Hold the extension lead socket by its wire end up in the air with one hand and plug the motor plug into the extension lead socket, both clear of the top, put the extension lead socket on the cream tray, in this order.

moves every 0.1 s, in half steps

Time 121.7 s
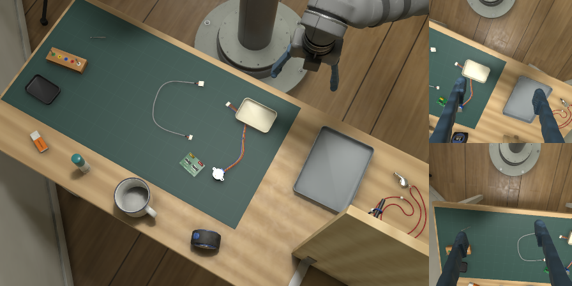C572 R458756437500600501597500476124e403695499 L551760373500600500597500475124e625710409

R500500500500500500460 L500500500500500500460
R500504494499504498460 L490504503501504502460
R502510485496510495460 L474512509502508506460
R505520472495522491500 L449524518501518510500
R507528459494532485500 L426534526500526515460
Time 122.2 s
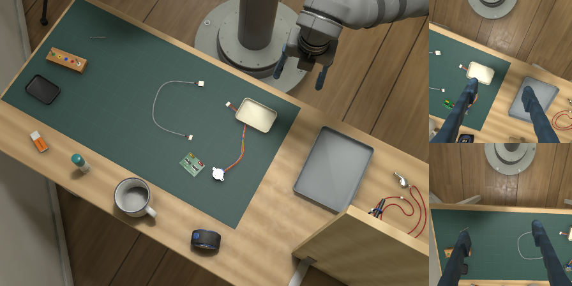C572 R459758434503600500595497470103e403696499 L547762374497600500595503470084e624712409

R509534448493540481460 L411542530499532519460
R510538444492544477460 L401546533500534523460
R511538443492546477460 L401546533498536523460
R512540445493548475460 L405544532498536523476e462566504
R511538447495548474460 L409544531496538524500
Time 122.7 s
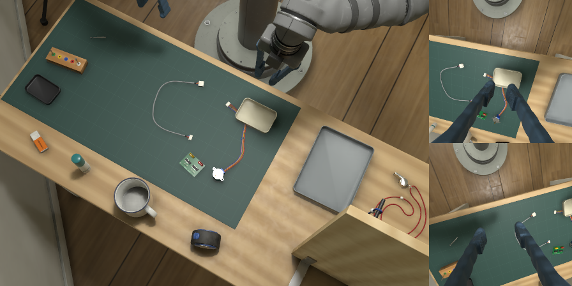C572 R461765424516599493581483443045e403703498 L529770380484599502585515449022e616722408

R511538447495546474461 L413542530496538524500
R512538451497546474500 L417542529494536524500
R512536451499546473500 L421540528492536525500
R511536456498546471500 L424540527492534525500
R511536458500544471500 L428538526490536525500
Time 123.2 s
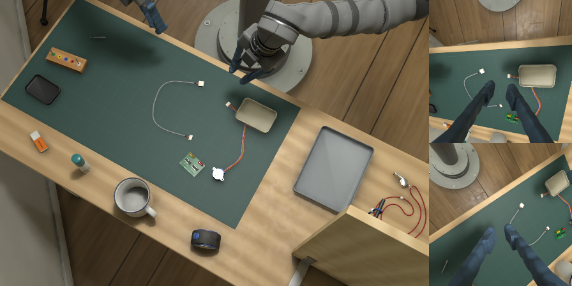C572 R464772415530594486556471422016e404711497 L513778385469595503567524429022e610734410

R510536460502544470500 L432536523490534525500
R512536459504544470500 L435536522488534526500
R512534461504544470500 L441534518488534526500
R513534463506542469500 L443534520486534526500
R512532468506542469500 L448532516484532525500
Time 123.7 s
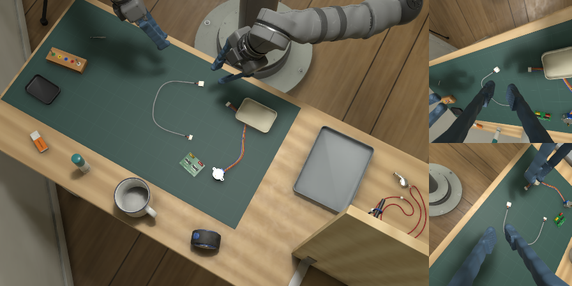C572 R466779408541589479528466410016e404718498 L502784389457590505546527416022e606744414

R512532468508540467500 L451530517484532525500e490558532
R513532472510540466500 L457528516484532525500
R512532474511540466500 L460528513482532526500
R512532474511538466500 L464528512482530526500
R512530476513538465500 L468526511480530526500
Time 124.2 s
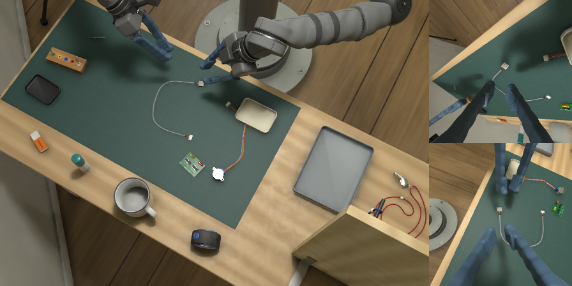C572 R469785402554579472493471404016e406725499 L493790392443582507520522405022e605754420

R513532478513536465500 L472524510480528526500
R514530482515536465500 L475522507478528527500
R514530484517534464500 L479522506478528527500
R514528484517534462500 L485522504478528527500
R513526486515532465500 L488518503478524525500
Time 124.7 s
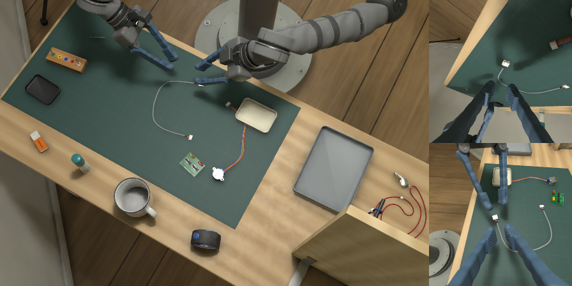C572 R471791398565568467466487407016e408733500 L488795393431572508498510401022e605762426

R510524491514526469500 L492514502481520522500
R507518494512520476500 L494510502484516517500
R505512495510514483500 L496508501489510511500
L498506501494506508500
hold
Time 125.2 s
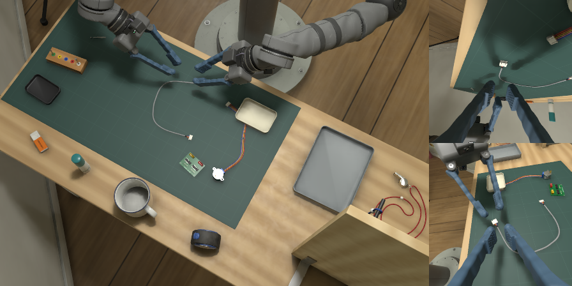C572 R473794397570562464454500411016e409738501 L487797393425566509489501401022e607766430

R502502499501502498500 L500502500499502502500
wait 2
R500500500
hold
L501506502
L499514502
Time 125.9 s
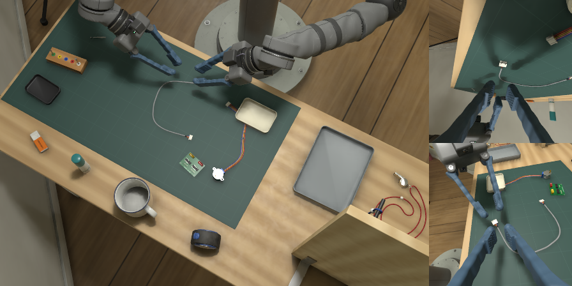C572 R473794397570561464454500411016e409738501 L487797393425565509488500401022e607766430

L499526504
L499534504
L499538504
L501538502
L500534500
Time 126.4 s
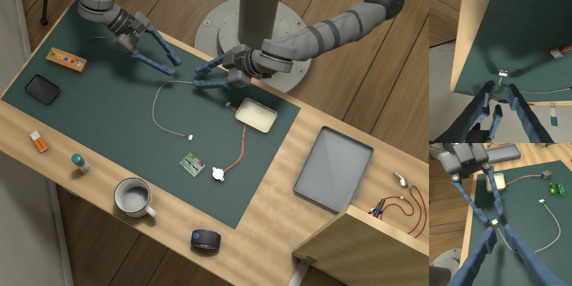C572 R473794397570562464454500411016e409738501 L487803394425565509488500401022e606769432

L500530500
L500524500
L500522500
L500516500
L500510500
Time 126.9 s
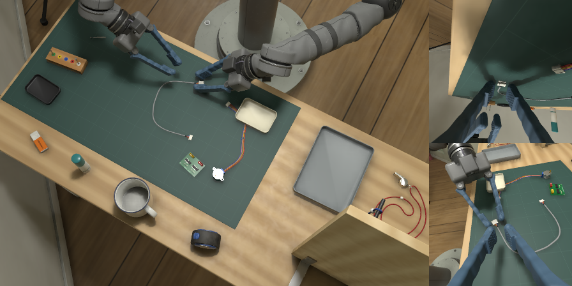C572 R473794397570562464454500411016e409738501 L487807394425565509488500401022e606770434

L500506500
L500506500499502498500
L500506500499502498488
hold
hold
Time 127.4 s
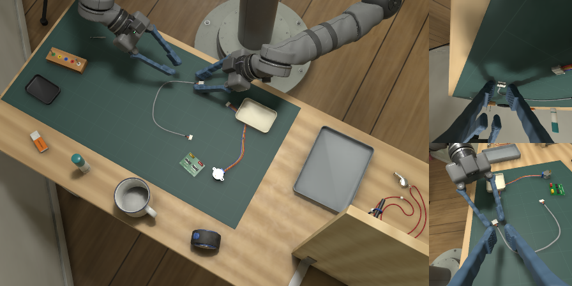C572 R473794397570562464454500411016e409738501 L487808394425566509488500401022e606770434

hold
hold
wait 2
L501504502502500499496
L501504502502500499504
hold
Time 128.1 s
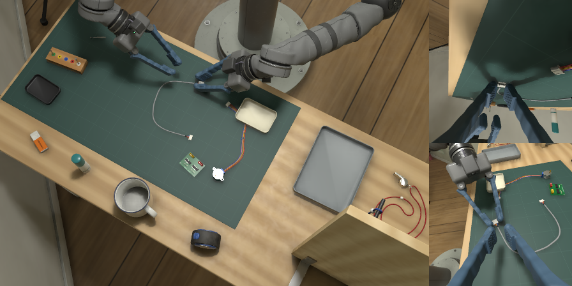C572 R473794397570562464454500411016e409738501 L487808394425566509488500401013e606770433

L501504502500500500500
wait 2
L501492502500502500500
R500498500 L501480502502506501500
R506492498 L501466498504518505500
R514484496 L502458493505530511490
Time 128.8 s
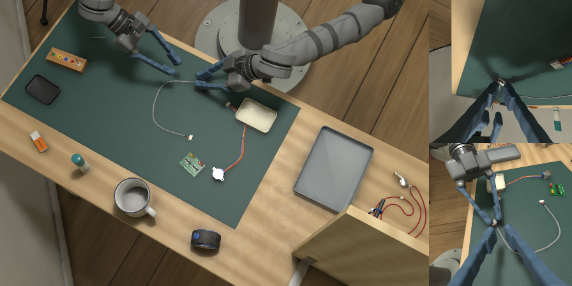C572 R473794397570561464454500411016e409738501 L487805394425565513483500401008e606769433

R525484491 L503454489507538517500
R525488491 L502466491
L502478493503518510500
hold
L501496498501502502510
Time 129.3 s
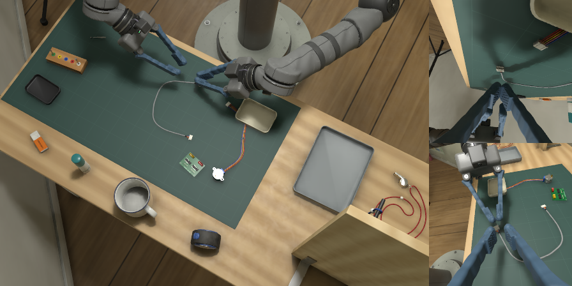C572 R476792396570562464454500411016e410737500 L488800393424559526468501405000e602766428

L500500500
L500500500500500500500
hold
L500500500500500500512
hold
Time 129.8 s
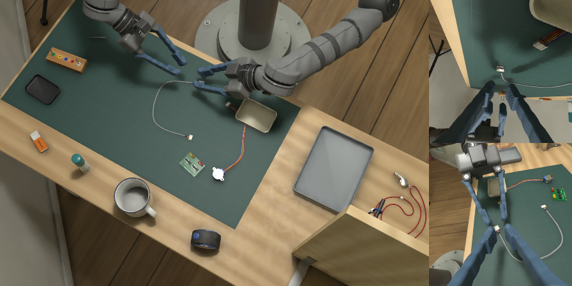C572 R477792396570562464454500411016e410737500 L488800393423559526468501405022e602766428

hold
L499506502499494498500
L496512507499484498500
L494522510497472497500
L494528508497464497500
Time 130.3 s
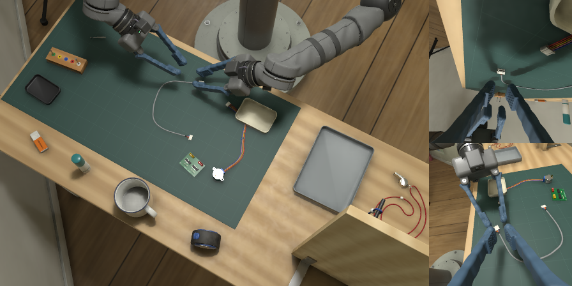C572 R477792396570562464454500411016e410737500 L487801393423560521474501403022e604767430

L495532505498468499500
L497530505
L499528502
L501524502
L500518500
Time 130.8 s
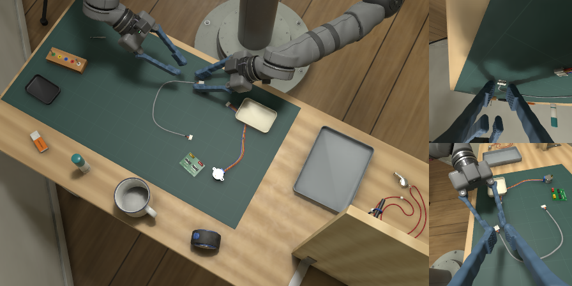C572 R477792396570562464454500411016e410737500 L486807394421560510488500401022e607771435

L500512500
L500508500
hold
L500508500500500500489
hold
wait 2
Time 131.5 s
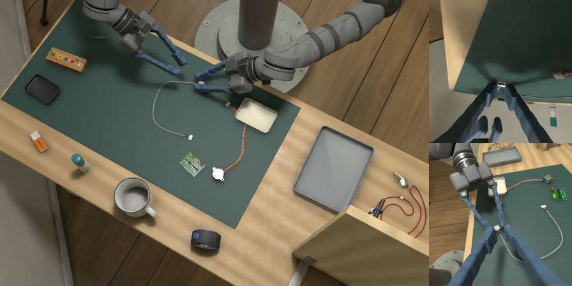C572 R477792396570562464454500411016e410737500 L486807394420560509488500401014e607771436

L499508504501500498495
hold
hold
hold
L501496502500502500500
L501482502502506501500
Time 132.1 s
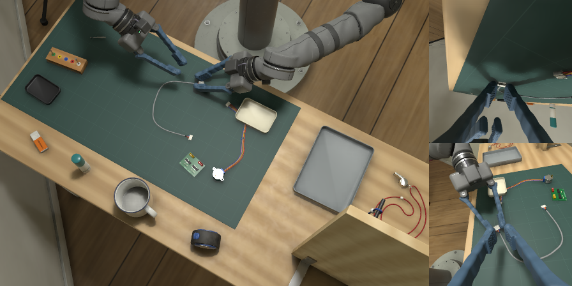C572 R477792396570562464454500411016e410737500 L486807394421560509489500401013e607771436

R502494499 L502468499504518507500
R506488498 L503454495505530511500
R515496494498500499500 L505452488507540517500
R522510490 L505452486507544519500
R525522487 L506460484506542521500
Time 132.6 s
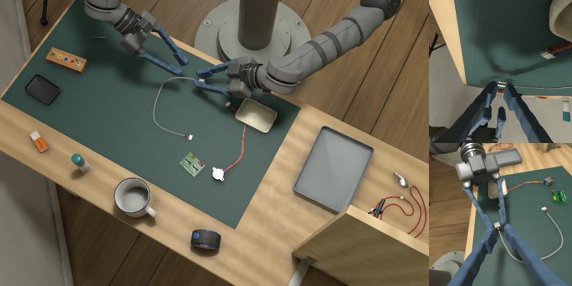C572 R478791395570561464454500411016e410737499 L487801393420554526471502404013e603767430

R522526488499502498500 L506468484505534519500
R516520491 L507478486504526515500
R511514495 L504486491503518510500
R505508496 L502492493
hold
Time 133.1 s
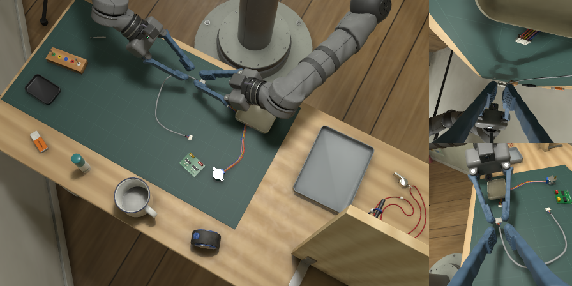C572 R481795394571560463453500412016e413740497 L488796391421546541455500411013e596764426

hold
hold
hold
R504508499499498498493
R510516497
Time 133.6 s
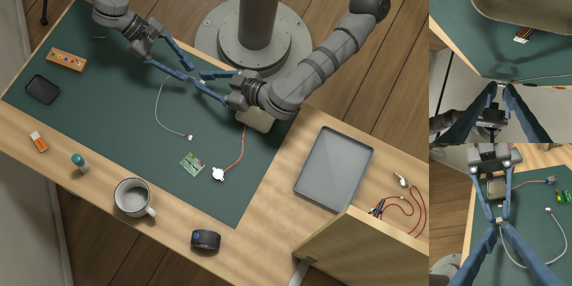C572 R482795394571560463453500412016e413740497 L488796390421546542453500411013e595763425

R517522493
R522524490
R522522488
R520518488
R516514491
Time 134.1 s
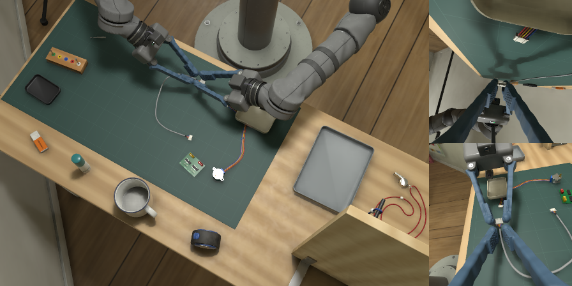C572 R485799392571560463454500411008e416743495 L488796390421546541454500411013e595763425

hold
R505506496
hold
hold
R500500500500500500492
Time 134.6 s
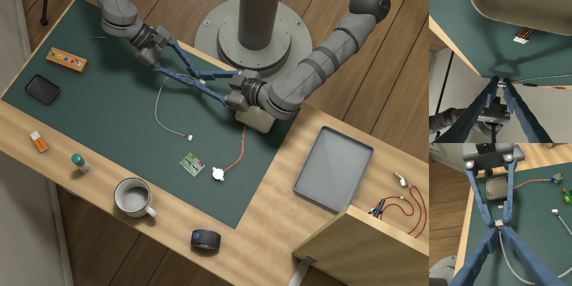C572 R487800391571560463454500411008e418744494 L488796390421546541454500411013e595763425

hold
hold
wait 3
L500500500500500500510
L500500500500500500508
hold
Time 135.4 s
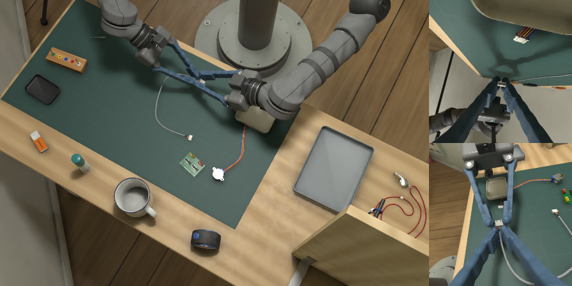C572 R487800391571560463454500411002e418744494 L488796390421546542454500411013e595763425

hold
hold
hold
L507500496
L520498488
L531500483494500493500
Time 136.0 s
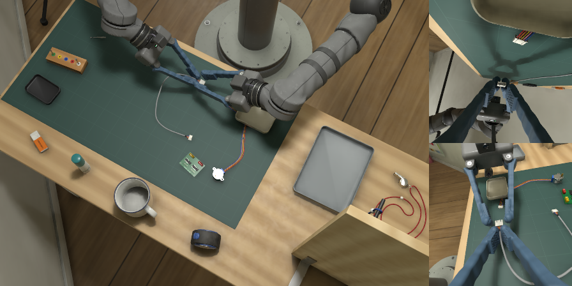C572 R487800391571560463454500411002e418744494 L490796390421546541454500411021e596763425

R502500499501502502500 L534502480485500483500
R501500498501504502500 L532504481476502471500
R501500498503506503500 L530504481472504464500
R501500496504508505500 L528506482469504461500
R501500496504510505500 L530508480468504459500
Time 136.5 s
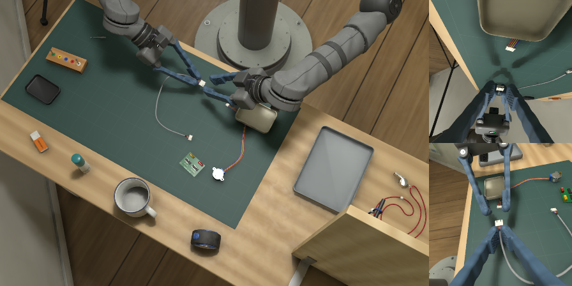C572 R487801391569562462451501413002e417743494 L496797386433566534452496412021e600758422

R501500496504510505500 L530508480468506459500
R501500496504510505500 L532508479468506459500
R501500496504508507500 L530508480470506458500
R503500495504508507500 L530510481470506458500
R503498495504510507500 L528512482470506456500
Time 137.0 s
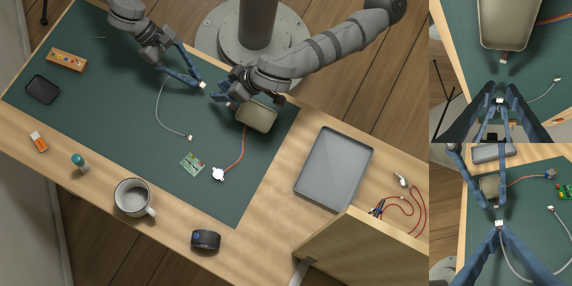C572 R487801390564565459446501416002e416740493 L501799382455587520447492416021e600751416

R501500496505510505500 L526512482470508456500
R501498496505510505500 L524514483471508456500
R501500496504510505500 L524514483471508456500
R503500495504510505500 L522516484471508456500
R503500495504510505500 L523516485471508456500
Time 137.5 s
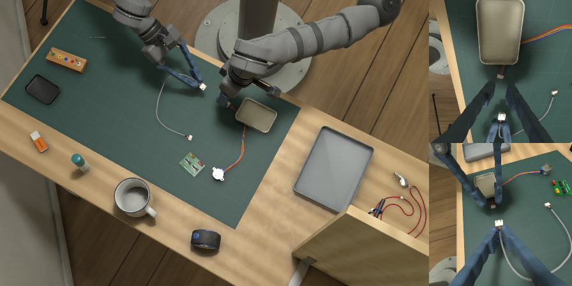C572 R487801389558569457440501420002e415736491 L506802379483598504441493420021e594744412

R503498495504508505500 L519518487473508455500
R501500496504508505500 L518520489473508455500
R501500496504508505500 L514518490476508459500
R501500496504508505500 L511518493479506462500
L507514494484504471500
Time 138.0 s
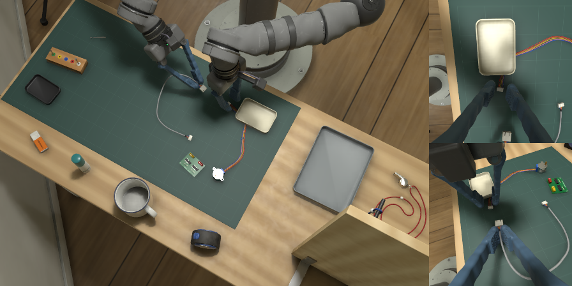C572 R488801388554572456436500423002e415733490 L509805377510599489435498424021e583741411

R501500498503506503500 L503510497488504478500
L503506497
R499498498501502502500 L502504499496502493500
R500500500
hold
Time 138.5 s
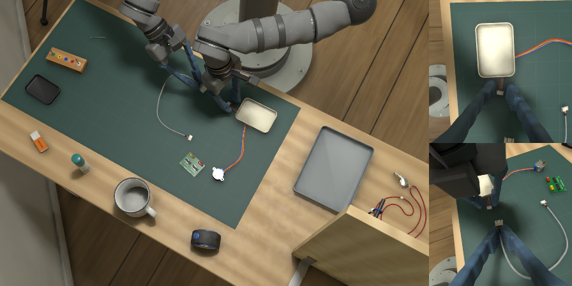C572 R488800388552573455434500425002e415732489 L510806377517597485434500425021e578740411

hold
hold
L501504498
L501510496
L503516495
L503518495
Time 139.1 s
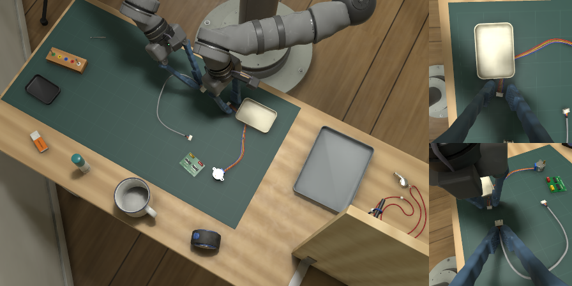C572 R488801388552573455434500425002e415732489 L510808376518597485434500425021e578740411

L501518498
L501514498
L500512500
L500510500
L500510500500502500497
L500510500500502500490
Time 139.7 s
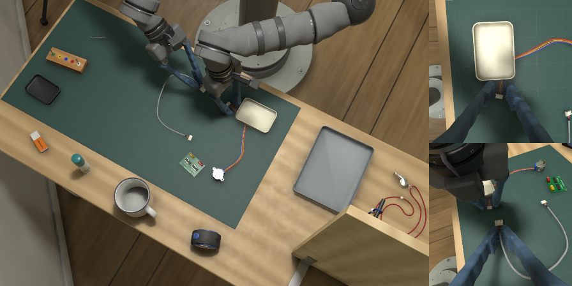C572 R488801388552573455434500425002e415732489 L510809376517597485434500425021e578741412

L500510500500500500490
L500510500500500500490
L502508499499500498495
hold
L502508499
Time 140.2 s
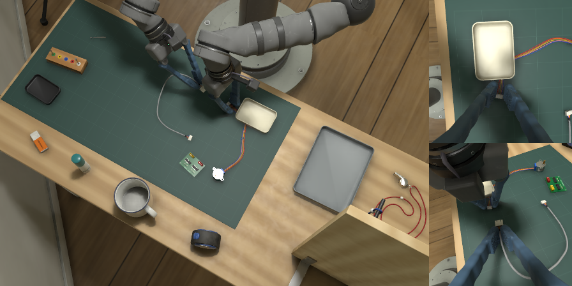C572 R488801388552573455434500425002e415732489 L510809376518597485434500425012e578741412

L502508499500500500500
L502508499500500500492
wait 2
L500500500
L496490501503500503500
L488478503512500513500
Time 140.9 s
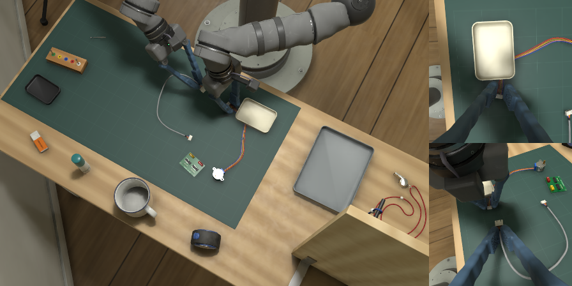C572 R488801388552573455434500425002e415732489 L510809376517597485434500425011e578741412

L474466505523498523500
R498496501 L462460506529498531500
R498492501498500501500 L454462506530498533500
R503492495496500501500e498490499 L452470507525500531500
R508494490494500502500 L456478508521500523500
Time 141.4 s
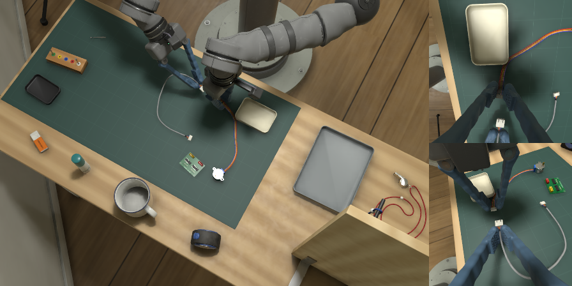C572 R488800388551573454434499425002e415731489 L503803377498600502434500425011e580740411

R511498489 L466486505515500517500
R513500488 L476490504
R510502491498502499500 L488494501504500507500
R508502492
L498500501
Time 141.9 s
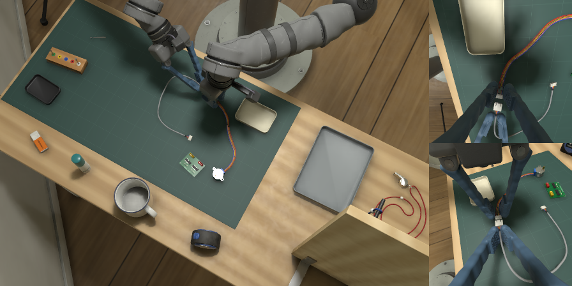C572 R490800386551572453434498425002e416731487 L499801378492599507434500425011e579740411

hold
hold
L500500500
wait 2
L498498501497500497500
L498494501495500495500
L496492501492500494500
L496492501492500494500
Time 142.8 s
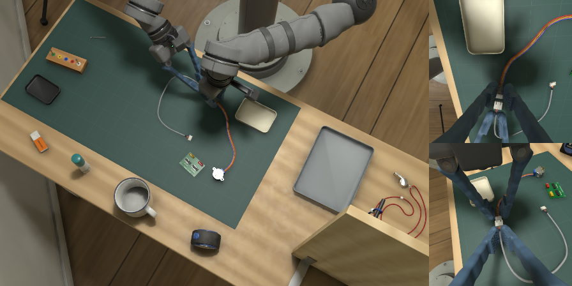C572 R490800386551571452434498425002e417731487 L499801378493600506434500425011e578739411

L495494504
L495496504497500497500
R500502500 L497498503
R502502499 L497500503
R503504497 L495500505
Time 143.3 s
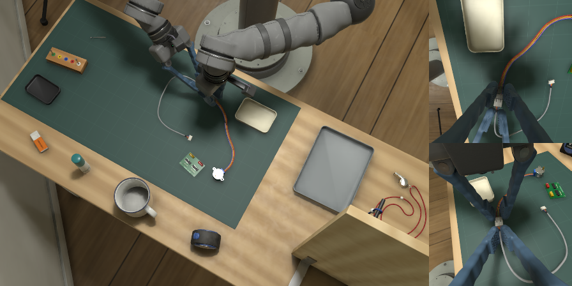C572 R490800386551571452434498425002e417731487 L498800378496600503434499425011e577739411

R505504496 L491500506
R507504494 L492500508
R507504494 L490500509
hold
hold
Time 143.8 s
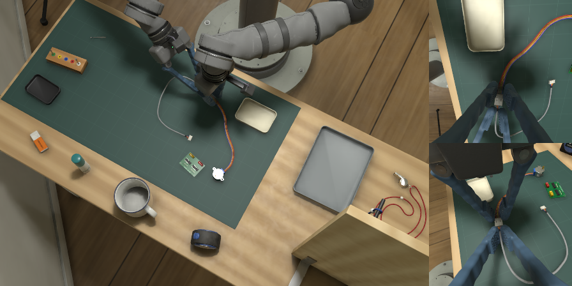C572 R490800385551572452434497425002e417731487 L497800379496600502435499424011e576739411

R506498500 L495496505
R503496503 L499494502
R501494504
hold
hold
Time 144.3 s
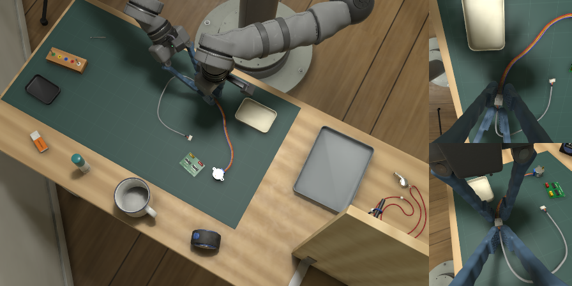C572 R490800386551571452434497425002e417731487 L497800379496600502434499425011e577739411

hold
hold
L499500498500500500510
L499500498500500500509
hold
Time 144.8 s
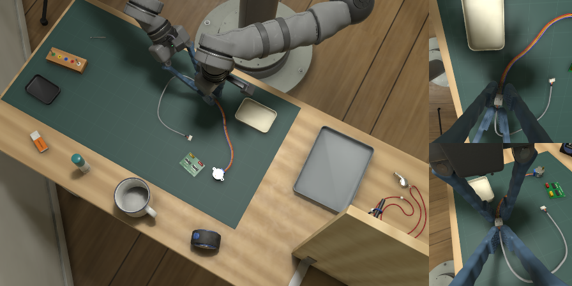C572 R490800386551571452434498425002e417731487 L497799379496600503434499425020e577739411

hold
L502502499
L504506499503498503500
L505510496506498507500
L505514496508496508500
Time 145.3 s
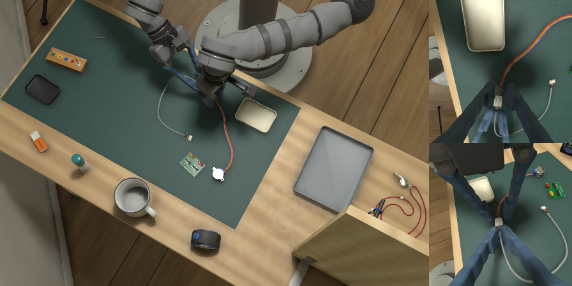C572 R490800386551571452434498425002e417731487 L498800379494600504435499424020e577739411

L505514496509496510500
L503512497
L501508498505498505500
hold
L500502500502500501500
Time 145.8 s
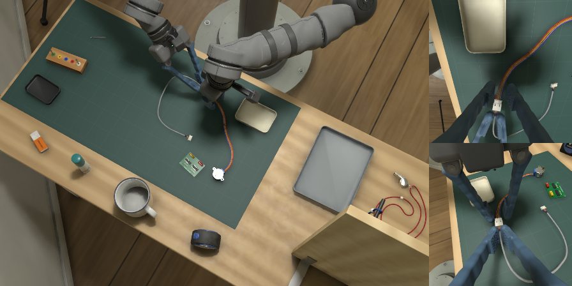C572 R490800386551571452434498425002e417731487 L498802378490599508436500423020e579741411

hold
hold
hold
L502500501498502499500
L502500501497502497488
hold
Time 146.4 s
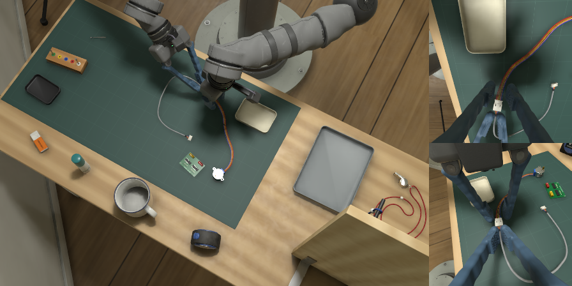C572 R490800386551571452434498425002e417731487 L498802378490599508435500424020e579741411

L500500500498502499500
hold
hold
R501502498 L498498501
R503502497 L497498503
R505502495
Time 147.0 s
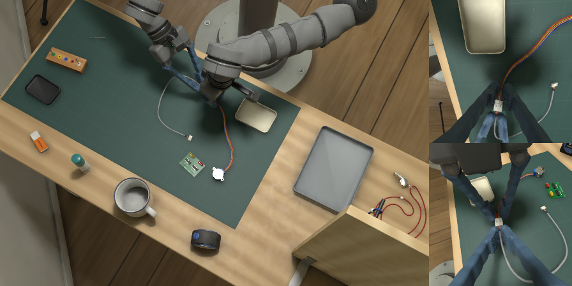C572 R490800386551571452434498425002e417731487 L498802378491599507435499424008e579741411

R507504494 L493496506
R509504494
R509504494 L492496508
hold
hold
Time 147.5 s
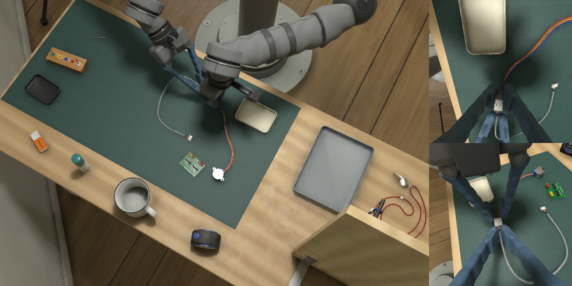C572 R490800385551571452434498425002e417731487 L499802378492599506435499424008e579741411

hold
R511504493 L488494508
R512504492 L484492509
hold
R513504494
hold
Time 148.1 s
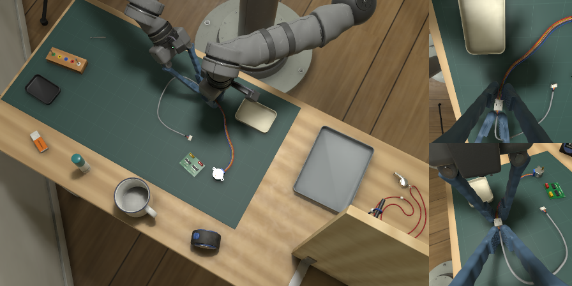C572 R490800385551572452434497425002e417731487 L499802378492600506435500424009e578740411

hold
R515504494500498500500 L483492513
R516506491 L481492513
hold
L481490513503502503497
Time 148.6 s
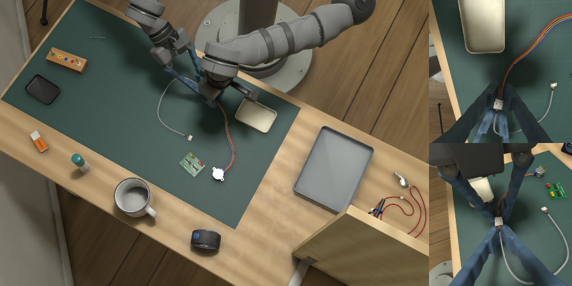C572 R490801385551572453434497425002e418732486 L498802378492600506435499424008e578740411

hold
hold
hold
hold
hold
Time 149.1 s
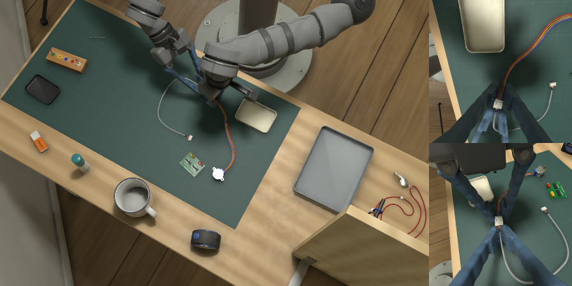C572 R490801385551572453434497425002e418732486 L498802378492600506435500424007e578740411

hold
R507498496 L487494514
R502496501 L489494513
R499494504 L492492510
R497494505 L497494505501502502514
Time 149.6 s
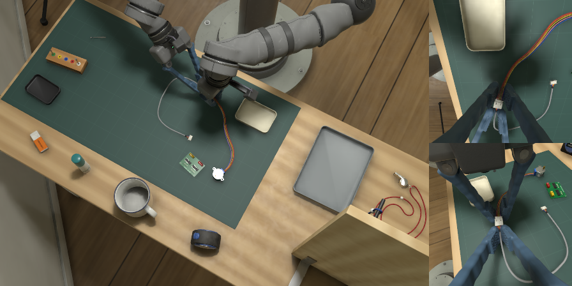C572 R490800385551572453434497425002e417732487 L497801379492599507435500424007e578740411

hold
hold
hold
hold
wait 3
L503494497
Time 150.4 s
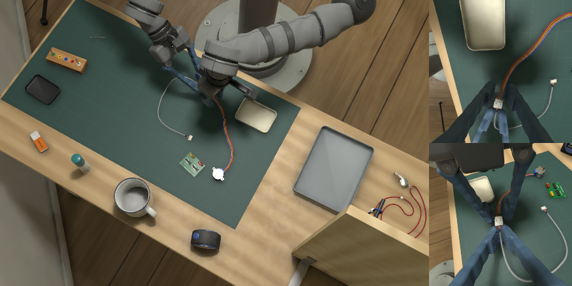C572 R490800386551572453434497425002e417731487 L497801379491599507435499424021e578740411

L507490494498502501500
L509486494498502499500
L507488494496504499500
hold
hold
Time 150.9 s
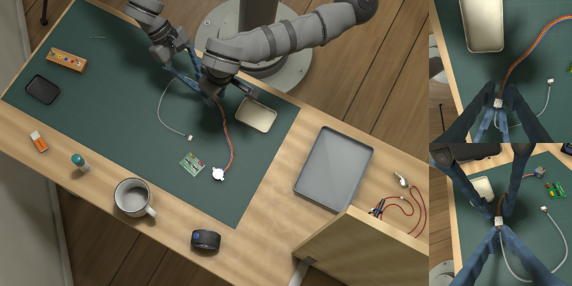C572 R490800386551572453434497425002e417731487 L498799378492600505434498425021e579739410

hold
L500498500500500500487
hold
hold
L500500500
hold
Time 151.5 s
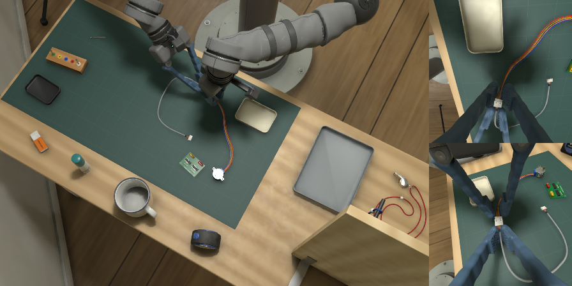C572 R490800386551572453434497425002e417731487 L498798378492600505433498425007e579739410

hold
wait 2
L497500503
R502500499 L495500504
R504500499 L493500506
R507500496 L491500506
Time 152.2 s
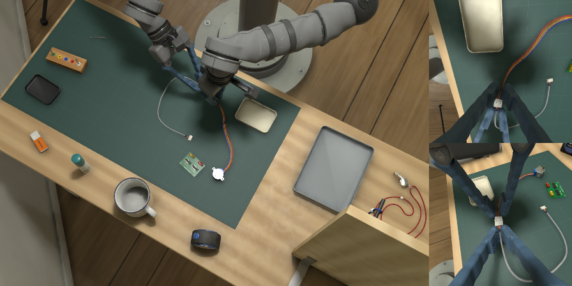C572 R490800386551572453434497425002e417731487 L498799378492600505433498425007e579739410

R509498495 L490500509
hold
hold
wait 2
R511498495 L490500509502494501500
L491500511502488501500
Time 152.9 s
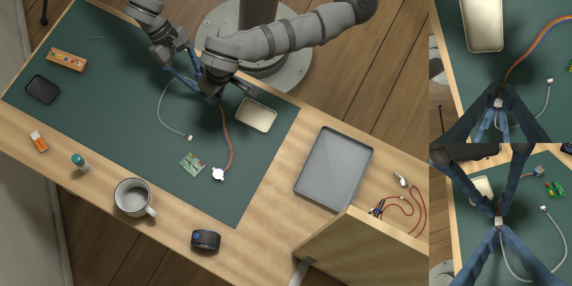C572 R490800386551572453434497425002e417731487 L498799378492600504434498425007e579739410

R513498494 L487500514502488501500
R515498494 L485500514
hold
hold
hold
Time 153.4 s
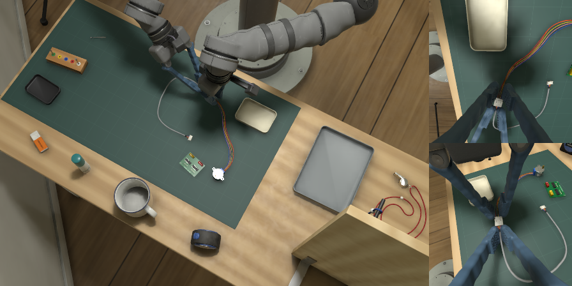C572 R489800385551572453434497425002e417731487 L498799378493600504438498421008e579739410

hold
hold
hold
hold
hold
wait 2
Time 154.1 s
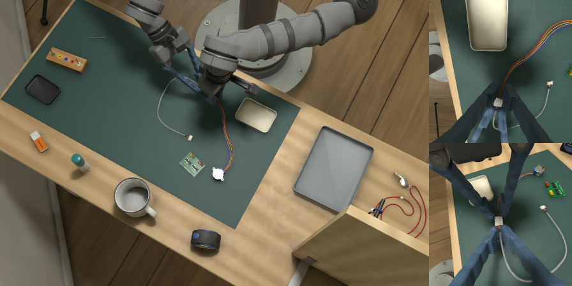C572 R489800385551572453434497425002e417731487 L498799378493600504438498421008e579739410

hold
hold
hold
hold
hold
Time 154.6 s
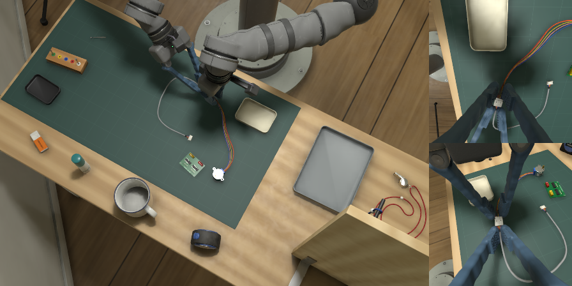C572 R489800385551572453434497425002e417731487 L498799378493600504438498421008e579739410

hold
hold
hold
hold
hold
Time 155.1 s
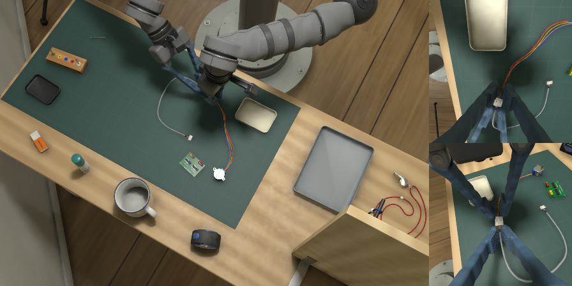C572 R490800385551572453434497425002e417731487 L498799378493600504438498421009e579739410

hold
hold
hold
hold
hold
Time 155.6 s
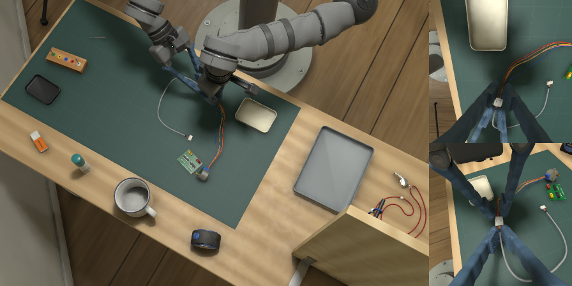C572 R490800386551572453434497425002e417731487 L498799378493600504438498421009e579739410

hold
hold
hold
hold
hold
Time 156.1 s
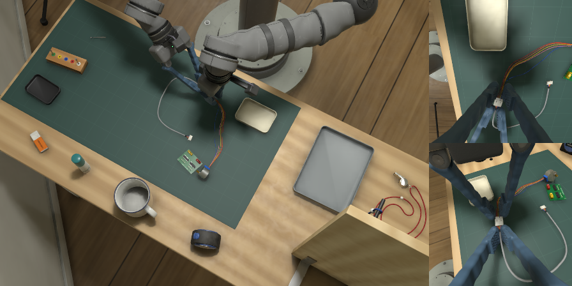C572 R490800386551572453434497425002e417731487 L498799378493600504438498421009e579739410

hold
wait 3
R511496495 L492498508
R508496498 L497498505
R504496499 L502498501
R502498501 L504500499501500502512
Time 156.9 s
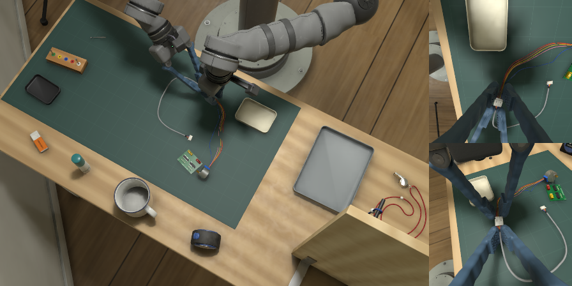C572 R490800386551572453434497425002e417731487 L498798378492600504438498421008e579739410

L504500499
R501500502 L503502497
hold
hold
hold
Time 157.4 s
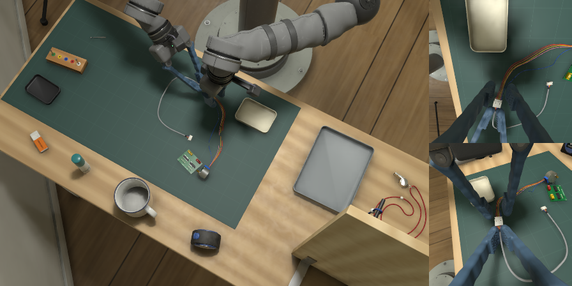C572 R490800386551572453434497425002e417731487 L499799378492600504438498421021e580739410

hold
hold
L498500501502512499500
L496500499502522499500
L496498499502528501500
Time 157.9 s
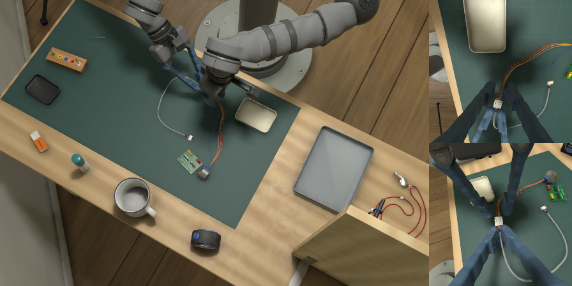C572 R490800386551572453434497425002e417731487 L499799378492600505436498423021e579739410

L496498499502528501500
L498498499502520501500
hold
L498500501
L500500500500502500490
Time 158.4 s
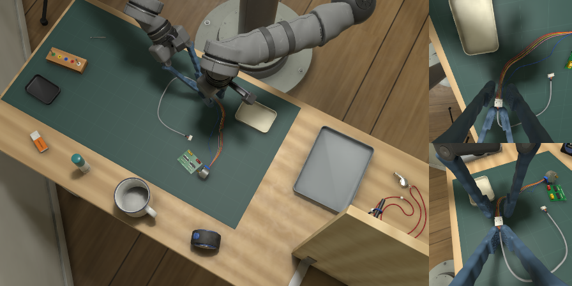C572 R490800386551572453434497425002e417731487 L498798378492599508426499433021e578739410

L500500500500500500500
hold
hold
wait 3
L499500502
R502500499 L497500503
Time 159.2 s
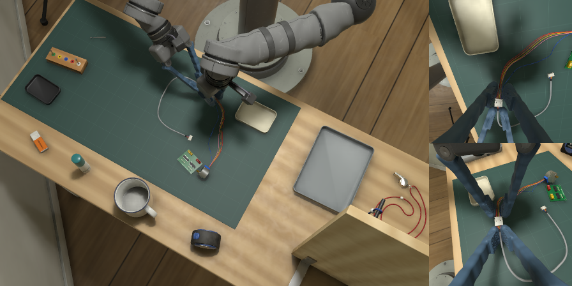C572 R490800386551572453434497425002e417731487 L498798378492599508426499433011e578739410

R503500497 L495500505
L493500506
R505498496 L493500506
R507498496 L491500506
hold
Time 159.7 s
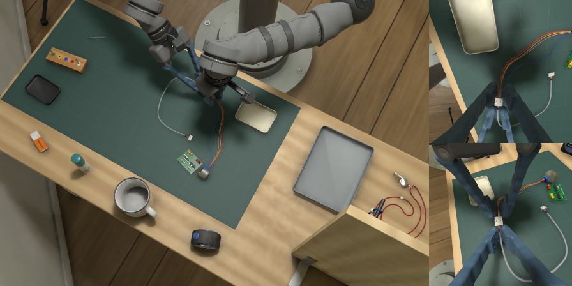C572 R490800386551572453434497425002e417731487 L497798378493599507426499433012e577739410

L493500506501500502497
L493500506501500502508
L493500506501500502492
L491500506502500501504
hold
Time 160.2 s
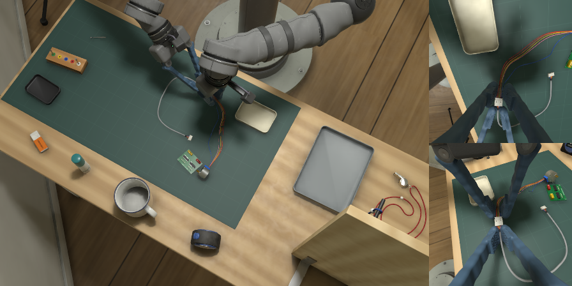C572 R490800386551572453434497425002e417731487 L497799378492599507426499433011e577739410

hold
hold
L492498508501500502509
hold
hold
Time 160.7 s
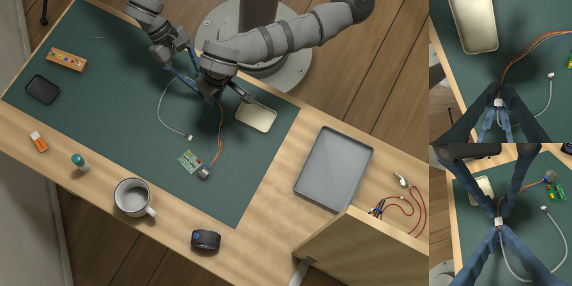C572 R490800386551572453434497425002e417731487 L497798378493599507426499433008e577739410

hold
hold
hold
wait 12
R509498495 L492500508502496501500
R511498495 L491500511502492501500
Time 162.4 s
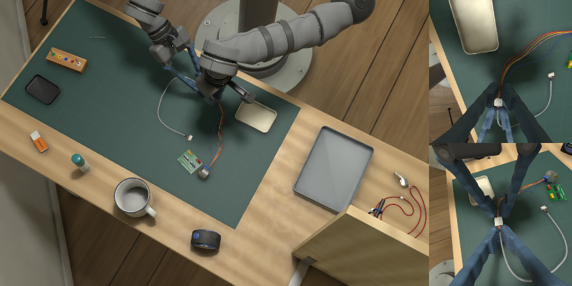C572 R490800386551572453434497425002e417731487 L497798378493599507426499433008e577739410

R513498494 L489500513502488501500
L489500513502488501500
L487500514
R514496492 L487500512501494502500
R514496492
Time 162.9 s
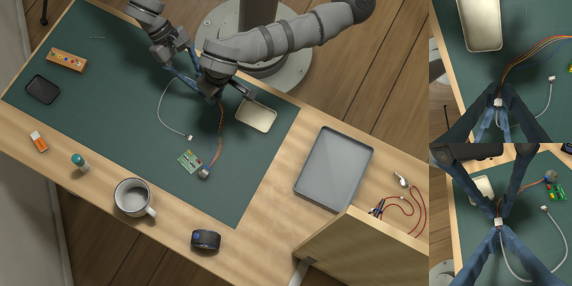C572 R490800386551572453434497425002e417731487 L498799379493600507431500428008e578739410

hold
R515496494
hold
hold
R517496493 L485500514
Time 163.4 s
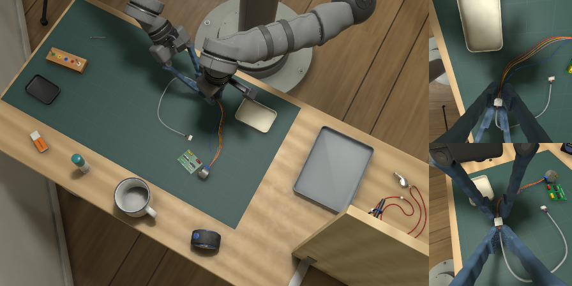C572 R490800386551572453434497425002e417731487 L498799379493600506431499427008e578739410

R519496493 L482500517
hold
hold
hold
R512496492 L489498511
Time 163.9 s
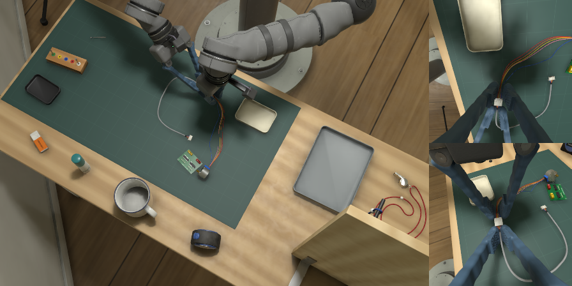C572 R490800386550572453434497425002e417731487 L498799379493600506432499427009e578739410

R507496496 L493496506503500503512
R503496497 L499496502
R499498498 L500498500
L502500499
hold
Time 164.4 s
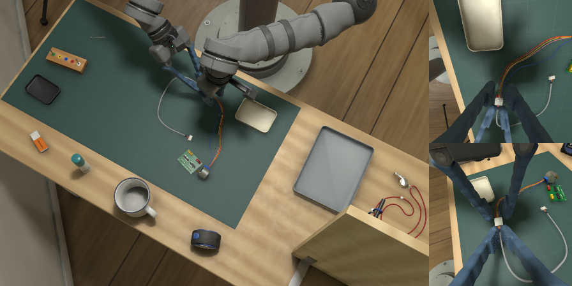C572 R490800386551572453434497425002e417731487 L498798379492599507431499427021e578739410

hold
hold
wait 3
L502500499500496500488
L502500499500492500500
hold
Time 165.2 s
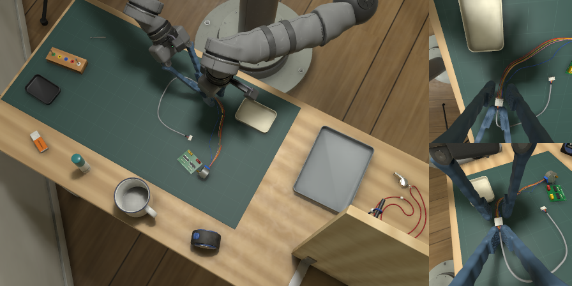C572 R490800386551572453434497425002e417732487 L498798379492599507433499426017e579739410

L500500500500494500500
R500500500 L499500502
R504500499 L497500503
R506500498 L493500506
R509498495 L491500506
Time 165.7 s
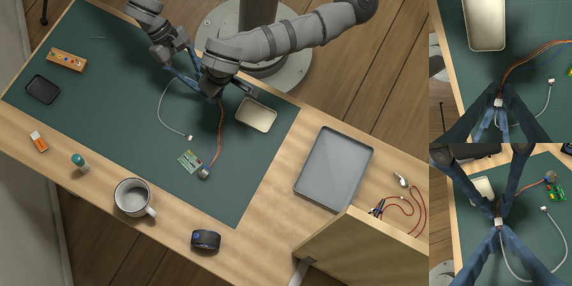C572 R490800386551572453434497425002e417732487 L498798379491599506435499424008e579739410

R511498495 L488500509
R515496494 L487500512
R517496493 L485500512
L483498515
hold
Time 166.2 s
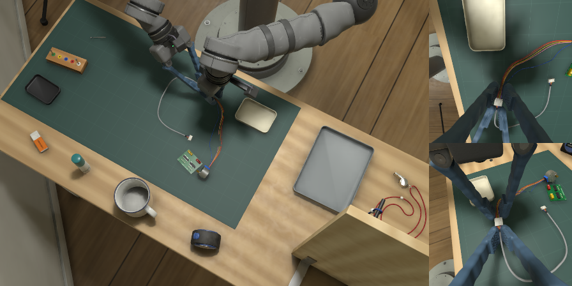C572 R490800386551572453434497425002e417731487 L498799379492600506435499424009e578739410

R517496493
hold
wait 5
R511498495 L488500509
R505498496 L493500504503502503512
R501500498 L498500501
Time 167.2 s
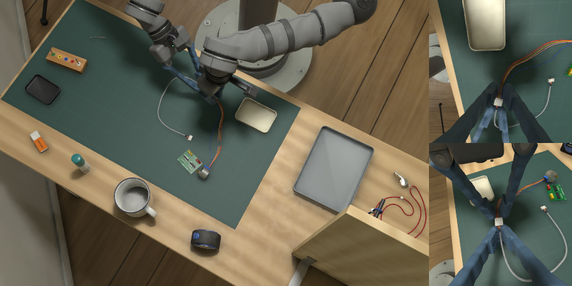C572 R490800386551572453434497425002e417731487 L498798379493600505435499424009e578738410

R500500500 L501500498
hold
hold
hold
hold
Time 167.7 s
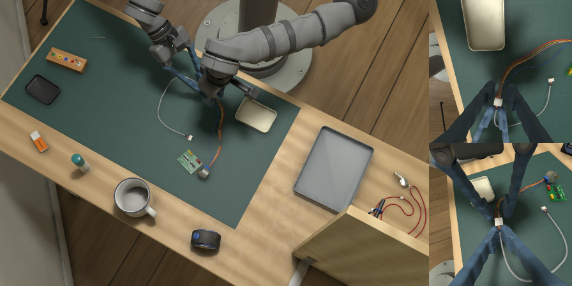C572 R490800386551572453434497425002e417732487 L498798379491599507434499425021e579739410

hold
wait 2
L507486486500500500533
L512474474498502501500
L515468463493514504500
L512472459485526506500
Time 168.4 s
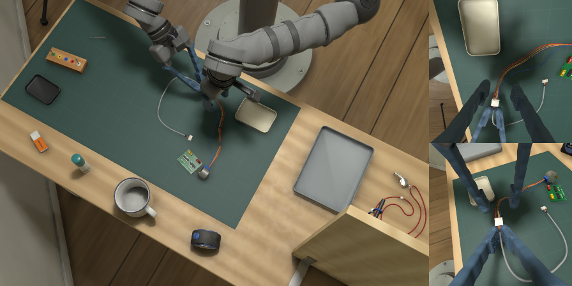C572 R490800386551572453434497425002e417732487 L500795375491599505432498427052e579737409

L506478455479536508500
L501482452477542508500
L500484448477544508500
L499486444475544507500
L499490442475544507500
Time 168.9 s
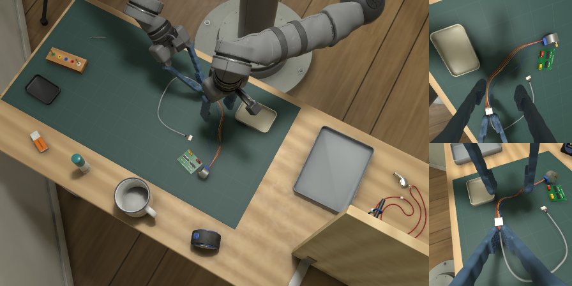C572 R490800386551572453434497425002e417732487 L500792365486599494415485449054e582737409

L496492439472544505500
L495494437472544503500
L493496436472542503500
L491498436471542502500
L491500436471542502500
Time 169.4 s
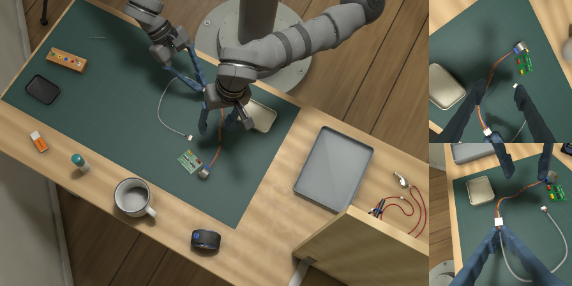C572 R490800386551572453434497425002e417732487 L499791354481597483406477476054e582737409

L491504436471542500500
L489506437470542498500
L489508437470542498500
L487508437470542496500
L488508441468540496500
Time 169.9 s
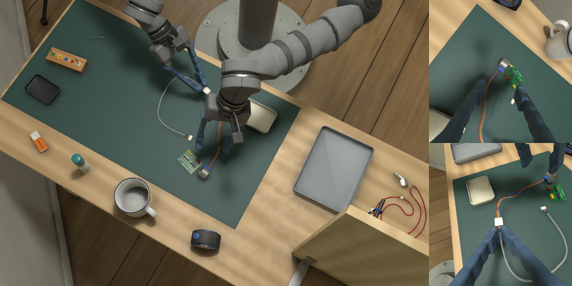C572 R490800386551572453434497425002e417732487 L497792342476593472403477508054e581738410

L487510444467540494500
L488514447467540494500
L486516450467538492500
L487518454467538492500
L489518459466536490500
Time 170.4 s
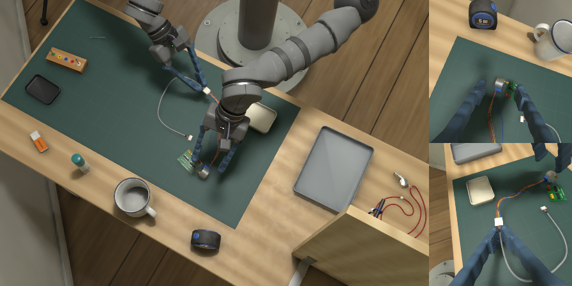C572 R490800386551572453434497425002e417732487 L495795331471586459409488539054e579738410

L491516467471532491500
L491514475475528492500
L493510483482520495500
L497508488486514495500
hold
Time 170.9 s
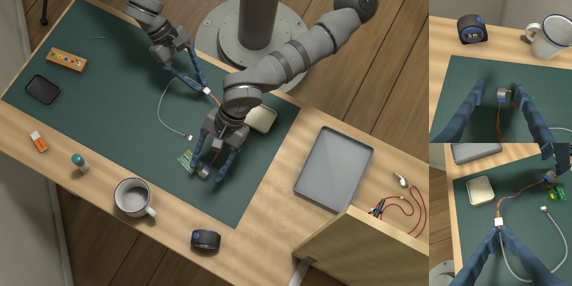C572 R490800386551572453434497425002e417732487 L493797327468582452416498554054e579740411

hold
hold
hold
L503508495
L506516492
L509520489
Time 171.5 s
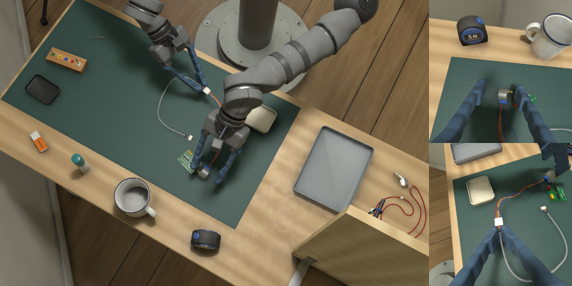C572 R490800386551572453434497425002e417732487 L494798327468581451416500555054e579740411

L513516488
L513508488
L516504489
L518500489
L518498489
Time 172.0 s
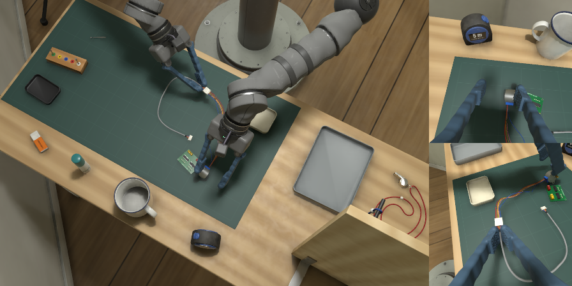C572 R490800386551572453434497425002e417732487 L496800324468581451416500555054e580741411

L518498489
L518500489
L518500489
L518498489
L512498491
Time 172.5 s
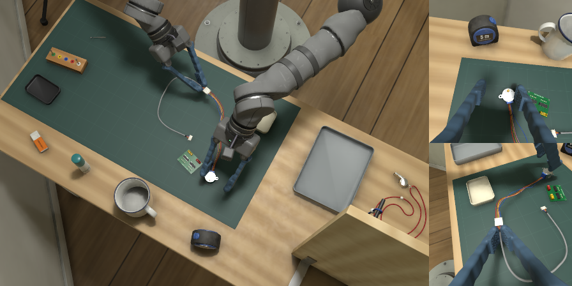C572 R490800386551572453434497425002e417732487 L500800322468581451416500555054e582740411

hold
L503500497
hold
hold
L491500505500492500500
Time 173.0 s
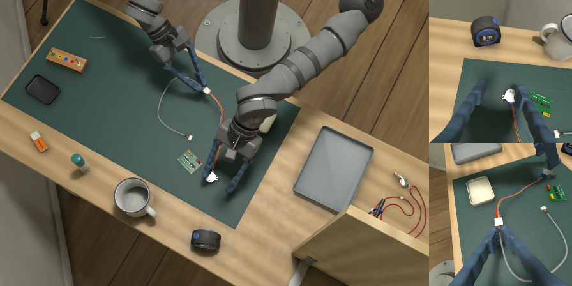C572 R490800386551572453434497425002e417732487 L501800321468581451416500555054e582740410

L484500509500482500500
L474502511500470500500
L474506511499460498500
L476514511499458498500
L482520509499462498500
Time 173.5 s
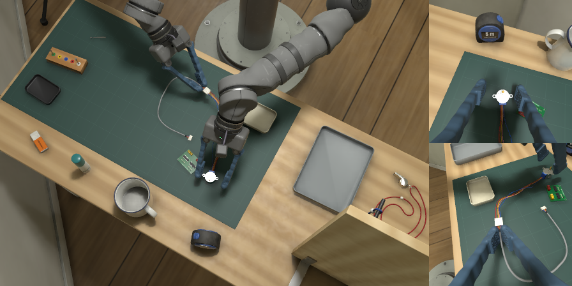C572 R490800386551572453434497425002e417732487 L497801323477581446408500539054e576741412

L487528506498472501500
L493534504
L497532503
L500526500
hold
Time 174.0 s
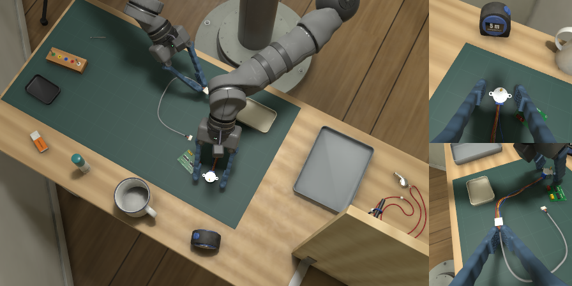C572 R490800386551572453434497425002e417732487 L495806324484581443404500527054e570742414

L498508501
hold
L500502500502500499484
hold
hold
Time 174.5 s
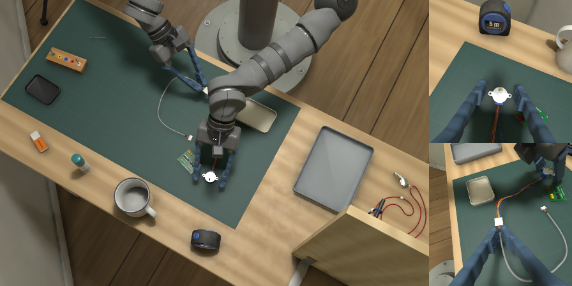C572 R490800386551572453434497425002e417732487 L495807324484581444404500527043e569742414

hold
hold
hold
L500500500500500500495
hold
L500500500500500500494
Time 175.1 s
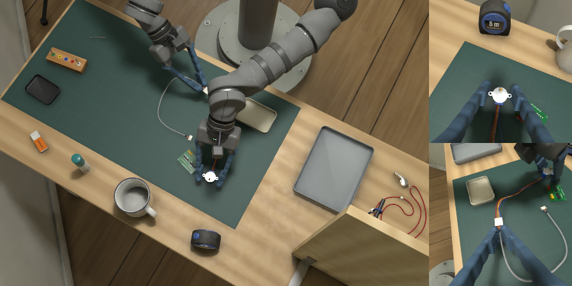C572 R490800386551572453434497425002e417732487 L495807324484581444404500527036e569742414

hold
hold
hold
L501498502500510500500
L501496502500520500500
L505496505502532499500
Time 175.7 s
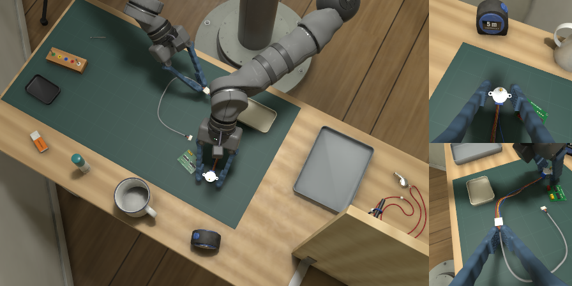C572 R490800386551572453434497425002e417732487 L495807324481581445405500533036e570742414

L508496506502542499500
L512496507502548499500
L513498509500550500500
L512500507501550502500
L510502508499548502500
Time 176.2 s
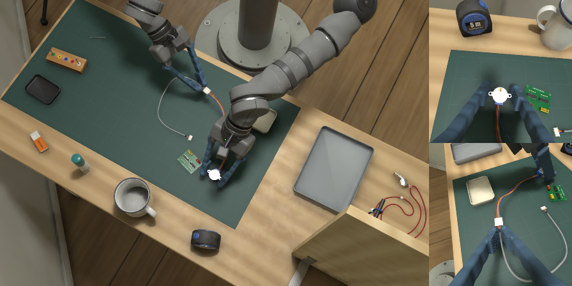C572 R490800386551572453434497425002e417732487 L497807326466582454420500560036e580743412

L507502504499540502500
L505502503499530502518
L502502501499518502500
hold
hold
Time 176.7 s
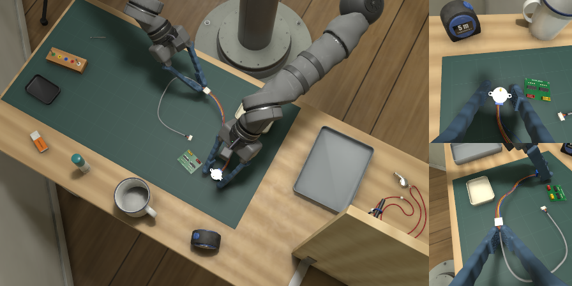C572 R490800386551572453434497425002e417732487 L498807326457581459431500572043e584743412

hold
hold
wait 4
L505478503
R501500498 L512454505
R513492494 L528418505
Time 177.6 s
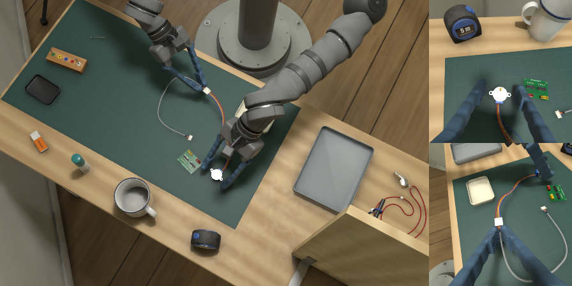C572 R490800386551572453434497425002e417732487 L499805326457581459431500572054e585743411

R526486489502502501500 L545396504
R547478481505502505500e526454451 L562394498
R564478474510502506500e546396419 L575402492
R572478468515502508500e573352395 L589416484
R579484464518502512500e602344387 L605428476
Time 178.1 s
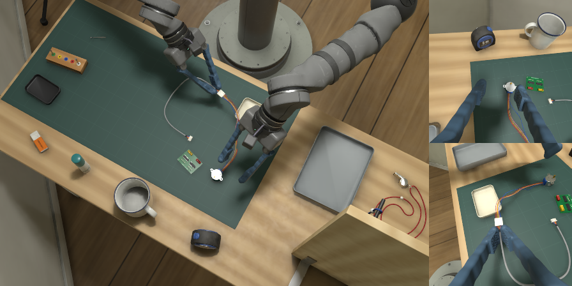C572 R501796382549575456434500425002e423720477 L512785326457581459431500572054e599736409

R580490460519504516500e627366395 L622438469
R584500457521506517500e643404407 L633450464
R584510457522506519500e650438420 L633464462
R582522459524506518500e656472433 L619476466
R571534464524506520500e651498447 L596486472
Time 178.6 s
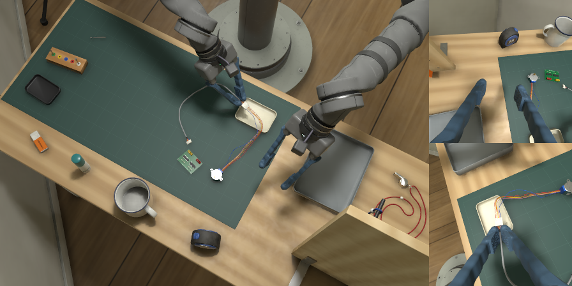C572 R516797374539586466431503428002e448703460 L536777319457581459431500572054e615731410

R557548474524508520500e642520459 L569492479
R539552483519506518500e619532474 L544498486
R525550491514506513500 L523500494
R513540494508504508500 L512500497
R506530498
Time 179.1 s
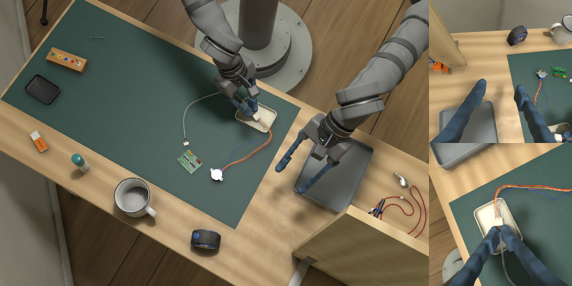C572 R523806371530592475428504430002e470708455 L543776317457581460431500572054e619730411

R502520499
R500512500501500502500
hold
hold
hold
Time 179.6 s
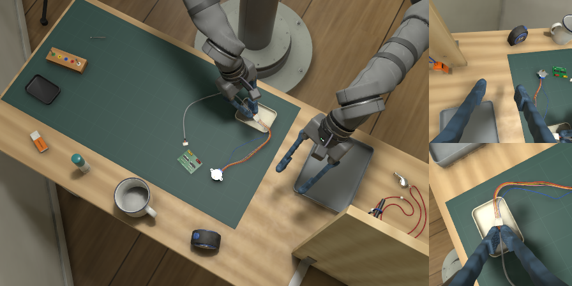C572 R523808371529593475428504431002e472710455 L544776317457581460431500572054e620730411

hold
hold
hold
hold
hold
R500500500500500500511
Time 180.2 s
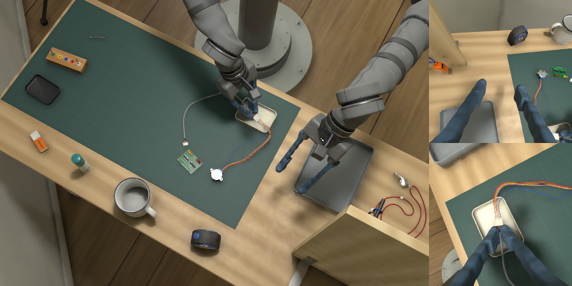C572 R523808371529593475428504431002e472710455 L543776317457581460431500572054e620730411

hold
hold
hold
R498500501
R500492500
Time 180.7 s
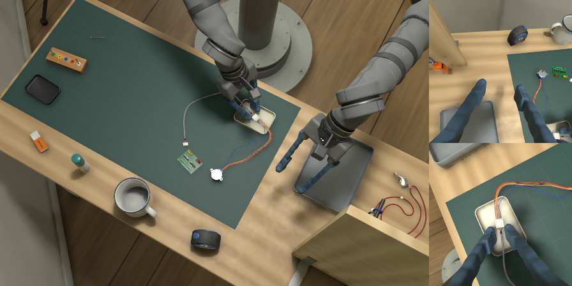C572 R523808371529593475428504431017e472710455 L543776317457581460431500572054e620730411

R500480500
R501460498
R499442498
R496424501
R493412506
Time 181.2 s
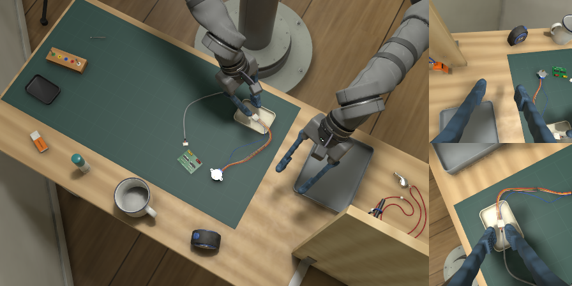C572 R523800371529592475428503431017e471703455 L543776317457581460431500572054e620730411

R485406514
R479408522
R473418530
R472430533
R475448530
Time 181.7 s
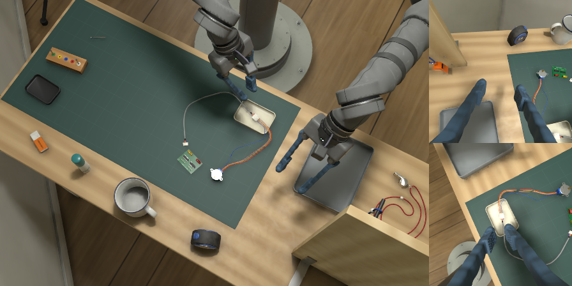C572 R519782375529592475428503431017e466685457 L543776317457581460431500572054e620730411

R479466522
R487482514
hold
hold
hold
hold
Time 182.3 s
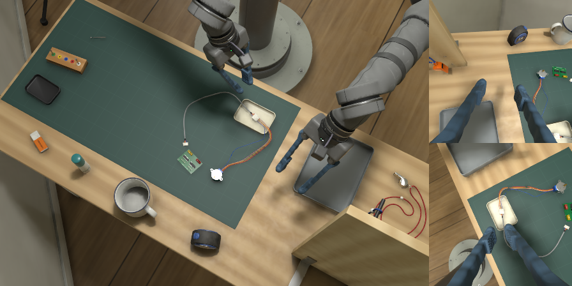C572 R516779378529593475428504431017e463679459 L543776317457581460431500572054e620730411

R482494509496496495513 L497500511504494499467
R460488521491492490500 L493502527508486498500
R429482542483486484500e380480547 L486504547514476498500
R407480561475482478500e340488568 L480508563520466497500
R394486576470478475500 L480512572524460496500
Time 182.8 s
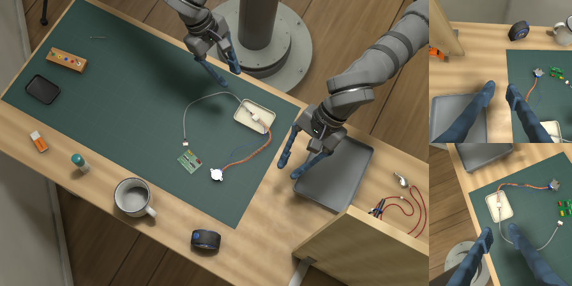C572 R506777384538587470433503426030e448677464 L541777324463584460422496563021e621730412

R390494584470478475500 L477512577524456496500
R402502581473482478500 L479514574523454494500
R417506570479486483500 L480514572521452494500
R440508554486490487500 L480516570521452494500
R458508536492494492500 L481518567521452492500
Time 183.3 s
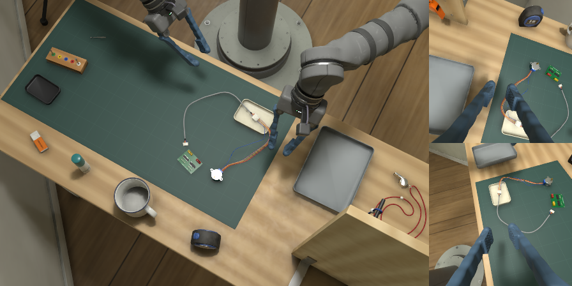C572 R489778396551577462441499419030e418684482 L538779337476590463408491538021e619729411

R477506521495496495500 L482520565519452493500
L483522560517452493500
L483522559514450492500
L484524556514450492500
L484526554512450491500
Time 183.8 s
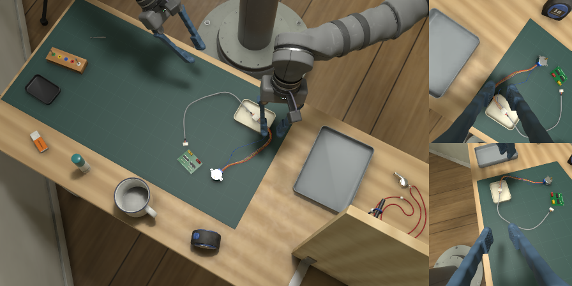C572 R486778399554575461443498418030e413687486 L534784350493595469400493502021e613728409

L485526552512450491500
L486528547510450491500
L485530545508448490500
L487532543506448490500
L488532541505448488500
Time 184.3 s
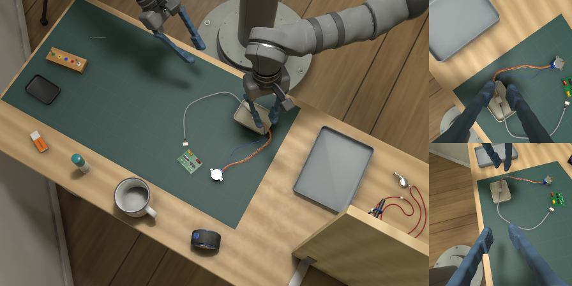C572 R486778399553575461443498418030e413687486 L531789359508596474405499469021e604728407

L490534538503450489500
L490536534503450489500
L490536532501450487500
L489538530499450488500
L492536525499456488500
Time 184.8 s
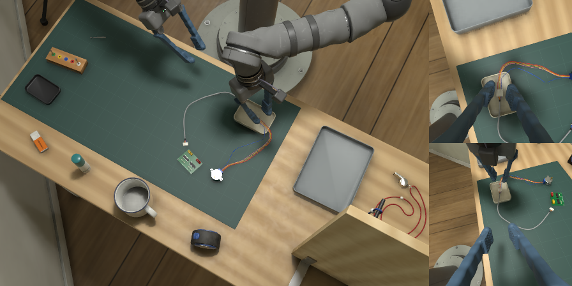C572 R486778399553575461443498418030e413687486 L529796365523595480421507439021e593728406

L495532520497464490500
L494528516498476494500
L495526512
L496520507499494498500
L497512505
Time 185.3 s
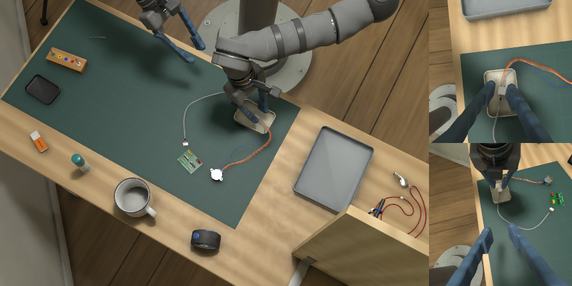C572 R486778399553575461443498418030e413687486 L528801367529594483430509429021e587730406

hold
hold
hold
L501504496496502495500
L500510494493502489500
L500518492490502486500
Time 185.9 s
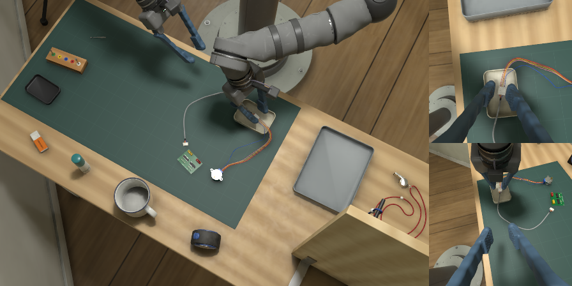C572 R486778399553575461443498418030e413687486 L528802367531593482430509429021e586730407

L500522494490502486500
L501522496491502490500
L501520498
L501516498
L499512498
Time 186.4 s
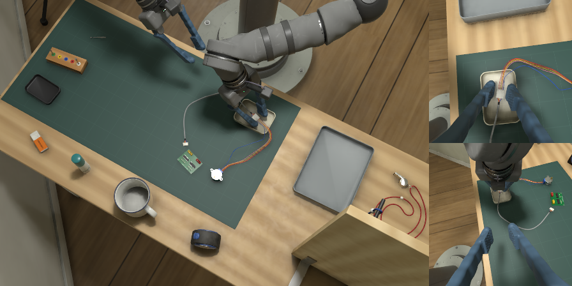C572 R486778399553575461443498418030e413687486 L528806366537590477430510429021e582732407

L500508500500500500500
hold
hold
L500500500500500500491
hold
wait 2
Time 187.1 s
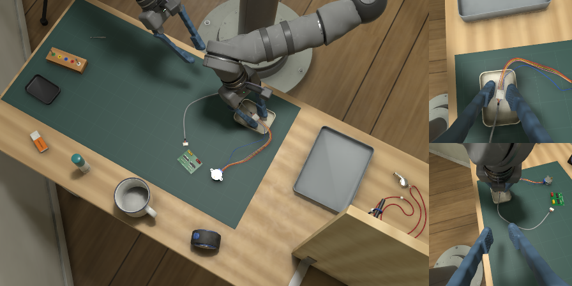C572 R486778399554575461443498418030e413687486 L528807366537590477430510429018e582733408

hold
L500500500500500500496
hold
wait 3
L500492500
L500484500
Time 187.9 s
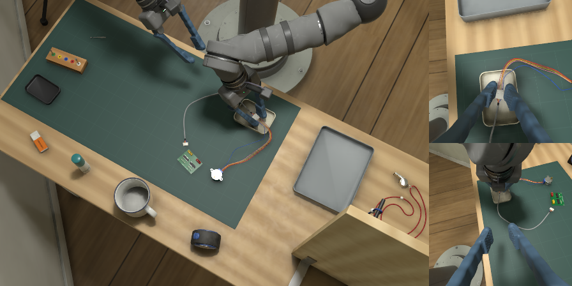C572 R486778399554575461443498418030e413687486 L528807366537590477430510429014e582733408

L500476500
L500470500501504502500
L499470498501518504500
L497472497500532506500
L497480497498542509500
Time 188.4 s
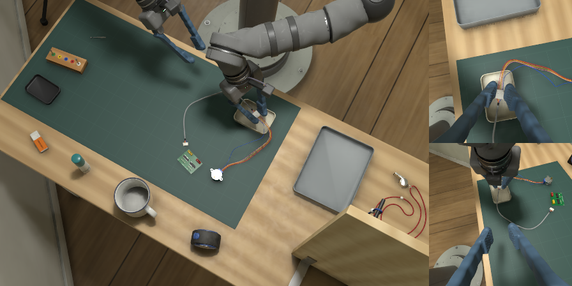C572 R486778399554575461443498418030e413687486 L528801366532591473423509437014e585730407

L497488497498548509500
L497498497496546507500
L496508495496540507500
L497520497497528505500
L499530498
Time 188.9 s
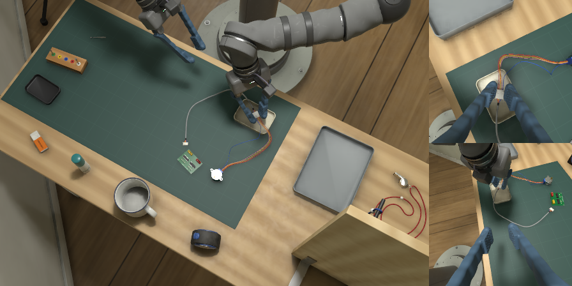C572 R486778399554575461443498418030e413688486 L527802365520591465409504459014e594733407

L499532498
L500530500
L500524500
L500516500
hold
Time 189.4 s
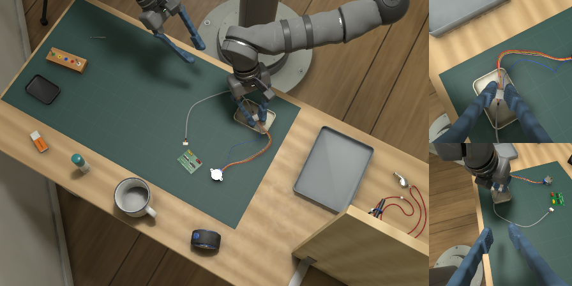C572 R486778399553575461443498418030e413687486 L527807365519591464408504460014e595735408

hold
hold
hold
L500504500
L500508500500500500510
L500508500500500500505
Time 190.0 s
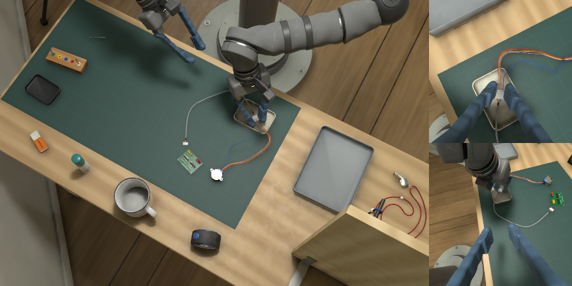C572 R486778399554575461443498418030e413687486 L527808365519591464408504460014e595736408

hold
hold
hold
hold
hold
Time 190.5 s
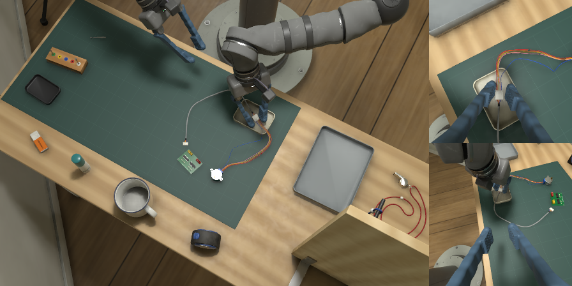C572 R486778399554575461443498418030e413687486 L527808365519591464408503460019e595736409

hold
L501492502
L501476502
L500450500
L498426501
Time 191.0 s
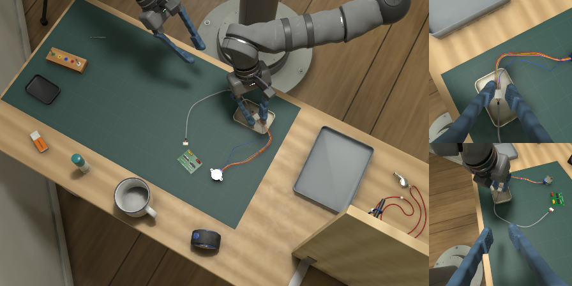C572 R486778399554575461443498418030e413687486 L527804365519591464408503460019e595735408

L494404502
L487392506
L480392510
L473402514
L473426514
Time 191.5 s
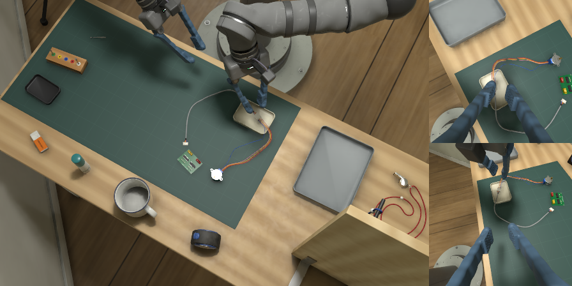C572 R486778399554575461443499418030e413687486 L524784367519591464408503461019e595725405

L476450511
L485472506
hold
hold
hold
hold
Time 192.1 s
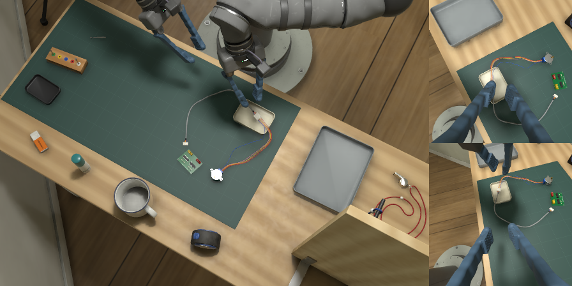C572 R486778399553575461443498418030e413687486 L521780368519591464408504460019e591720404

L495512497501494504497
L492524494504488507500
L486542487510476514500
L481554484513468517500
L481562484514460521500
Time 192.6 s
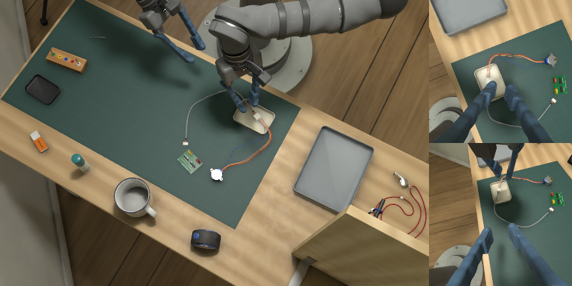C572 R486778399553575461443498418030e413687486 L519786366517594471414500449016e590723404

L482564486516458522500
L485560490516456522500
L487556491518456520500
L488554495517454518500
L491552496519454518500
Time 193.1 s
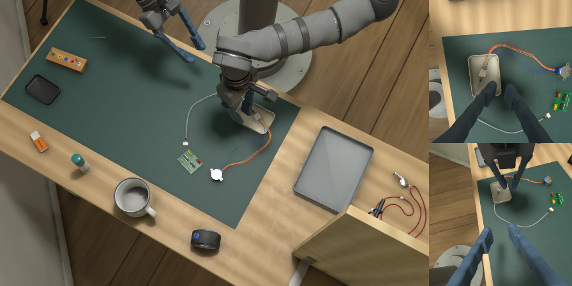C572 R486778399553575461443498418030e413687486 L516797364510599486433497426016e587729406

L493548498519456516500
L495544497516460512500
L496542499513470509500
L498542501508482506500
L500538500
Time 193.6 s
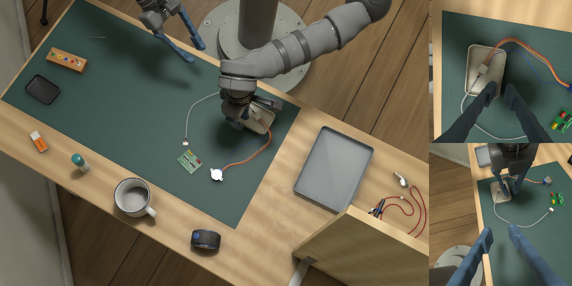C572 R486778399553575461443498418030e413687486 L516806364505600498450500413016e584733407

L500528500
hold
hold
L500504500
L500502500500500500484
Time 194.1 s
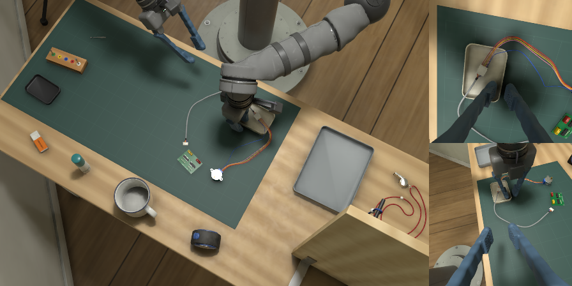C572 R486778399554575461443498418030e413687486 L516809364505600498451500413016e584735408

hold
hold
hold
hold
hold
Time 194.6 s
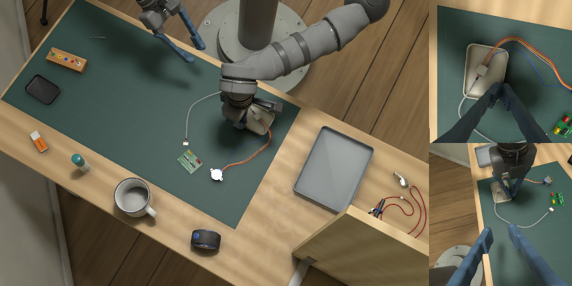C572 R486778399554575461443498418030e413687486 L515808364504600498451500413000e584734408

hold
hold
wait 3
L504506499500494500500
L506506498500488500500
L511506495499484498500
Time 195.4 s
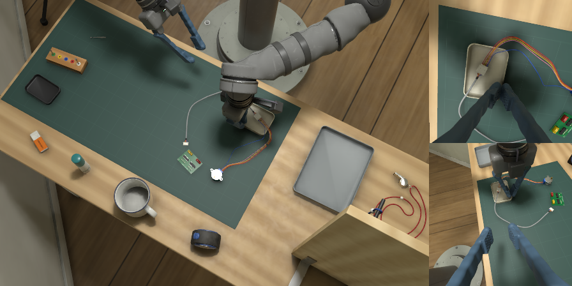C572 R486778399554575461443498418030e413687486 L515808364504600498453500412000e584734408

L515506494499484498500
L518506491499486498500
hold
hold
hold
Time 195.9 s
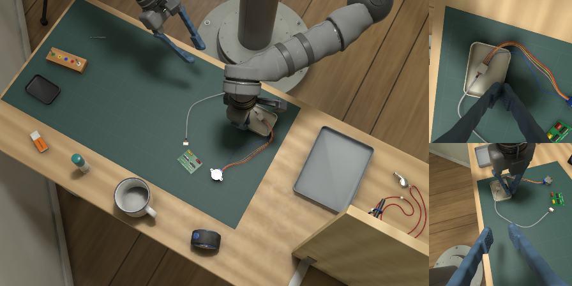C572 R486778399554575461443498418030e413687486 L517807363505600498460500408000e585734408

hold
L500500500500500500500
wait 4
L502492499499502498520
L504484501496508495500
L513474503491518490500
L522468506487528483500
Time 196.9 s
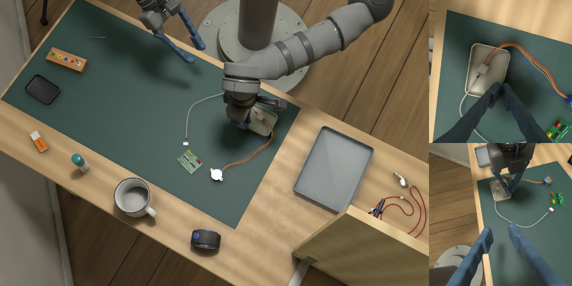C572 R486778399554575461443498418030e413687486 L518806363507600496457499410000e586733407

L531468508483536476500
L536474509482540472500
L538482510483540469500
L540492510485540467500
L538498508487538466500
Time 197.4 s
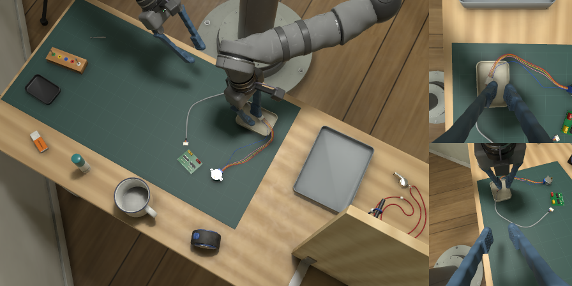C572 R486778399554575461443498418030e413688486 L525801365521596482436499423020e589730406

L533506508487538466500
L527514507489534468500
L522522506492530471500
L516526504
L509530504497510488500
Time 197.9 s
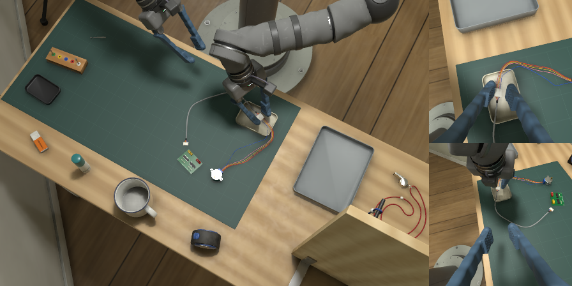C572 R486778399554575461443498418030e413687486 L530804366534589469422509439020e587731407

L504526501
L501522502
hold
hold
hold
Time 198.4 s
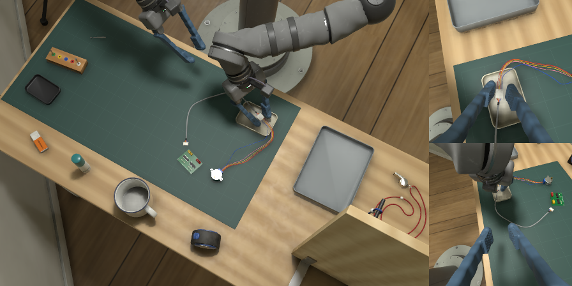C572 R486778399553575461443498418030e413687486 L530807366536588468421510440020e586733407

L502502499500500500492
L502502499
hold
L502502499500500500490
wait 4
L500494500500500500507
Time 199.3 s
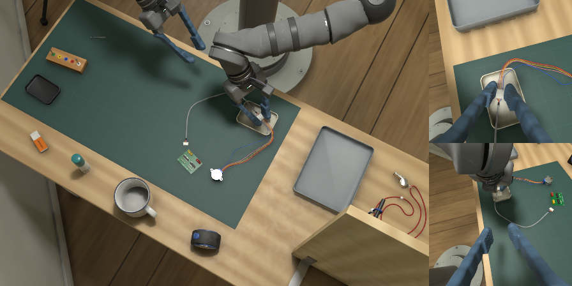C572 R486778399554575461443498418030e413687486 L531807366536588468421510440014e587734408

L498486501500502500500
L493476498501508502500
L489470497501516504500
L482476495502528508500
L478486494501536510500
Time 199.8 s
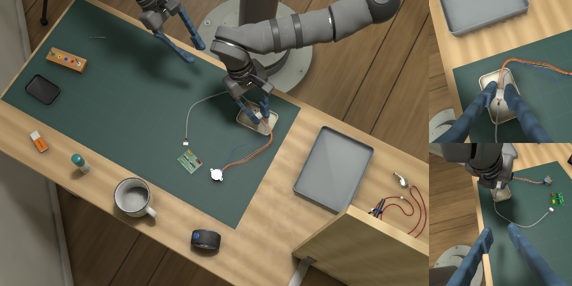C572 R486778399554575461443498418030e413687486 L529803366530589465415509448014e589732407

L477500492500536508500
L478514494500530506500
L484522494499520504500
L489526497
L495522497
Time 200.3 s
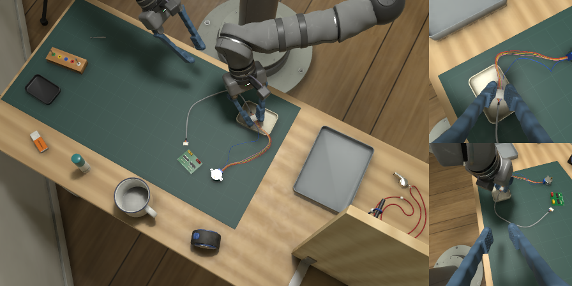C572 R486778399554575461443498418030e413687486 L525806365521590461408505462014e592734408

L498518499
L498510501
hold
hold
L500502500500500500510
L500500500500500500505
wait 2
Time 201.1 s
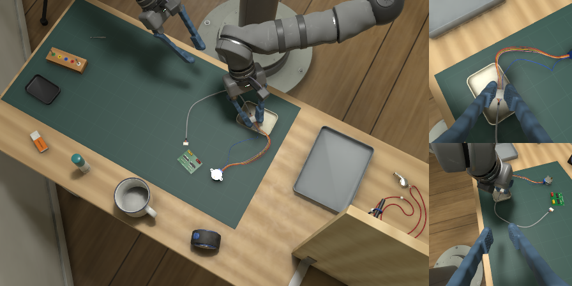C572 R486778399554575461443498418030e413687486 L525808365521590461408505462014e592735408

hold
hold
L502502499500498500507
L507498502500488500500
L514496505500476500500
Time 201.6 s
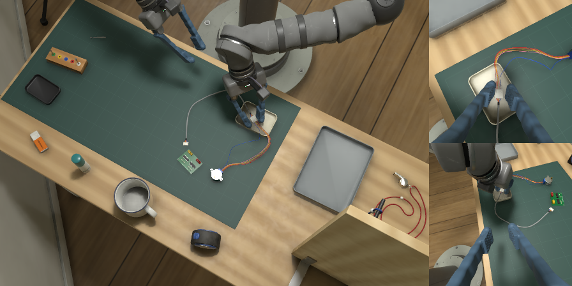C572 R486778399554575461443498418030e413687486 L525807365521590461408505462019e592735408

L514488507500476500500
L509478504
L503462503
L500450500
L498434501
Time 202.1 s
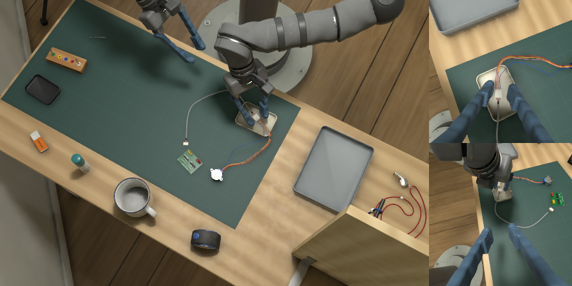C572 R486778399554575461443498418030e413687486 L527803366525590463413505452026e591733407

L494422502
L488410503502500499500
L481406505
L471410508
L466422511
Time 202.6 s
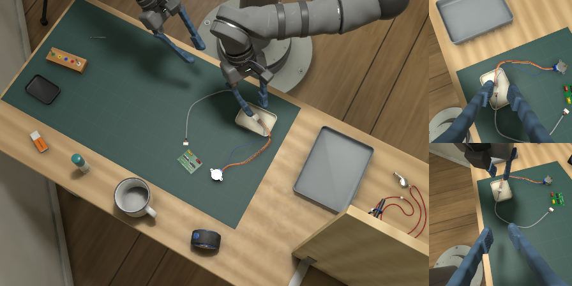C572 R486778399554575461443498418030e413687486 L524786366525590464413505452026e590724404

L468440511
L475460507
L485478504
L492490502
hold
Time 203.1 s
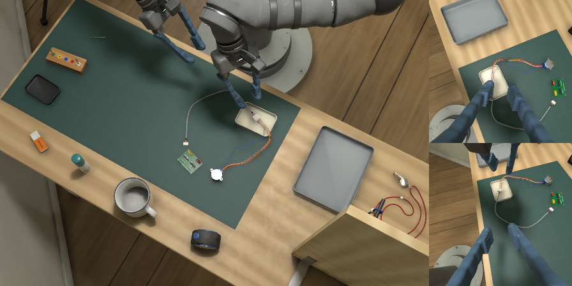C572 R486778399553575461443498418030e413687486 L520778368525590464413505451026e586718403

hold
hold
hold
L511508489502500501500
L526516472505500505500
L547532450513498509500
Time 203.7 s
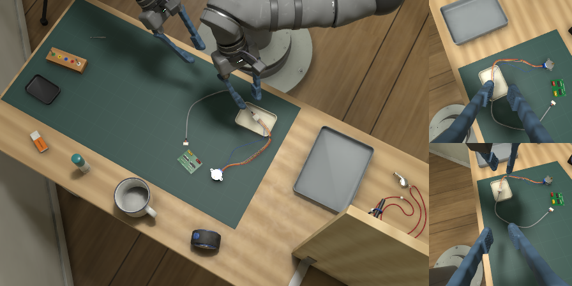C572 R486778399554575461443498418030e413687486 L521779366525590465413505452026e587719404

L563544433518498514500
L572556422523498517500
L576562419526500520500
L569568427531500523500
L561572436534500526500
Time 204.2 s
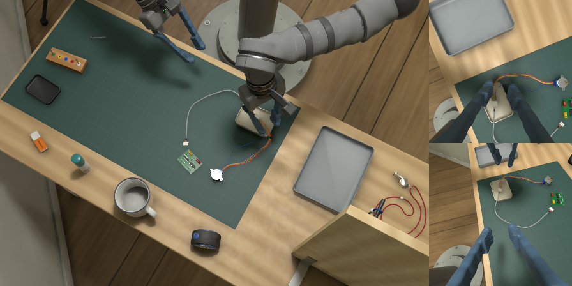C572 R486778399553575461443498418030e413687486 L534789353515597480413504451026e597726405

L548576450535498528500
L536578463532498527500
L523578477522498519500
L513576488513500511500
L507564494
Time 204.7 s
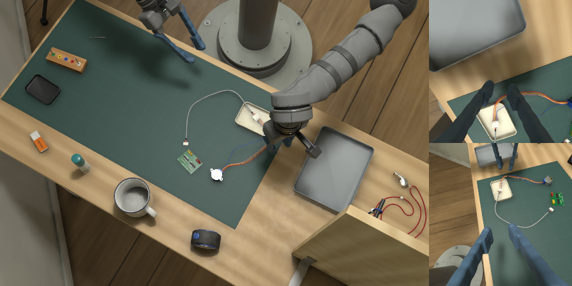C572 R486778399553575461443498418030e413687486 L540802346501600499413501451026e597732407

L501548496
L496528499
L492514500
L486506502
L480502501
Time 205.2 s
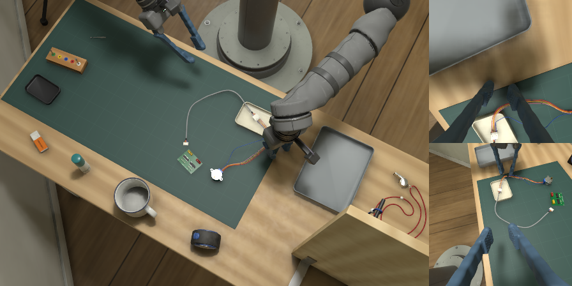C572 R486778399553575461443498418030e413687486 L541810346500600500413500451026e595735408

L476502502
L474502503
L478502504
L486500502
L497492497
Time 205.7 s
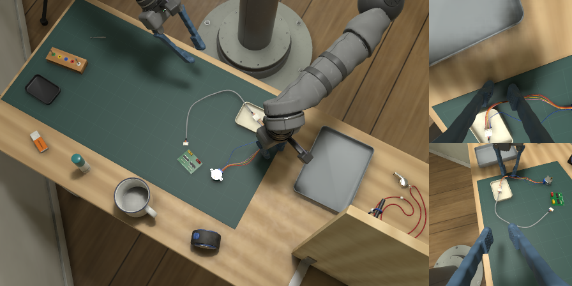C572 R486778399553575461443498418030e413687486 L537810346500600500413500451026e591735408

L507482494
L510462497498500501500
L506442507495500497500
L492426525487500491500
L477416544480500487500
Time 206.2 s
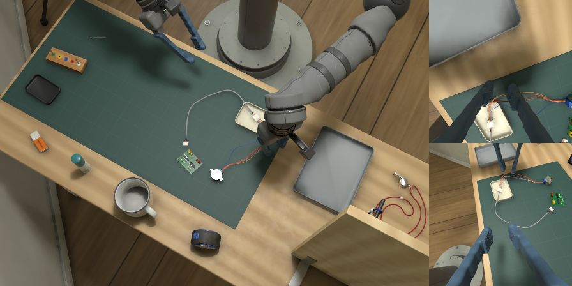C572 R486778399554575461443498418030e413688486 L537802346501600497413500451026e595732407

L462420566477502483500
L453428579477502483500
L450442584481500484500
L453458579484500486500
L462472564
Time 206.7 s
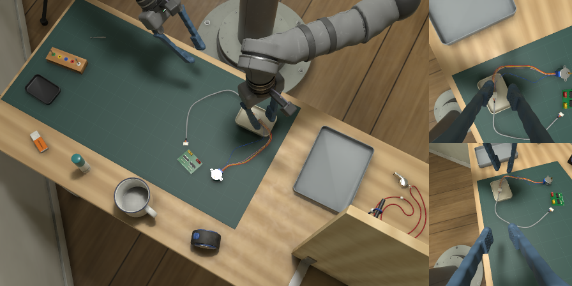C572 R486778399554575461443499418030e413688486 L528789360511598482413501451026e597727406

L472484549494500493500
hold
L492496515
hold
hold
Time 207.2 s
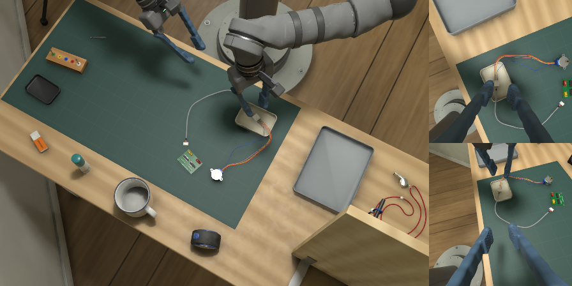C572 R486778399554575461443499418030e413687486 L525787366514597480413502451026e595725405

hold
hold
L499502504501492502493
L496504509499484504500
L493508514500472508500
L491512519501462510500
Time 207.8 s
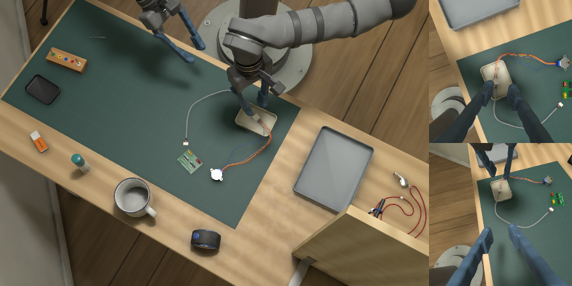C572 R486778399554575461443498418030e413687486 L524787367514597481416501446025e595725405

L492516523501454512500
L490518523502450514500
L490518523502448514500
L491518521502448514500
L491518521503448512500
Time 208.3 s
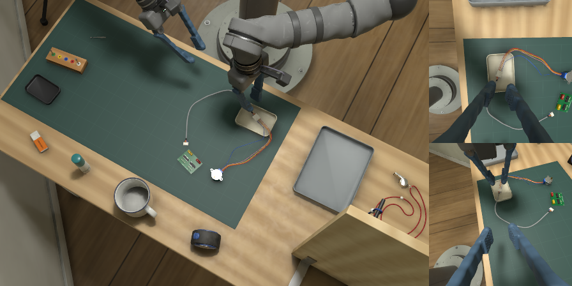C572 R486778399554575461443498418030e413687486 L522791371510598485438495422019e596726405

L491520519503448512500
L492520517503448512500
L492522517503448512500
L493522514503448512500
L493524514505448511500
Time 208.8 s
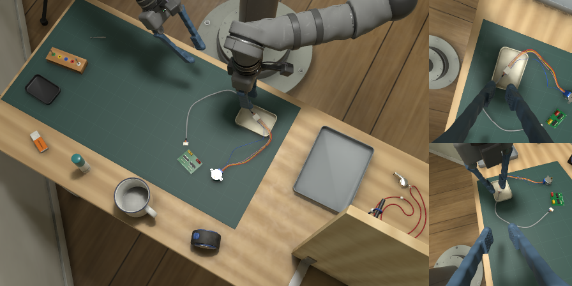C572 R486778399554575461443498418030e413687486 L521795375507599490469493405019e596727406

L495524512505446509500
L495526512506446509500
L496526509506446509500
L496528509506448509500
L498528507506448507500
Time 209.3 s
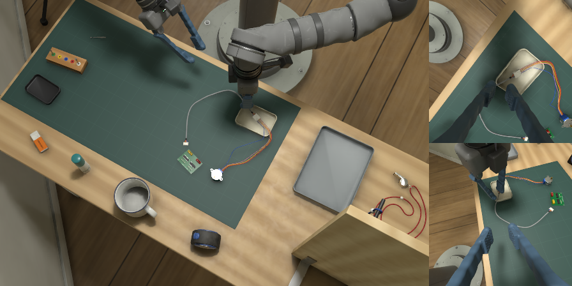C572 R486778399553575461443498418030e413687486 L520799377504600495504495400019e597729406

L497528505506448507500
L499524502506454507500
L499522502504460505500
L501516502503472503500
L499512502502480501500
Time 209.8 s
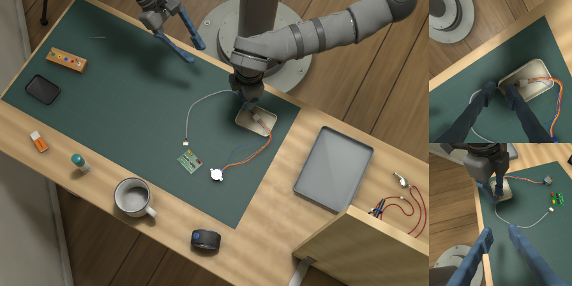C572 R486778399553575461443498418030e413687486 L519804378501600499534499406019e597731407

hold
L500504500
hold
hold
hold
L500504500
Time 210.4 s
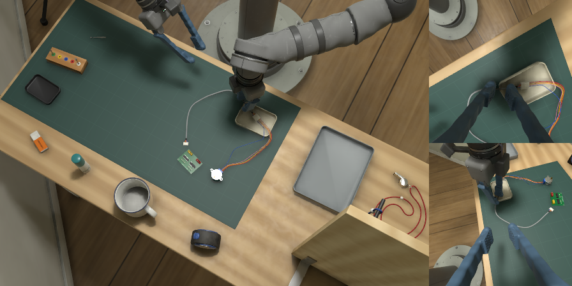C572 R486778399554575461443498418030e413687486 L519805378500600500538500407019e597731407

L500508500
L500512500
L500514500
L500514500
hold
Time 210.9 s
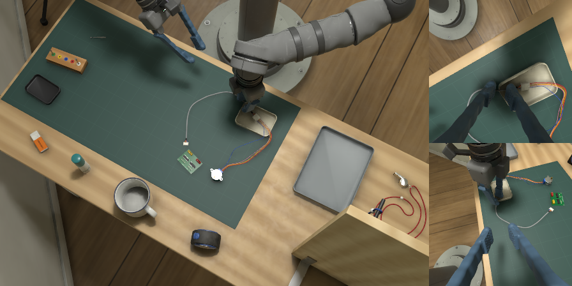C572 R486778399553575461443498418030e413687486 L519807378500600500538500407019e597732407

L500508500
hold
hold
hold
L500492500
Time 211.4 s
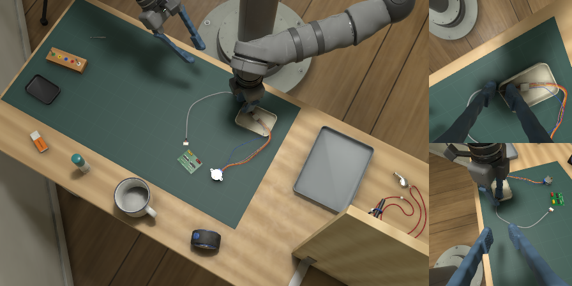C572 R486778399554575461443498418030e413687486 L519807378500600500538500407019e597732407

L500480500
L500462500
L500444500
L500424500
L502410499
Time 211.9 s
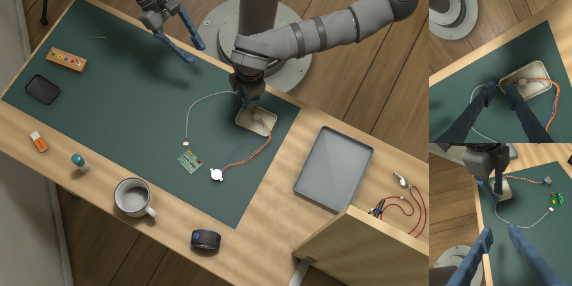C572 R486778399554575461443498418030e413687486 L519800378500600500538500407019e598728406

L500406500
L500412500
L500430500
L500450500
L500470500
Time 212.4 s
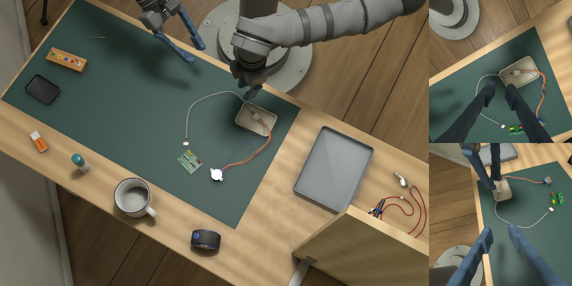C572 R486778399554575461443498418030e413688486 L519785378500600500538500407019e599720404

hold
hold
hold
hold
hold
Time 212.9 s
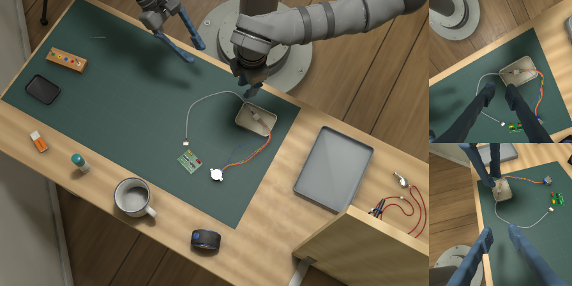C572 R486778399554575461443498418030e413687486 L520783378500600500538500407019e599718404

hold
hold
hold
hold
hold
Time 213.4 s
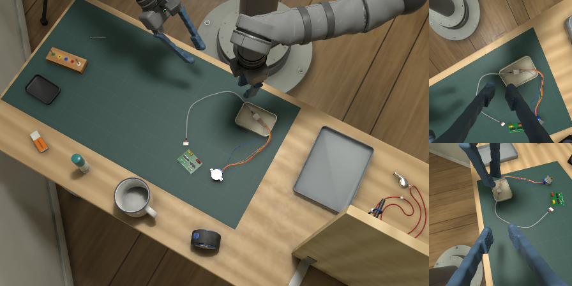C572 R486778399554575461443498418030e413687486 L520783378500600500538500407019e599718404

done
